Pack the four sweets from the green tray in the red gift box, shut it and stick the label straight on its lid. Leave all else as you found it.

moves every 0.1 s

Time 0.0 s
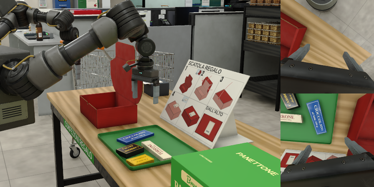C514 R504604620500600500431500573110e487521562 L411601720500600500431500573110e351522725

hold
R500499500 L500499500
R500495500e500496500 L500495500e500496500
R500490500e500491500 L500491500e500491500
R500486500e500485500 L500486500e500485500
R499482500e500481500 L499482500e500481500
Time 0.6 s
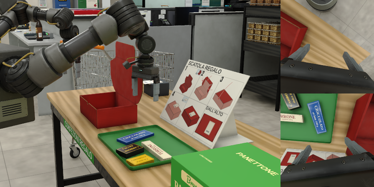C514 R504602620500600500431500573110e487518562 L411599720500600500431500573110e351519725

R499478500e500478500 L500477500e500478500
R500474500e499476500 L500474500e500476499
R500472500e498475500 L500472500e500475498
R500474500e499476500 L499474499e500476499
R499477500e500478500 L499477499e500477500
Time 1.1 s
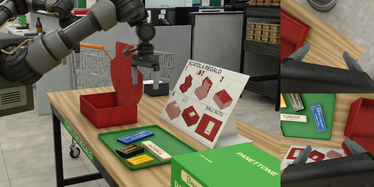C514 R504588620500600500431500573110e486506562 L411585720500600500431500573110e350507725

R500479500e501479500 L500479500e500479501
R500478500e500478500 L500478501e500478500
R500478500e500478500 L500479500e500478500
R500477499e500478500 L500478500e500478500
R500478499e500478500 L500478499e500478500
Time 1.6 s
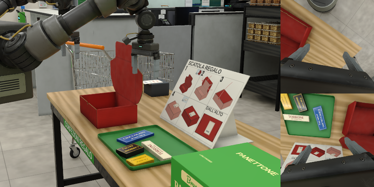C514 R504577620500600500431500573110e486495562 L411574720500600500431500573110e350496725

R500479500e500478500 L500478500e500478500
R500479500e500478500 L499478500e500478500
R500478500e500478500 L500478500e500478500
R499478500e500478500 L500479500e500479500
R499479500e500479500 L500480500e500479501
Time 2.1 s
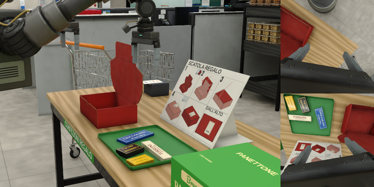C514 R504566620500600500431500573110e486484562 L411563720500600500431500573110e350485725

R500478500e500478500 L500478500e500478500
R500478500e500478500 L500478500e500478500
R500478500e500478500 L500477500e500478500
R500477500e500478500 L499477500e500478500
R500477500e500478500 L499477500e500478500
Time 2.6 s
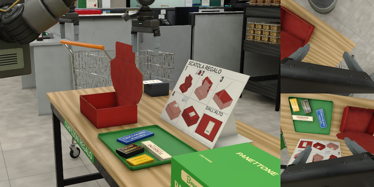C514 R504555620500600500431500573110e486473562 L411552720500600500431500573110e350474725

R499478500e500478500 L499478500e500478500
R499479500e500478500 L500479500e500478500
R500479500e500479500 L500479500e500478500
R500479500e500479500 L500479499e500479500
R500478500e500479500 L500478499e500479500
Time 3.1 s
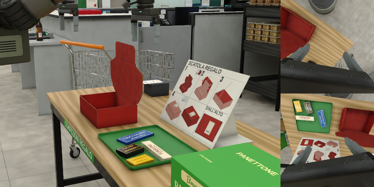C514 R504544620500600500431500573110e486462562 L411541720500600500431500573110e350463725

R500479500e500479500 L500479500e500479500
R500479500e501479500 L500479500e500479500
R500482500e501480500 L500482500e501480501
R500486500e502483500 L500486500e501483502
R500491499e501489500 L500491500e500489502
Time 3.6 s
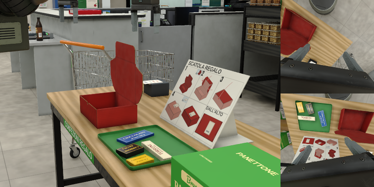C514 R504535620500600500431500573110e487452562 L411532720500600500431500573110e351453725

hold
hold
hold
hold
hold
R494503504503494497500 L495504502503506496500e488497504
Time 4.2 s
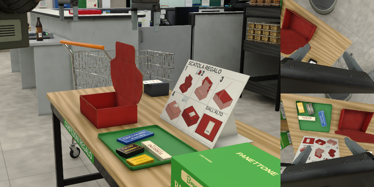C514 R504534620500600500431500573110e487451562 L411531720500600500431500573110e351452725

R487507509508487493500 L490510505506513492500e475499510
R478512514513480490500e508513476 L483516507509520487500
R471514519517475488500e512522472 L478520508511526482500
R468516522520471488500 L477521507510529479500
R468515522521472489500 L478521506508528478500
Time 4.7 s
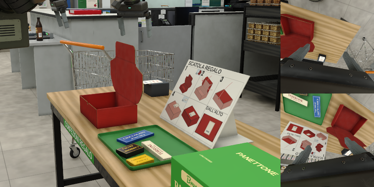C514 R493540627512596524411500545110e491458551 L404539723526596511461500592110e330457734

R473512518518477493500 L483517505505523482500
R480509513514483496500 L488512503504517487500
R490505506508491498500 L495506501502509493500
hold
hold
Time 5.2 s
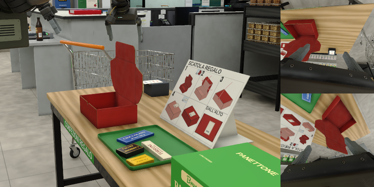C514 R484544633510588546402501521110e494466544 L398544724547588507486499599110e310469740

hold
hold
hold
hold
L499500500
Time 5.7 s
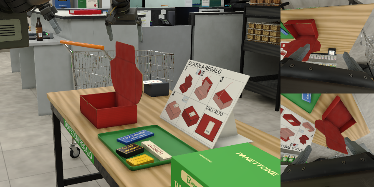C514 R485544633510588546402500521110e494466544 L398544725546588507485500599110e310469740

R500500500
R500500500500499500500
hold
hold
hold
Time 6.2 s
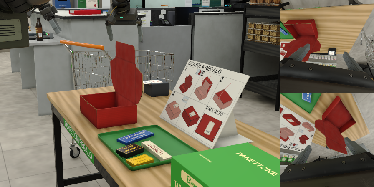C514 R485544633510588546402500520110e494466543 L398545725546588507485500599110e310469740

B504500496
B516500485
B532499470
L506502503 B545498458
R508504503 L509503503499501501500 B552498451
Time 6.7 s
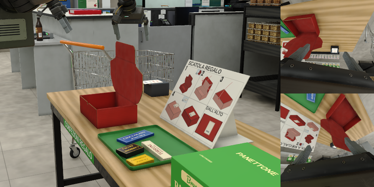C514 R495543629514588545404501528110e498466540 L416544727547588504493499600110e331469750

B553498452
R501500498 B547498457
B534499468
B517500484
R493496499 L492497499
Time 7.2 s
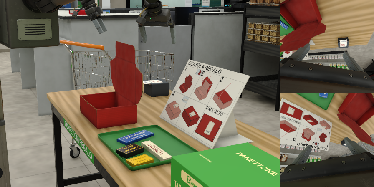C514 R518545623519588543409500541110e506466533 L453545731546589496508500600110e369469765

hold
hold
hold
hold
hold
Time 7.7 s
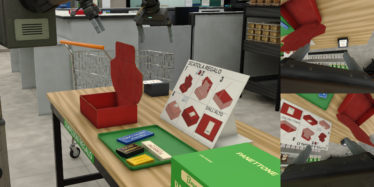C514 R516544623519588543409500540110e506466534 L451545731547588496507500600110e368470765

R499500499
hold
hold
hold
R498512497498502501461 L493500505500498500500
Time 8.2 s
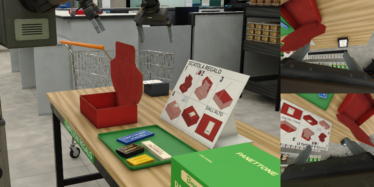C514 R516544623519588543409500540110e506466534 L451544731547588496507500600110e368470765

R495524493496503502500 L483500510500496500500
R489539489494505503500 L469500517500493500500
R485547487492507504500 L460500522500491500500
R483553485491508505500e512517524 L456500524500489500500
R484553485491507505500e512521524 L458500523500490500500
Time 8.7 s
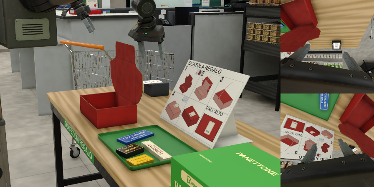C514 R511563618518593532413500549071e511473541 L436544739547588502495500600110e351474767

R485555484491507505500e513534521 L466500519500492500500
R485555484492508506500 L477500513500494501500
R484555484492508506500 L488500506
R484554484492508506500
R484553485492508506500e506543515
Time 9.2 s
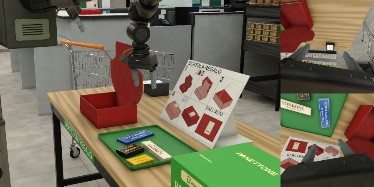C514 R503591610512598516420500560071e516490551 L425544745546588506486500599110e339478766

R484553485492508506500e503545512 L500500501500500500500
R483553485492507507500
R484550486493507506500e499541509
R487542488495506505500e496539504
R490530492496504504500e497529499
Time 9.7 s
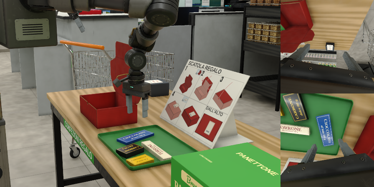C514 R496614603503600503428500569071e516512556 L425545745546588506486500599110e339479766

R495516495
R498506498499501501500
hold
hold
hold
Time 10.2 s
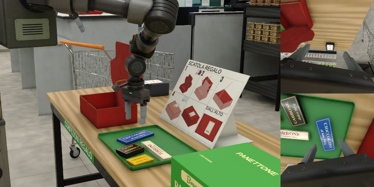C514 R494620602500600500430500571071e516516556 L425544745546588506486500599110e339478766

hold
L500500499
L501500499
hold
hold
hold
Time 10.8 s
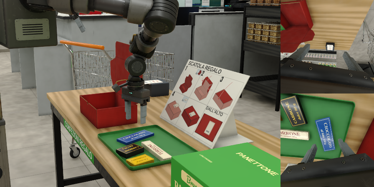C514 R494620602500600500430500571071e516516556 L426544745546588506486500599110e339478766

R500509499500500500497
R500518498500501500500
R501527498
R501529498
R501526498
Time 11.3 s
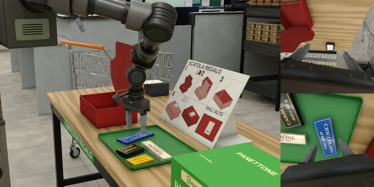C514 R495631601500600500430500572068e514522556 L426544745546588506486500599110e339478766

R500520499
R500516500e498509503
R499513500500501500500e498507503
R500508500e499504502
hold
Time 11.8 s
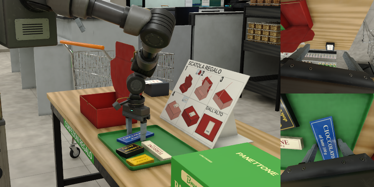C514 R495637601500600500431500572068e513527557 L426544745546588506486500599110e339478766

hold
R500499500500500500496
hold
hold
R499500500500500500496
hold
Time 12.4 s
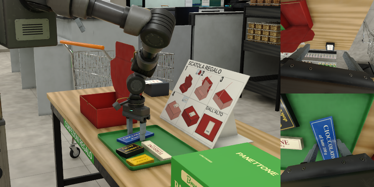C514 R495637601500600500431500572061e513527557 L426544745546588506486500599110e339478766

R500500500500500500496
hold
R500500500500500500496
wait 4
R500490500
R500478500
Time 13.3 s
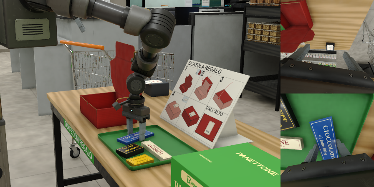C514 R494636601500600500431500572058e513527557 L426544745546588506486500599110e339478766

R500463501
R499454502500498500500e507469496
R494450507500492500500e507466505
R488452513500486500500e506468515
R480460523500480500500e505474530
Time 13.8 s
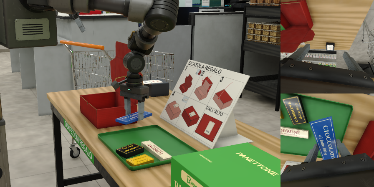C514 R492615603500600500424500565058e516512557 L426544745546588506486500599110e339478766

R475469532500476500500e503480543
R472479539499474500500e500489554
R472486544500474500500e496492558
R473494545500475500500e491496560
R474497548500474500500
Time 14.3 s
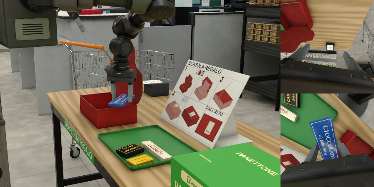C514 R479605622500600500404500527058e515506583 L426544745546588506486500599110e339478766

R476502550500474500500
R477505551500475501500
R479507551500476500500
R479508550501476500500
R479509550501477500500e473504547
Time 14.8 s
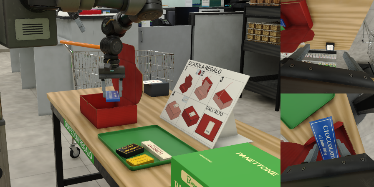C514 R467607647500600500401500484058e505509610 L426544745546588506486500599110e339478766

R479509548501479500500
R483507540500483500500
R487505528500488500500
R493503514501494500500
R497501505501498500500
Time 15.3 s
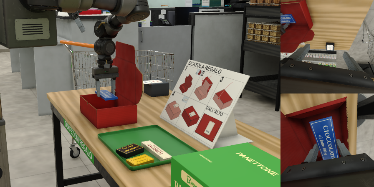C514 R459611665500600500409500459058e494511625 L426544745546588506486500599110e339478766

hold
hold
hold
R508504508500500498500 L499500500
R515511517501500497500
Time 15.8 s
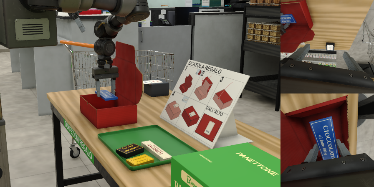C514 R460611666501600500409501459058e494511625 L426544745546588506486500599110e339478766

R518522520501501497500
R516531517502501498500
R510538510
R504540504501500499500
R500535500e490531499
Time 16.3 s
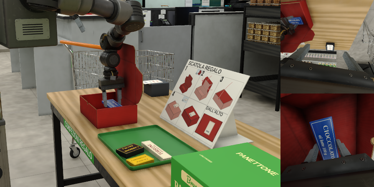C514 R466627673503600502409504459058e489522628 L426544745546588506486500599110e339478766

R499526499e492525498
R500520499
R500516499500500500510
R500510499500500500508
hold
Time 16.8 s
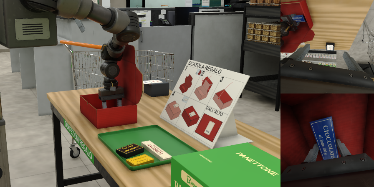C514 R466637672504600502409504459066e486531627 L426544745546588506486500599110e339478766

R500500500
hold
hold
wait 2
R499488500
R498476499
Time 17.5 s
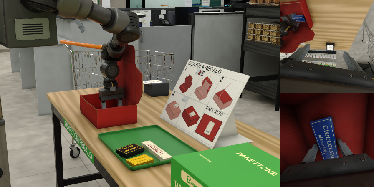C514 R466636672504600502409504459066e486530627 L426544745546588506486500599110e339478766

R493461497
R488453494500500500505
R485447490500502500500e512465500
R485448484500506500500e512465498
R491458472499514500500e516468490
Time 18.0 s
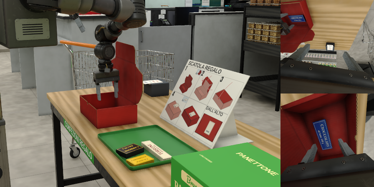C514 R461613669504600502407505462071e492516626 L426544745546588506486500599110e339478766

R499470459499522501500e520474481
R507486449499525502500e525485470
R512497443500525502500e527497461
R515505441499523501500e527506456
R516508443499520501500e524508454
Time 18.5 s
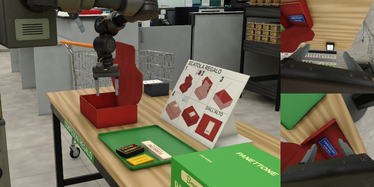C514 R464606644503600500400503500071e504510611 L426544745546588506486500599110e339478766

R516509444500518501500e522507451
R516510444500517501500e520508447
R516510444500517501500
R516510444500516501500
R516510444500515501500e510513432
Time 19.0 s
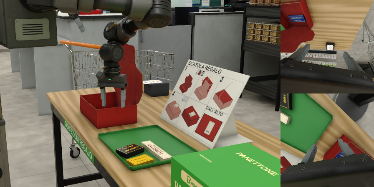C514 R472611617501600500405501530071e514514584 L426544745547588506486500599110e339478766

R516510444500514501500
R517510444500514500500
R517510444500514500500
R517510445500513500500
R517510445500512500500
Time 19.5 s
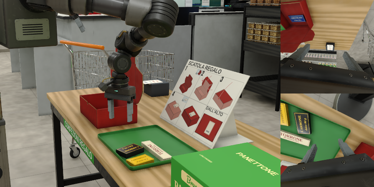C514 R481616589501600500415500552071e514518546 L426544745546588506486500599110e339478766

R517510445500512500500e480493430
R516509448500511501500
R514507457500509500500
R511506468500506500500
R506503483500503500500
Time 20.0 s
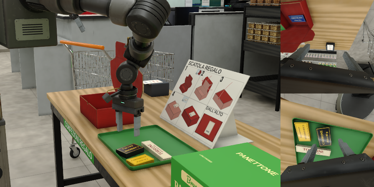C514 R489620566500600500425500566071e504515518 L426544744546588506486500599110e339478766

hold
hold
hold
hold
R501509500500503500500
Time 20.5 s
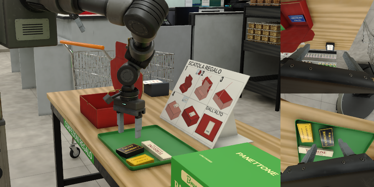C514 R489620565500600500425500566071e503515516 L426544745546588506486500599110e339478766

R502518501500505500500
R502526501500506500500
R502527501500506500500
R502525500
R501519500
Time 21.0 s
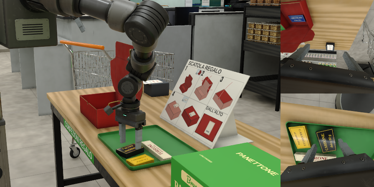C514 R490632565500600500431500573071e503521519 L426544745546588506486500599110e339478766

R500515500
R499512500
R500508500
hold
R500500500
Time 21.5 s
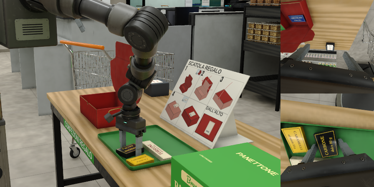C514 R490637565500600500431500572071e503525520 L426544745546588506486500599110e339478766

R499499500500501500496
hold
hold
hold
R500500500500500500496
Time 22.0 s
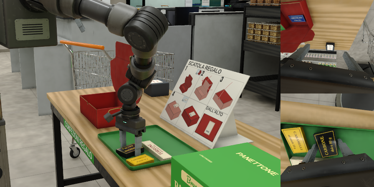C514 R490637565500600500432500573067e503525520 L426544745546588506486500599110e339478766

hold
R500500500500500500496
hold
R500500500500500500496
hold
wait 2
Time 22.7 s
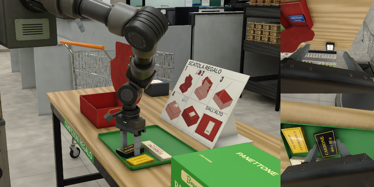C514 R490637565500600500432500573057e503525520 L426544745546588506486500599110e339478766

R500490500500500500496e502492499
R500477500e502484495
R500462501500499500500e501477491
R499453503500497500500e501474491
R498450513500491500500e507474503
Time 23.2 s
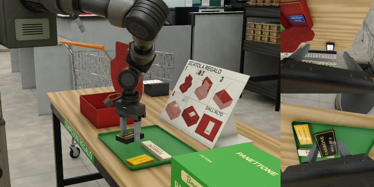C514 R490621566500600500430500571057e504517517 L426544745546588506486500599110e339478766

R495455525500483500500
R492465539499478500500
R490477549499476500500
R488487554499477500500
R487491556500478500500
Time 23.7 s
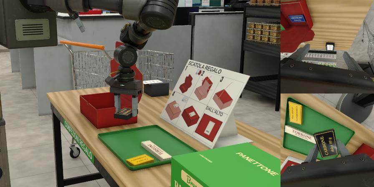C514 R485608587500600500409501540057e513511538 L426544745546588506486500599110e339478766

R485495556500479500500e515500572
R484497556500480501500e508500573
R483499556501481500500e502501571
R483500556501483500500
R482500555500484500500
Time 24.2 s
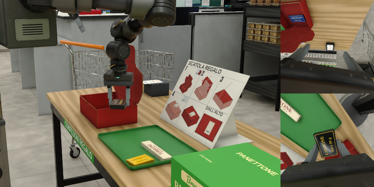C514 R477607615500600500400500509057e516512574 L426544745546588506486500599110e339478766

R482501554500484500500
R481501554500484500500
R481502554501485500500
R481502554501486500500e479501553
R480503554500486500500e476501552
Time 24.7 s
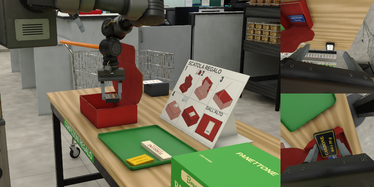C514 R467608642500600500402500482057e508514602 L426544745546588506486500599110e339478766

R480503554500487500500e474501549
R480504554501488500500e472503545
R481505554501489500500e470502543
R482505552501489500500e468501541
R486504543500491500500
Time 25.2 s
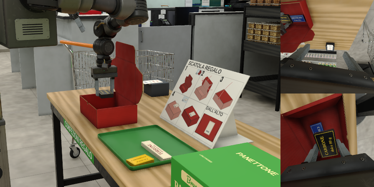C514 R458610666500600500407500464057e494514625 L426544745546588506486500599110e339478766

R490502531500494500500
R495501517501497500500
R498500506
hold
hold
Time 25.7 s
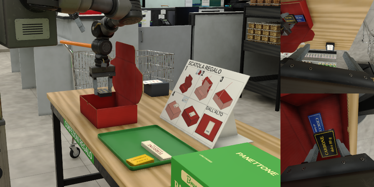C514 R455611675500600500409500459057e488515631 L426544745546588506486500599110e339478766

hold
R506503508
R513509515
R517519519
R515527517
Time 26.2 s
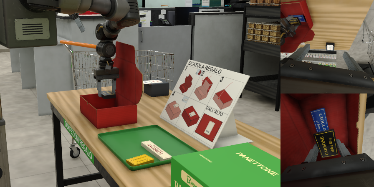C514 R460616681499600500409499459057e486517633 L426544745546588506486500599110e339478766

R510534511
R504536505
R501531501500500499500e489528499
R500523500
R500517499
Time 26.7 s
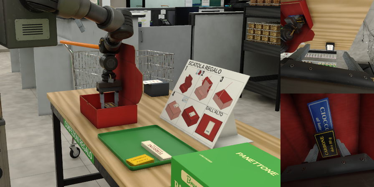C514 R462631683500600500409500459057e479529634 L426544745546588506486500599110e339478766

R500514499500500500510
R499510499500500500509
hold
R500500500
hold
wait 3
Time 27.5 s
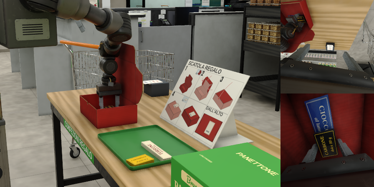C514 R462634683500600500409500459066e478532634 L426544745546588506486500599110e339478766

R499489499
R498477499
R493463497
R487456494500500500483
R485451489e517469495
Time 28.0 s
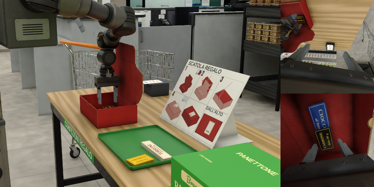C514 R459622682500600500409500459061e483524633 L426544745546588506486500599110e339478766

R487452482e518469493
R496463470e524470484
R507476457500499500500e529473476
R517491450e532484467
R523500448499499501500e532494461
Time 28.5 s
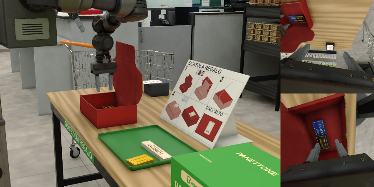C514 R459606666501600501409501458049e495511624 L425544745547588506486500599110e339478766

R525506448e531501456
R526507449e528501455
R526508450
R526507451
R526507450
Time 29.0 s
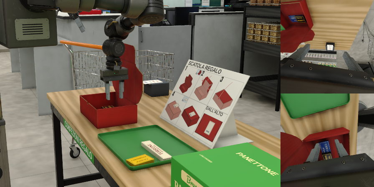C514 R471609643500600500409500458049e509512601 L426544745546588506486500599110e339478766

R527507451
R527506451
R527506451500499500500
R527505450
R526506451
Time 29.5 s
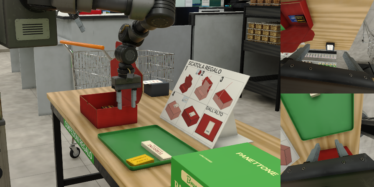C514 R486612616500600500410500457049e516513572 L426544745546588506486500599110e339478766

R526506450
R526506451
R526506450
R526506451
R526507450e487496448
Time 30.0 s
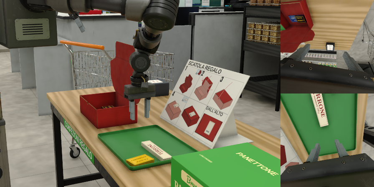C514 R500615592500600500410500457049e514512542 L426544745546588506486500599110e339478766

R525508451e486494453
R525509451
R524510453
R519510461
R514508472500499500500
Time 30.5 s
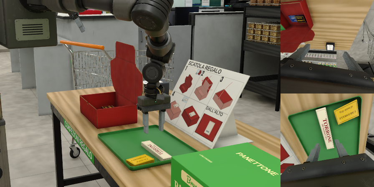C514 R512620568500600500410500457049e507511521 L426544745546588506486500599110e339478766

R507504486
R502501495
hold
hold
R500500500
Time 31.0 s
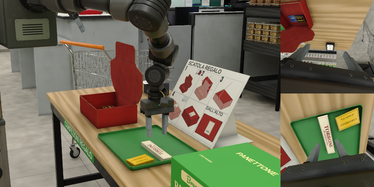C514 R513621565500600500410500456049e505511519 L426544745546588506486500599110e339478766

R500505500500500500497
R500513500
R499521500
R499526499
R500526499e503513511
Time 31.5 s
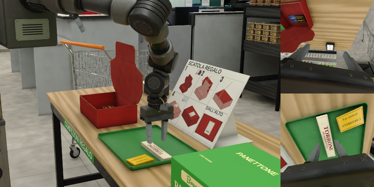C514 R513627565500600500410500456046e506515521 L426544745546588506486500599110e339478766

R500522500
R500517500
R499514500
R500509500
R500504500
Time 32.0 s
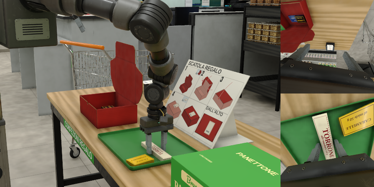C514 R513637565500600500410500456046e507520525 L426544745546588506486500599110e339478766

hold
hold
R500500500500500500496
hold
hold
R499500500500500500496
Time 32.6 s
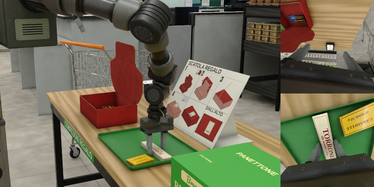C514 R513637565500600500410500456042e507520525 L426544745546588506486500599110e339478766

R499500500500500500496
R500500500500500500496
R500500499500500500496
R500500500500500500496
hold
R500500500500500500496
hold
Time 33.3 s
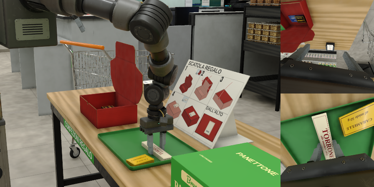C514 R513637565500600500410500456035e507520525 L426544745546588506486500599110e339478766

hold
R500490500
R500478500
R500462500
R498454502
R492452511e501474495
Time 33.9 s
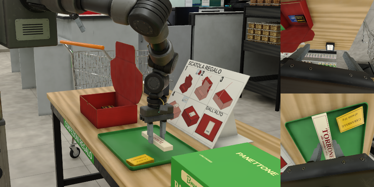C514 R513624565500600501410500456035e505513519 L426544745546588506486500599110e339478766

R484458523499501500500
R476470536
R472482543
R470492548
R470496548e518506551
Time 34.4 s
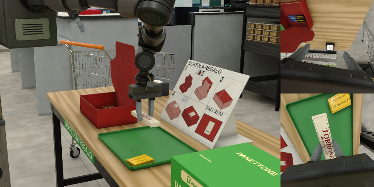C514 R502611581500600499410500457035e511508531 L426544745546588506486500599110e339478766

R470498549e517504558
R470498549
R471499550501501500500
R471500550
R472500548
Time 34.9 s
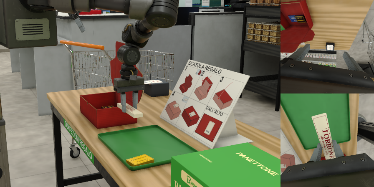C514 R487610606500600500409500458035e517512562 L426544745546588506486500599110e339478766

R473500549e496505564
R473500549e492504563
R472500550e487504563
R472500549e484505558
R471500549e480505557
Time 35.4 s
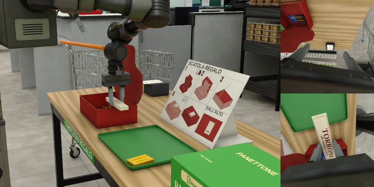C514 R473611631500600500409500458035e512515593 L426544745546588506486500599110e339478766

R472500548e478503553
R472500548
R471500548500501500500
R471500545
R476500537
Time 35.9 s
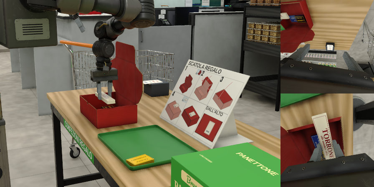C514 R460611652500600500409500459035e499517618 L426544745546588506486500599110e339478766

R482500526
R491500514
hold
R500499500
hold
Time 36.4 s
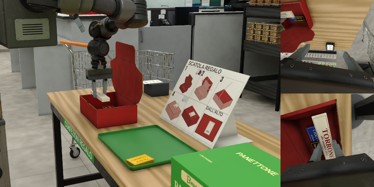C514 R453611661500600500409500459035e494518624 L426544745546588506486500599110e339478766

hold
R497507506
R494516512
R493527511
R496534506
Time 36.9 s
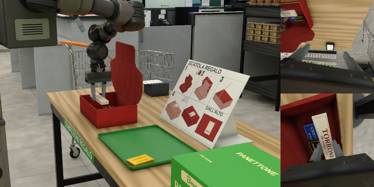C514 R451617665500600499409500459035e490522627 L426544745546588506486500599110e339478766

R498538502e490524501
R500537500e491521500
R501530500
R500522500
R499517500
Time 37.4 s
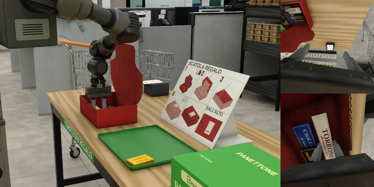C514 R451633666500600500409500459035e486532627 L426544745546588506486500599110e339478766

R500514500500500500510
R500508499500500500509
R500503499
hold
hold
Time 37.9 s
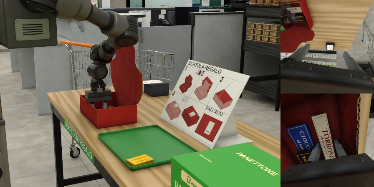C514 R451637665500600500409500459044e484535626 L426544745546588506486500599110e339478766

hold
R500489500
R500476500
R500461500
R500452499500501500518
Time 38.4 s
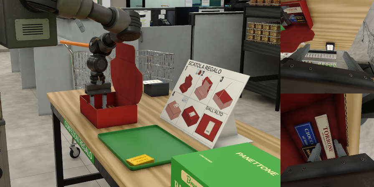C514 R451626666500600500409500459044e487530627 L426544745546588506486500599110e339478766

R501447497500502500500e514464500
R503446492500505500500e515456499
R508454479500513500500e520454491
R513466465499521500500e526473476
R518481453499524501500
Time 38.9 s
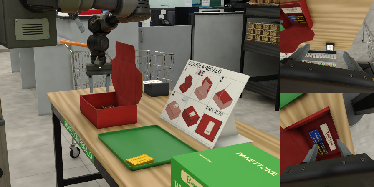C514 R454604656500600500402500478062e496512623 L425544745547588506486500599110e339478766

R521491448500523501500
R523500445500521500500
R522504446500519500500
R522507447499518500500
R522508448499518500500
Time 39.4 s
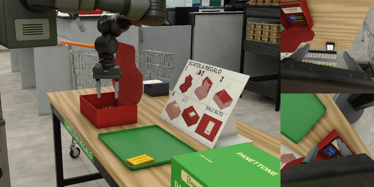C514 R466605630500600500401500513062e510514599 L426544745547588506486500599110e339478766

R522508448499517500500e517504443
R523509448500517500500e513502440
R524510449500516500500
R525510449500516500500
R525510449500516500500
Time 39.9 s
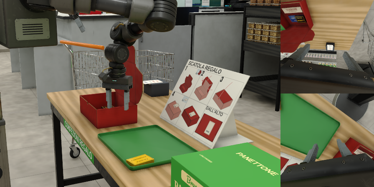C514 R478609604500600500409500541062e516516568 L426544745546588506486500599110e339478766

R524510449500515500500
R524510449500515500500
R524510450500515500500e486495433
R524510449500514500500
R524510450500514500500
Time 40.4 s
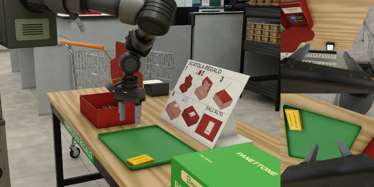C514 R490615579500600500422500563062e511515532 L426544745546588506486500599110e339478766

R524510449500513500500
R524510450500513500500
R523510449499513500500
R522510451499512499500
R518508459500510499500
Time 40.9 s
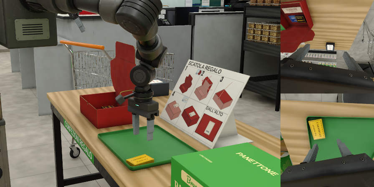C514 R502620554500600500437500578062e498512508 L426544745546588506486500599110e339478766

R513506470500507500500
R507503484500504500500
hold
hold
hold
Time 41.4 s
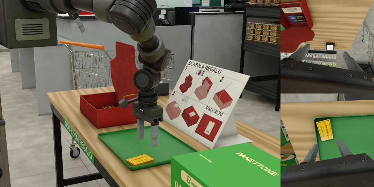C514 R505621549500600500441500581062e494511502 L426544745546588506486500599110e339478766

hold
R500509500e504502505
R500518500e506507509
R500524500e507509510
R500523501
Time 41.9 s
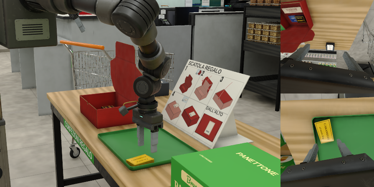C514 R505628548500600500441500581062e496514505 L426544745546588506486500599110e339478766

R500520500
R500516500
R500513500
R500511500
R500509500
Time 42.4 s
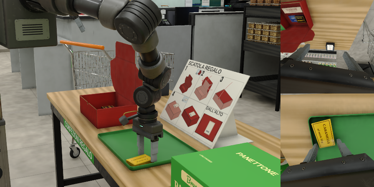C514 R505635548500600500441500581062e498518509 L426544745546588506486500599110e339478766

R500508500
R500505500
hold
hold
R500500500500500500496
hold
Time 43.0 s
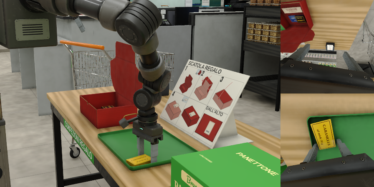C514 R505637549500600500441500581062e498519509 L426544745546588506486500599110e339478766

hold
R500500500500500500496
hold
R499500500500500500496
hold
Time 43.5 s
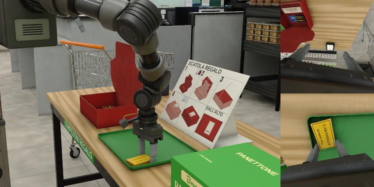C514 R505637549500600500441500581052e498519509 L426544745546588506486500599110e339478766

R500500500500500500496
hold
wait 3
R500489500
R500477500
R500461501
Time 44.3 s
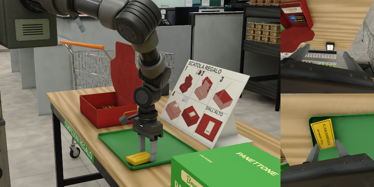C514 R505635549500600500441500581051e497517508 L426544745546588506486500599110e339478766

R498452504500498500500
R494453517500492500500
R489462532500486500500e512486513
R486475547500482501500e524495530
R485487554499481501500e531503544
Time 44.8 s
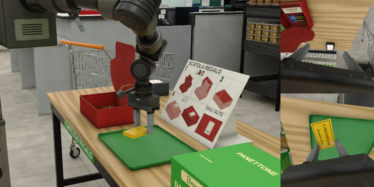C514 R501613559500600501429500571051e499509509 L425544744547588506486500599110e339478766

R483495556499481501500e532508553
R482498556500481500500e530507558
R480499556500482500500
R480500555500483500500
R480500555500483500500
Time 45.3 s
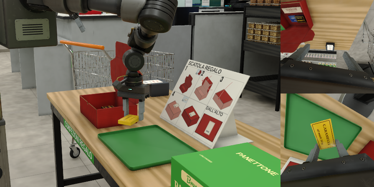C514 R492612587500600499411500545051e513514538 L426544745546588506486500599110e339478766

R481500556501483500500
R480500555500483500500
R479500554500483500500e503503568
R478499555500482500500
R479499555500482500500
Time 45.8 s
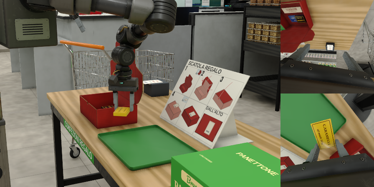C514 R481612615500600500401500516051e516517572 L426544745546588506486500599110e339478766

R479499555500482500500
R478499554500482500500
R478499554501482500500e483498557
R478499554501481500500
R478498553500480500500
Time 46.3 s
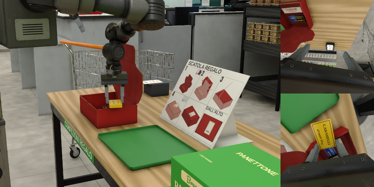C514 R470612642500600500401500484051e508517602 L426544745546588506486500599110e339478766

R477497552500480500500
R480497543500483500500
R485498531501487500500
R493499517501492500500
hold
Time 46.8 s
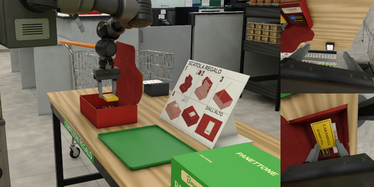C514 R461611661500600500409500459051e498517619 L425544745546588506486500599110e339478766

hold
hold
hold
R506504508500501499500
R512509516500501498500
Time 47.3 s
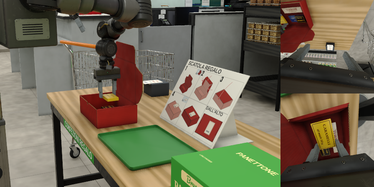C514 R462611661500600500409500459051e497517620 L426544745546588506486500599110e339478766

R516519520501500497500
R515527518502500497500
R510534511e489519507
R504536504
R500531500
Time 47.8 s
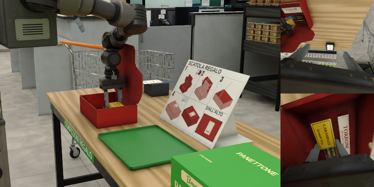C514 R468625669503600502409504459051e492525623 L426544745546588506486500599110e339478766

R500524499
R500517500
R500515499500500499510
R500508500500500499509
R500503500
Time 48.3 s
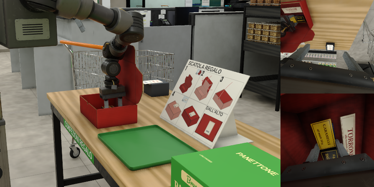C514 R468634669504600502409505459056e490531623 L426544745546588506486500599110e339478766

hold
hold
hold
R499489500
R497477499
R493463497
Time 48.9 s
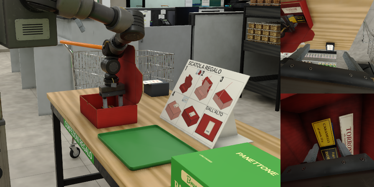C514 R468630669504600502409505459060e491529623 L426544745546588506486500599110e339478766

R487455494e510471501
R485450491501501501500e512468498
R486448488502504502500e513460497
R495450482504509503500e520458485
R505452477507514503500e526462471
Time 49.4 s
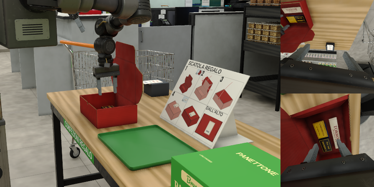C514 R462606664503600505407505465060e498511621 L425544745547588506486500599110e339478766

R516456472508516504500e530469457
R522459470508516504500e530471450
R527462468508515503500
R529464469508514502500
R531465471508514501500
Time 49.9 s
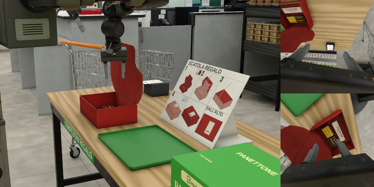C514 R473586649501598519400503491060e512497595 L426544745546588506486500599110e339478766

R532465472507513501500
R534465473507513501500
R535465474507513501500
R537466475508513500500
R538466476507512499500
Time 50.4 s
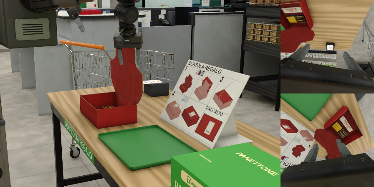C514 R490568636506595532401501514060e517487564 L426544745546588506486500599110e339478766

R538466478507512499500e493483445
R539465479507512499500
R540465480507512498500
R540467480506512498500
R533473484505510498500
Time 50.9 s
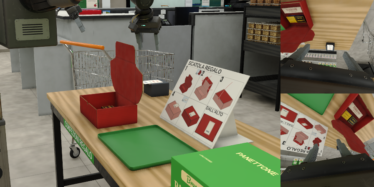C514 R508552627514591540405500532060e512481539 L426544745546588506486500599110e339478766

R524481489504507499500
R513490495
R505497498
R501500500
hold
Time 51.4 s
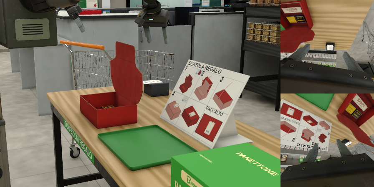C514 R517546623518588543408500540060e510481533 L426544745546588506486500599110e339478766

hold
B497500495
B490500481
R499500498500501500500 L500499499 B480501463
B473501450
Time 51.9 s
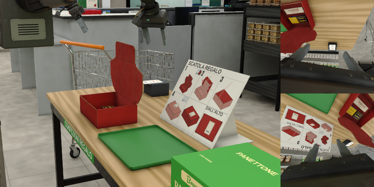C514 R514546613521589541411500546060e502481523 L431545740547588503492501600110e345478766

B470501449
R497498497501500499500 L498498497 B473501454
B480500465
B490500482
R504502506 L503503505
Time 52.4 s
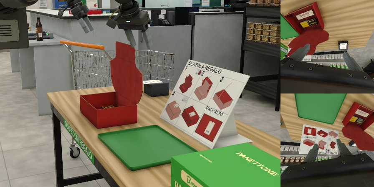C514 R500545585528588539419500559060e477481499 L437544724547588497507500600110e357478763

L502503504
R502501501
hold
hold
hold
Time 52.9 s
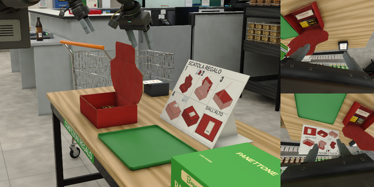C514 R501546586528588538419500559060e477481500 L438544724547588497507500600110e357478764

hold
hold
R502507508503495500470 L505507501498505498460
R501514515506490499500 L508514501496511495460
R502523524510484499500 L512523502494517491460
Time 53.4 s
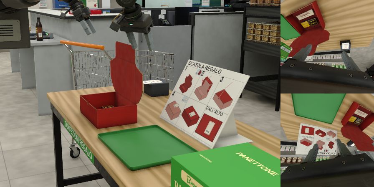C514 R502548589525587543416498554055e477484499 L440547724549587491514502599092e355482764

R503527532513479498500 L516529504492521489460
R504531537515476498500 L518533507491524488460
R504532538516475498500 L519534507491525487467
R503533537516475498500 L519534506491525486500
R503533535516476498500e510533519 L518533506491525486500
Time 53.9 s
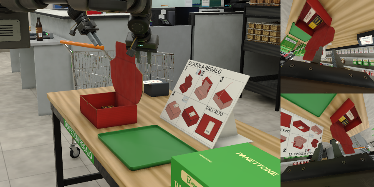C514 R503563606505573568402492516030e479502500 L448563727555573459552509585030e350495766

R502532535516476498500 L517533506491525486500
R502532536516475498500 L516533506492525486500
R501532535516475498500 L515533506492525487500
R501530533515477498500 L514531506492524488500
R501525526512482498500 L511526505493520490500
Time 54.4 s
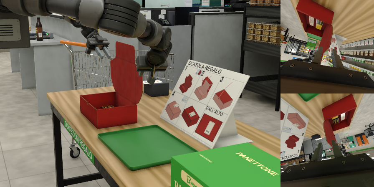C514 R504579623475553581404496473030e485517517 L456579730544553428584503554030e369504765

R501517518509487498500 L507519503495514492500
R500508509505493499500 L503509501497507496500
hold
L499499499500500500500
R499500499
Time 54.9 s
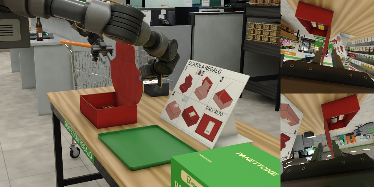C514 R504584628466547582408501461030e487522526 L458584731537547420591500542030e378509762

hold
R499503505500500500492 L503503496500500500492
R495508514 L506508488
R491512521 L509512480
R490515525499499500500 L511514477500500500492
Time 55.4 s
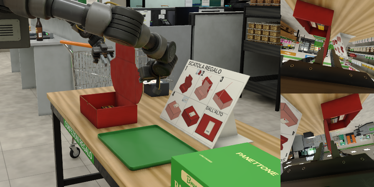C514 R502586633465547581408500461022e487524530 L460586727537547420591499542022e380511762

R491514524499499500492 L511514477
R492513522500500500500 L510512479
R493509515 L507509485
R496504508 L503504492
hold
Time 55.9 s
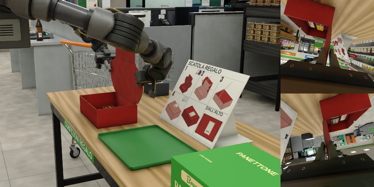C514 R498592642465547581408500460014e487529537 L464592718537547420591500542014e385516760

hold
R500500499500500500494 L500499500500500500494
hold
L500500500500500500496
R499500500500500500497 L499500500500500500497
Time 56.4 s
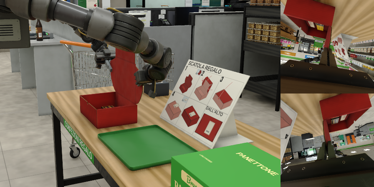C514 R498592642465547581408500460006e487529537 L464592718537547420591500542003e385515760

hold
hold
R500499500 L500500500500500500497
R500499500500500500497
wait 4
R500499500
hold
hold
R497499499500507499500 L497500499500493500500
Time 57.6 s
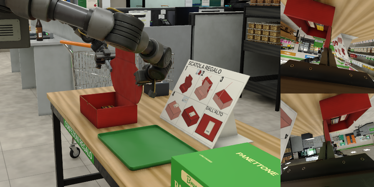C514 R498592642465547581408500461002e487529537 L464592718538547420591500542002e384516760

R494500498500514499500e494507474 L494501497501486499500
R489500497501521499500e489513465 L491501494501479499500
R487499498502525499500 L489501493500475498500
R487499499502527499500 L490501491500472498500
R487500500502528499500 L491501491499471498500
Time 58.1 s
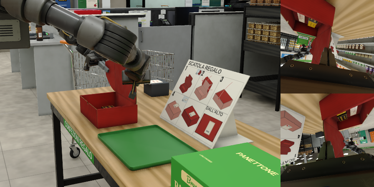C514 R493592640501547588400503500002e481535522 L460592715567546442567497574002e366517763

R487500502503528499500 L492501490499472498500e477507501
R487500503503527499500 L493501489499472498500
R488500504503527499500 L494501488499472498500
R488500506504527499500e478542514 L495501488499472498500
R488501507504527499500e472549524 L496501487499473498500
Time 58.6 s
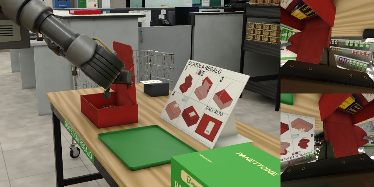C514 R487592641544543579412505547002e472552521 L457592710588543481523496597002e359525762

R488500508504527499500 L497501487498473497500
R489500509504526499500e446566548 L498501487498473497500
R489501510504526499500e431568561 L499502487498474497500
R491503508504522500500e431554560 L500503489498478497500
R492502507503518500500e440536553 L500502490498482497500e507564453
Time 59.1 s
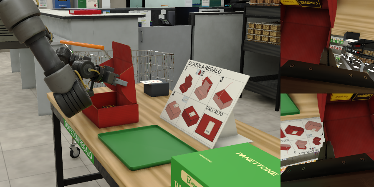C514 R483593645574540554441502581002e445582545 L456593705590539520479498598002e368553748

R494500506503516499500e449523546 L501501490499484497500e490565445
R492502505503515498500e450516540 L498503489499485496500e471566434
R488505503504514496500e450513532 L493506489500485494500e462559429
R484511499505510493500e453512511 L486512490502490491500e457540444
R480518494506504489500e457512489 L480519491504496488500e454521466
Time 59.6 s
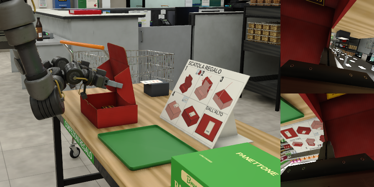C514 R478595645588529538461499592003e420590562 L453595700587529541457501590002e357582718

R479525491505499487500e461510476 L478527491505500488500e454509479
R480530492504499488500e469507479 L480531492505500489500e460508476
R485530494504499490500 L484531493504500491500e468508474
R489527496504500492500 L489529495503500493500e477508475
R494520499502500496500 L493521497502500496500e486506482
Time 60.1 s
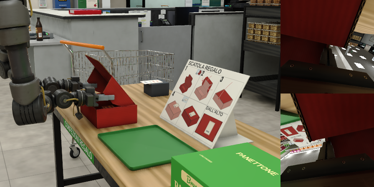C514 R470607641591506540459500591003e407593554 L445607697591506541459501591003e339585707

Le493503490
R500505501
hold
hold
R501503501499499501522
hold
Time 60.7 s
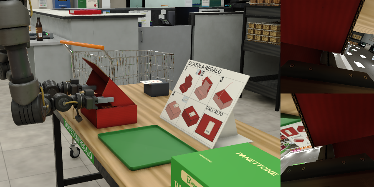C514 R470608641591505541459500591002e406594554 L445608697591505541459501591002e337586705

hold
R501502502
R500500502500500501500
hold
R498500499
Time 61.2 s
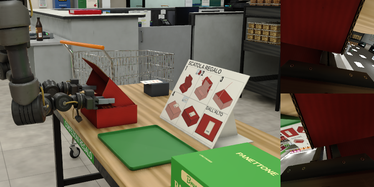C514 R470609642591507541459499591024e406594554 L445608697591506541459501591002e337586705

R490499495
R482499492500498500500e484502486
R476498490500490500500e489501466
R476498487500481501500
R482497481499474504500
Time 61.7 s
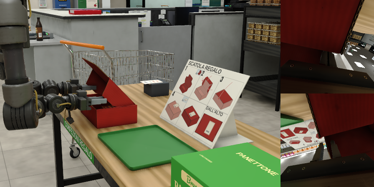C514 R461608638585508552448499585024e403594541 L445608697591506541459501591002e337586705

R492497474498471508500
R503495467495470513500
R511491464493469517540
R515482474492469519540
R516474489492469520540e592422458
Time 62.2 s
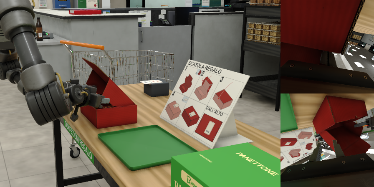C514 R462604624546528584415488550037e436574503 L445608697591506541458501591002e337586705

R516466502492468520540
R517462508491468520532 L500503500
R516460510490469521500
R516460511489469521500
R512462517490469521500
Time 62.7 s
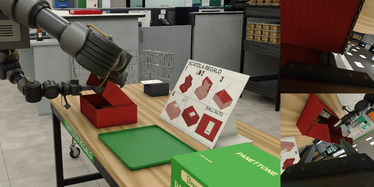C514 R469584627480547586409458501083e471540505 L445609697591506541458501591002e337586705

R505465526491470520500
R494476537492474517500
R486487546493479514500e527484577
R481496551495482511500e518490579
R481500548496486509500
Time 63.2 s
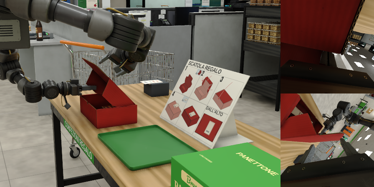C514 R464576647438545564428435475083e487529539 L445609697591506541459501591002e337586705

R484501538497489507500
R489500526498493505500
R495500514499496502500
R498500505
hold
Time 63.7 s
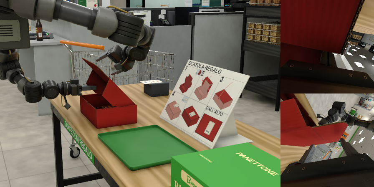C514 R460576657429542557435431470083e488528558 L445609697591506541459501591002e337586705

hold
hold
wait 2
R501501501
hold
hold
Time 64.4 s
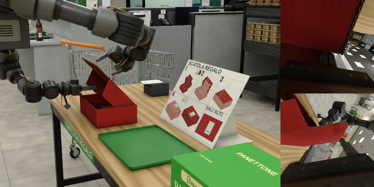C514 R460576657429542557434431470083e488528558 L445609697591506541459501591002e337586705

R499501502
R494503509499500501500
R488506518499500502503
R483508524
R481509525501501498500
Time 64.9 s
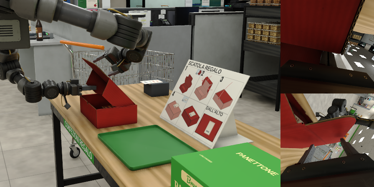C514 R455578664429542556436429471086e486530563 L445609697591506541459501591002e337586705

R485509516504501490500
R489509505508500482500
R493509497511500476500
R493510496511500474500e503498481
R494512496511500473500
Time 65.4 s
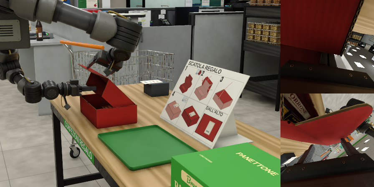C514 R450582666445554564416460463086e486532560 L445609697591506541459501591002e337586704

R496513497511500473500
R497515497512500472500
R500515498511500472492
R501515499511500472500
R503515500511500472479e494515490
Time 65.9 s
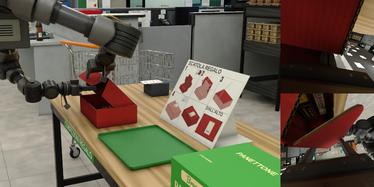C514 R449588666471558576409509459072e485536553 L445609697591507541459501591002e337586705

R505515501511500473500e493518489
R506514501511500474500e490521491
R505513501509500478500
R504510500506500483500
R503507500503500491500
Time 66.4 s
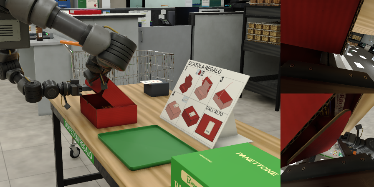C514 R451592666490552585418545463065e481545549 L445609697591507541459501591002e337586705

hold
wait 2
L501500500500500500522
hold
hold
L500500500
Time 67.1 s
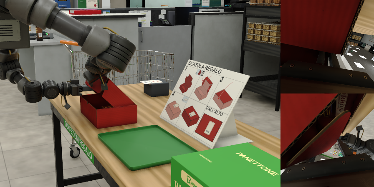C514 R451593666492551585420547464066e480546548 L445609697591507541459501591021e337586705

hold
hold
L496500498
L487499493500502500500
L479498488500508500500
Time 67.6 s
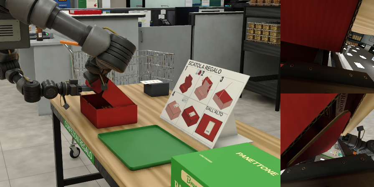C514 R451593666492551585420547464066e480546548 L444609696591507541459501591024e335586704

L475498488500517500500
L475497496501524502500
L475496510503526506500
L477495524505527511500
L480495536508527515500
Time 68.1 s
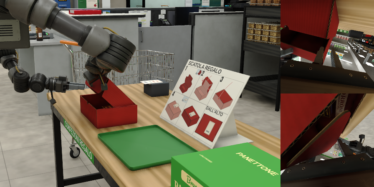C514 R451593666492552585420547464066e480546548 L430607696599514506495496600024e326567731

R501503499500501499500 L495495539510528517496
R501504499500501498500 L517496532510528518500
R500505499501500497500 L536497524510526518500
R500506498501500497500 L546497520511525518500
R500507498501500496500 L549497519511525518500
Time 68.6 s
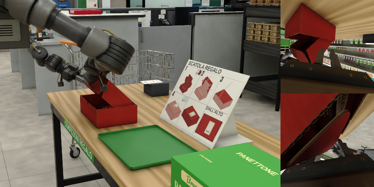C514 R450594666494551586421550465066e479548548 L439605711584543468542485590020e337536756

R499508498501500495500 L549497519510524517500e553489511
R499509498502501494500 L549497515509523517500e564496505
R498509497502501495500 L549498508509523517500e576499499
R499509497502500495500 L547498495509522516500
R499509498502500495500 L544500481508519514500
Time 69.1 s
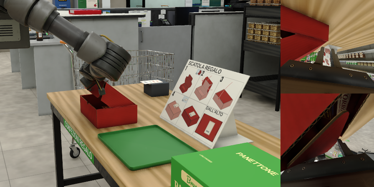C514 R449598665498548588425557467066e476553546 L463604716552569449576490564020e369534758

R499509498502500494500 L541502468507517512500
R499509498502500494500 L538503461506514510500
R499509498502500494500 L534506460506512509500
R499509498502501495500 L529511462505510507500
R499509498502501495500 L523518466503507505500
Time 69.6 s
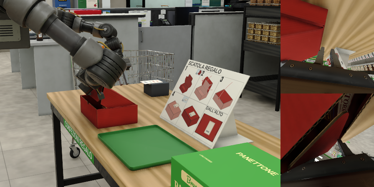C514 R448601665502544590431565469066e472558544 L481607699526580447590499543020e404534745

R499508499501500496500 L515526472
R499507499501500496500 L508527478501501501500
R500505500 L504523484
R501507500499500501500 L502516488
R502510501496500508500 L498513490
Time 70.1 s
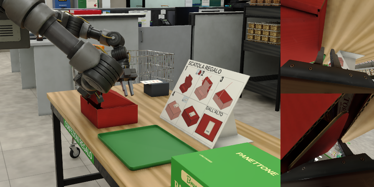C514 R447604664504543590433568471066e470561544 L486618688523582447592500540020e413539735

R503513502493501515500e510488509 L498509492
R504513502490501522497
R501513500488500526503
R495512496487500528500
R489512494487500529500
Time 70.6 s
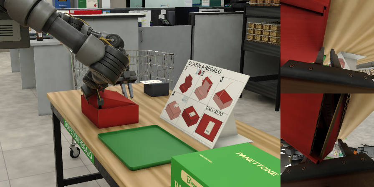C514 R447609664487555583414536463070e475554548 L486620686523582447592500540019e413541734

R486512493487500528500
R486512494489500525500e503495511
R490511495491500520500 L499500500
R495508497494499513500
R498504499
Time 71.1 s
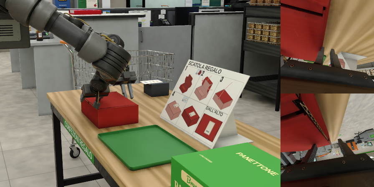C514 R442615662465559573409495460069e476552552 L486620686523582447592500540020e413541734

hold
hold
R500495498 L500491507
R502488496500500500460 L499481515
R504478492500501500460 L497467524
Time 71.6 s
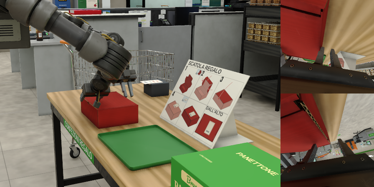C514 R442613661464559572409493460069e477551552 L485617689523582447592500540020e412539736

R506472488499502499460 L492461528501499498506
R512471483496505498460 L489461537506498491500
R515474478493508498460 L488468544511497484500e454482539
R520479474492510498466 L485479551514495479500
R522484471492510498500e511475478 L482488553515495478500
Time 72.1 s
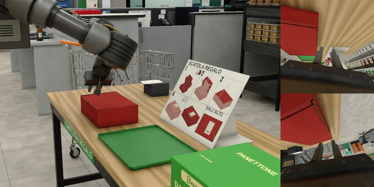C514 R448600652473565571405493470021e482542543 L480601708540582459588478543026e394530752

R524488469492509498500 L478495553515495479500
R524491468492509498500 L477498551513495481500
R525493467492509498500 L475501552512496482500
R523494467493509498500 L474501550511496484500
R523495467493509498500 L471501549510496485500
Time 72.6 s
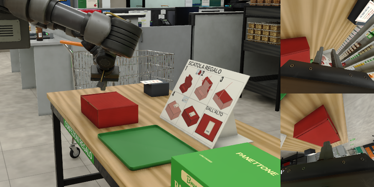C514 R461596636486575565401494486000e485531531 L468599734568571482572442540026e364528761

R523495466493508499500 L470501549509497486500
R523496465493508499500e500480478 L470501549509497487500
R523496465493508498500e500478478 L470502548508497488500
R523496465493508498500e498481480 L469503548508497488500
R523496466493508498500e497484479 L469502548508497488500
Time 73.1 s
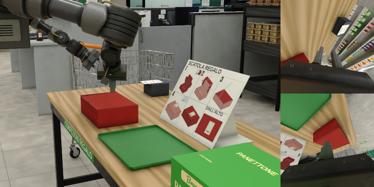C514 R472593619497582557400496501000e485522519 L453600758582557495555423533026e345523762

R522496466494507499500e495486479 L469502547507497489500
R521496466494507499500e495485479 L469502547507497490500
R521496467495506499500 L469503547507498490500
R519497471495505499500 L471504544507498491500
R515498477496504499500 L475503537505498492500
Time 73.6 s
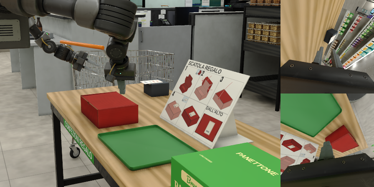C514 R483591602505587549401499513000e482515509 L437602782591542505540411524026e337523761

R510499484497503499500 L482502527504498494500
R505500491 L491501514
L497500505
hold
hold
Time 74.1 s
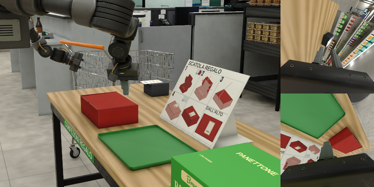C514 R486591598507588546401500516000e481514506 L432602789593537508535409521026e337526760

hold
B504500495
B515500481
L503501499 B529499463
R505502499 L507502499 B540498450
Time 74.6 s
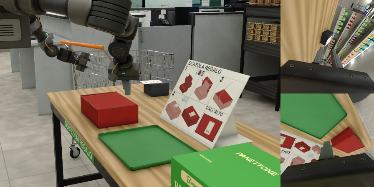C514 R489590592510588546402501521000e481514501 L447602786593536502535408519026e352526763

B545498446
L505501499 B541499452
B531499464
R495497500 L494497500 B515500481
hold
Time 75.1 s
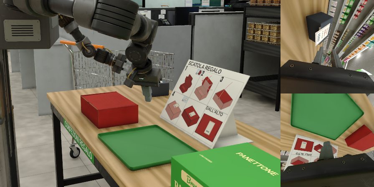C514 R506592577516589544407499536000e482514488 L494603774592538488539409514026e394526767

L492498502
hold
hold
hold
R501501500
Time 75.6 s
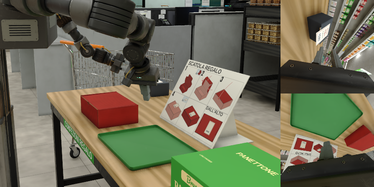C514 R505591577516589544407500536000e481514488 L493602775592537488538409514026e393526767

hold
hold
hold
hold
L504507499501500497500
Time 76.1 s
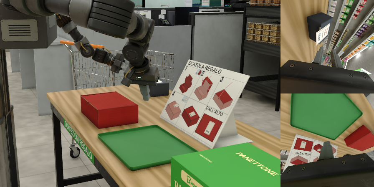C514 R505591577517588544407500536000e481514488 L492602775592537488538409514026e393526767

L506515499503499493500
L507524499504499489500
L509526500505498487500
L510527500505498486500
L510525499504498487500
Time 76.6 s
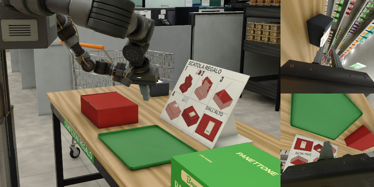C514 R505591577517588544407500536000e481514488 L496613775597521492521403508026e398547757

L511519498503499491500
L513512498502499494492
L515506499502499496500
L514505498501499497500
L510503500
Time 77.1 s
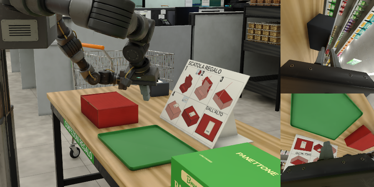C514 R505591577517588544407500536000e481514488 L503619774599510494511401504018e407564744

hold
hold
L499499500500500500492
hold
hold
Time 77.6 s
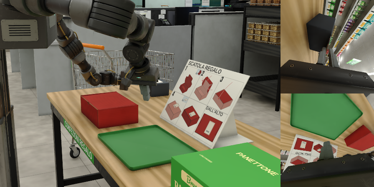C514 R505591577517588544407500536000e481514488 L504619774599510494510401504010e409565742

L500500500500500500496
hold
L500500500500500500497
hold
hold
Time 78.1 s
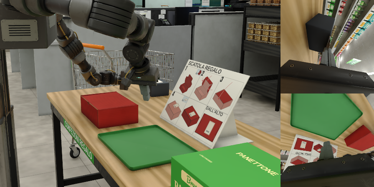C514 R505591577517588544407500536000e481514488 L504619774599510494510401504000e409565742

hold
R499500503500499500500 L497494498500500500500
R498500507 L494485497
R496500511500498500500 L492473497
R495500515500497500500 L492465498
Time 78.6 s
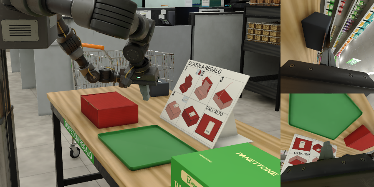C514 R504591579516588544406500535000e483514490 L502614773599509494510401504000e404558750

R494500518499496500500 L493460495
R494500521499496500500 L493458491
R493500523500495500500 L489459481500500500500
R492501524500495500500 L485463470500499500500
R492501524499495500500 L481472459500499500500e487468514
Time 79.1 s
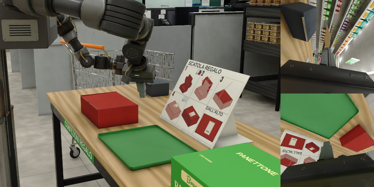C514 R501591590512589544404500527000e489516499 L497594766599510495510401504000e393536763

R492500524499495500500 L480481453500499500500
R493500525500495500500 L480486451
R493500524500495500500 L481489450499500499500
R493501524499495500500e512498525 L482490450499500499500
R493500524499495500500 L482491449
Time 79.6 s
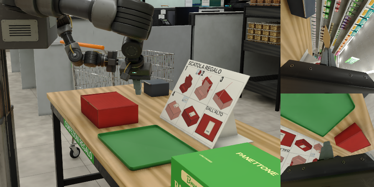C514 R497592602508589544402500519000e495517511 L487587742599510497510401504000e389530765

R493500524500495500500 L482492450500500499500
R492500524500495500500 L482493449500499499500
R492501524500495500500 L482495448
R492501524499495500500 L482497449
R492501524499495500500 L481500450
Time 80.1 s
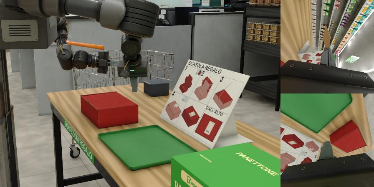C514 R494592613505590544401500511000e499517524 L479584719599510499510401504000e387541761

R493500524499495500500 L481503450e488540476
R493500523500495500500 L480507451e479543469
R492500524500495500500 L480510450500500500500e472545463
R492501524500495500500 L479513451e471542459
R492500524499495500500 L479515452
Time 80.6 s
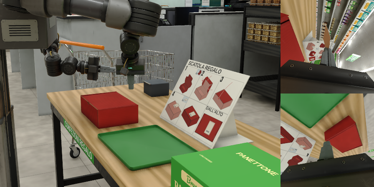C514 R489592627501590543400500501000e501518537 L469588692599510499510401505000e377562745

R493500523499495500500 L479519455
R494500522500495500500 L479523455500500500500e474530455
R494501519500496500500 L479526456e473527454
R495500515500497500500 L479526458e478522457
R495500511500497500500 L483523466e488516466
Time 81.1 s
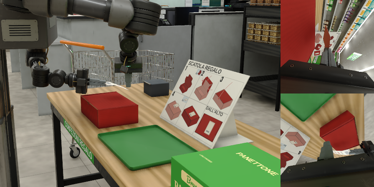C514 R486593637497591542400500494000e501518548 L458599670600510499510401504000e365577723

R498500508 L487518475500500500500e492511475
R499501505 L493511487
hold
hold
hold
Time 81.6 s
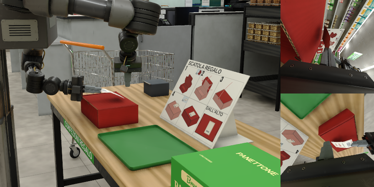C514 R485593639497590542400500492000e501518551 L455604663600510499510401504000e363580717

hold
hold
R500499499
hold
hold
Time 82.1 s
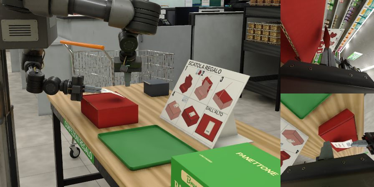C514 R485592639497590543400500492000e501518550 L455604663599510499510401504000e363580717

hold
R496504509 L500503499
R492508519 L501506498
R489511527e496507529 L500509498
R489511529e495506531 L499510500
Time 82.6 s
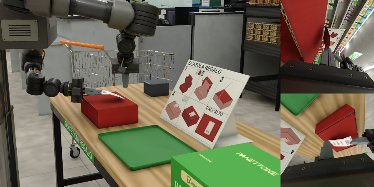C514 R483595645496590542400500492000e500520557 L455606662600510499510401504000e363580716

R489512530 L499510500500500501500
R488512530 L499509499499500503500
R488512530 L499508499498500504500
R489512530 L498507499497500506500
R489513530 L498507500497500507500
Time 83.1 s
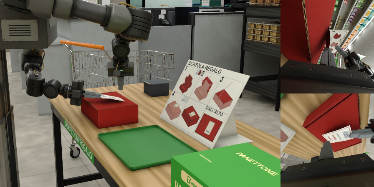C514 R476602661496591542400500492000e496525573 L455611662599516499516402508000e363580715

R489512529 L498506499497500507500
R489510527 L499506499497500506500
R491508523e489503524 L500504499498500504500
R494505514 L500502500
L500500500500500501500
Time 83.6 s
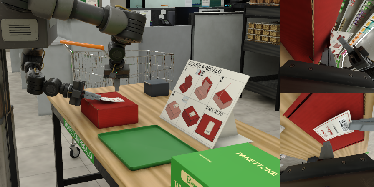C514 R472606672497591542400500492000e490528585 L454613662597523498523403511000e363580716

hold
hold
hold
R500508500
R500515500
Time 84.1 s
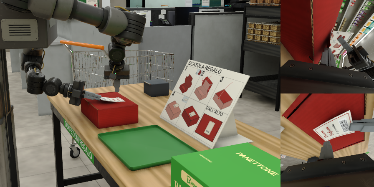C514 R472608672496590542400500492000e490529585 L454613662597524498524403511000e363580716

R500520500
R500518500
R500517499
R500514499 L500500500500500500515
R500509500
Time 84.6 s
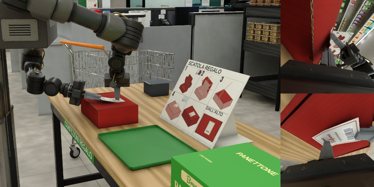C514 R472616672497590543400500492000e488534585 L454613662597524498524403511000e363580716

hold
hold
hold
hold
hold
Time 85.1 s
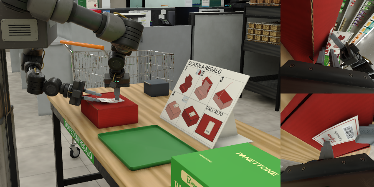C514 R472616672497590543400500492000e488535585 L454613662597524498524403511015e363580716

hold
L499500500
L493500497
L485500494
L479499492500501500500
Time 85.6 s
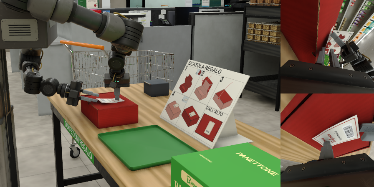C514 R472616672497590543400500492000e488535585 L450613660597524498524404511015e361579715

R499501500 L476496493499503500500
R497495499 L474487497497508501500
R492489497 L471479502495513502500e496474542
R483489493 L474477504495514501500
R476497490e501501497 L479482503495511501500
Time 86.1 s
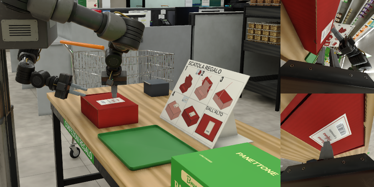C514 R467613670497590542400500492000e488534584 L437605660595525481528405512015e356570727

R480507491 L488489501497506500500
R490513495
R497511497
R500503499
R498495498
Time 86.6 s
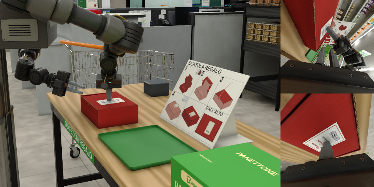C514 R463616668497590543400500492000e488536583 L435603660594525477528405513015e356566732

R493489496
R483489493
R476496489
R480506491
R490513496
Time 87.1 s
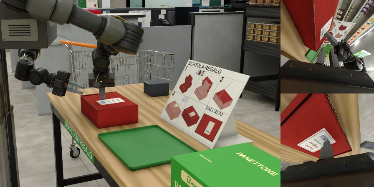C514 R455615664497590543400500492000e488537582 L435603660594525477528405513015e357567732

R497511499
R500504500
R500494500
R500488500 L500500500
R500489500
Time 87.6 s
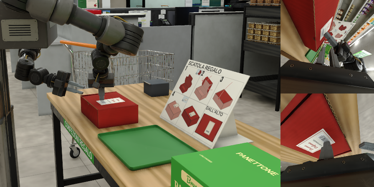C514 R455614664497590543400500492000e487538582 L435603660594525477528405513015e356567732

hold
R500499500
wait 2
R502493492499501500540e505492497 L498498504500500500540
R505485483499502500540e510486491 L496496509500500500540
R509475473499504500540 L493494515500500500540
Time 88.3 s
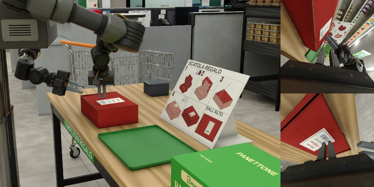C514 R456610662497591542400500493015e490535580 L435603662594525477528405513019e356565734

R512469466498505500540 L491492519500500500540
R513466463498505500540 L490490523500500500540
R513465462498505500537 L489489525500500500532
R513465462498505500500 L489490525
R513466462498505500500e514464474 L490491523
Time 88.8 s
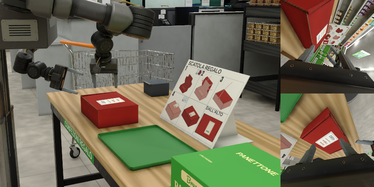C514 R462594644501592540400500502080e498522568 L430598673594525477528405513079e356555744

R510472469498504501500 L492493517
R507480478498503501500 L495495511
R504489488
L499499502
hold
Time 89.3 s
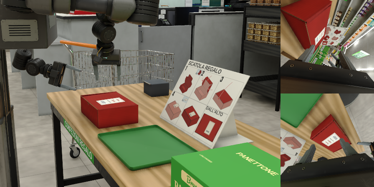C514 R466585634502593537400500506080e501512561 L427596678594525477528405513079e356549748

hold
L500500500
hold
hold
hold
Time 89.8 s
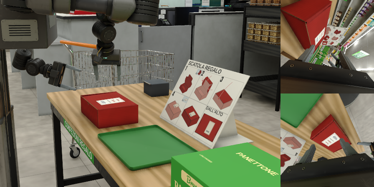C514 R466585634502593537400500506080e501512561 L427596678594525477528405513079e356549748

hold
hold
hold
hold
hold
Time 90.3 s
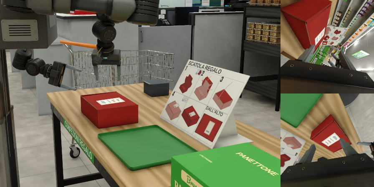C514 R466585634502593537400500506080e501512561 L427596678594525477528405513079e356549748

done
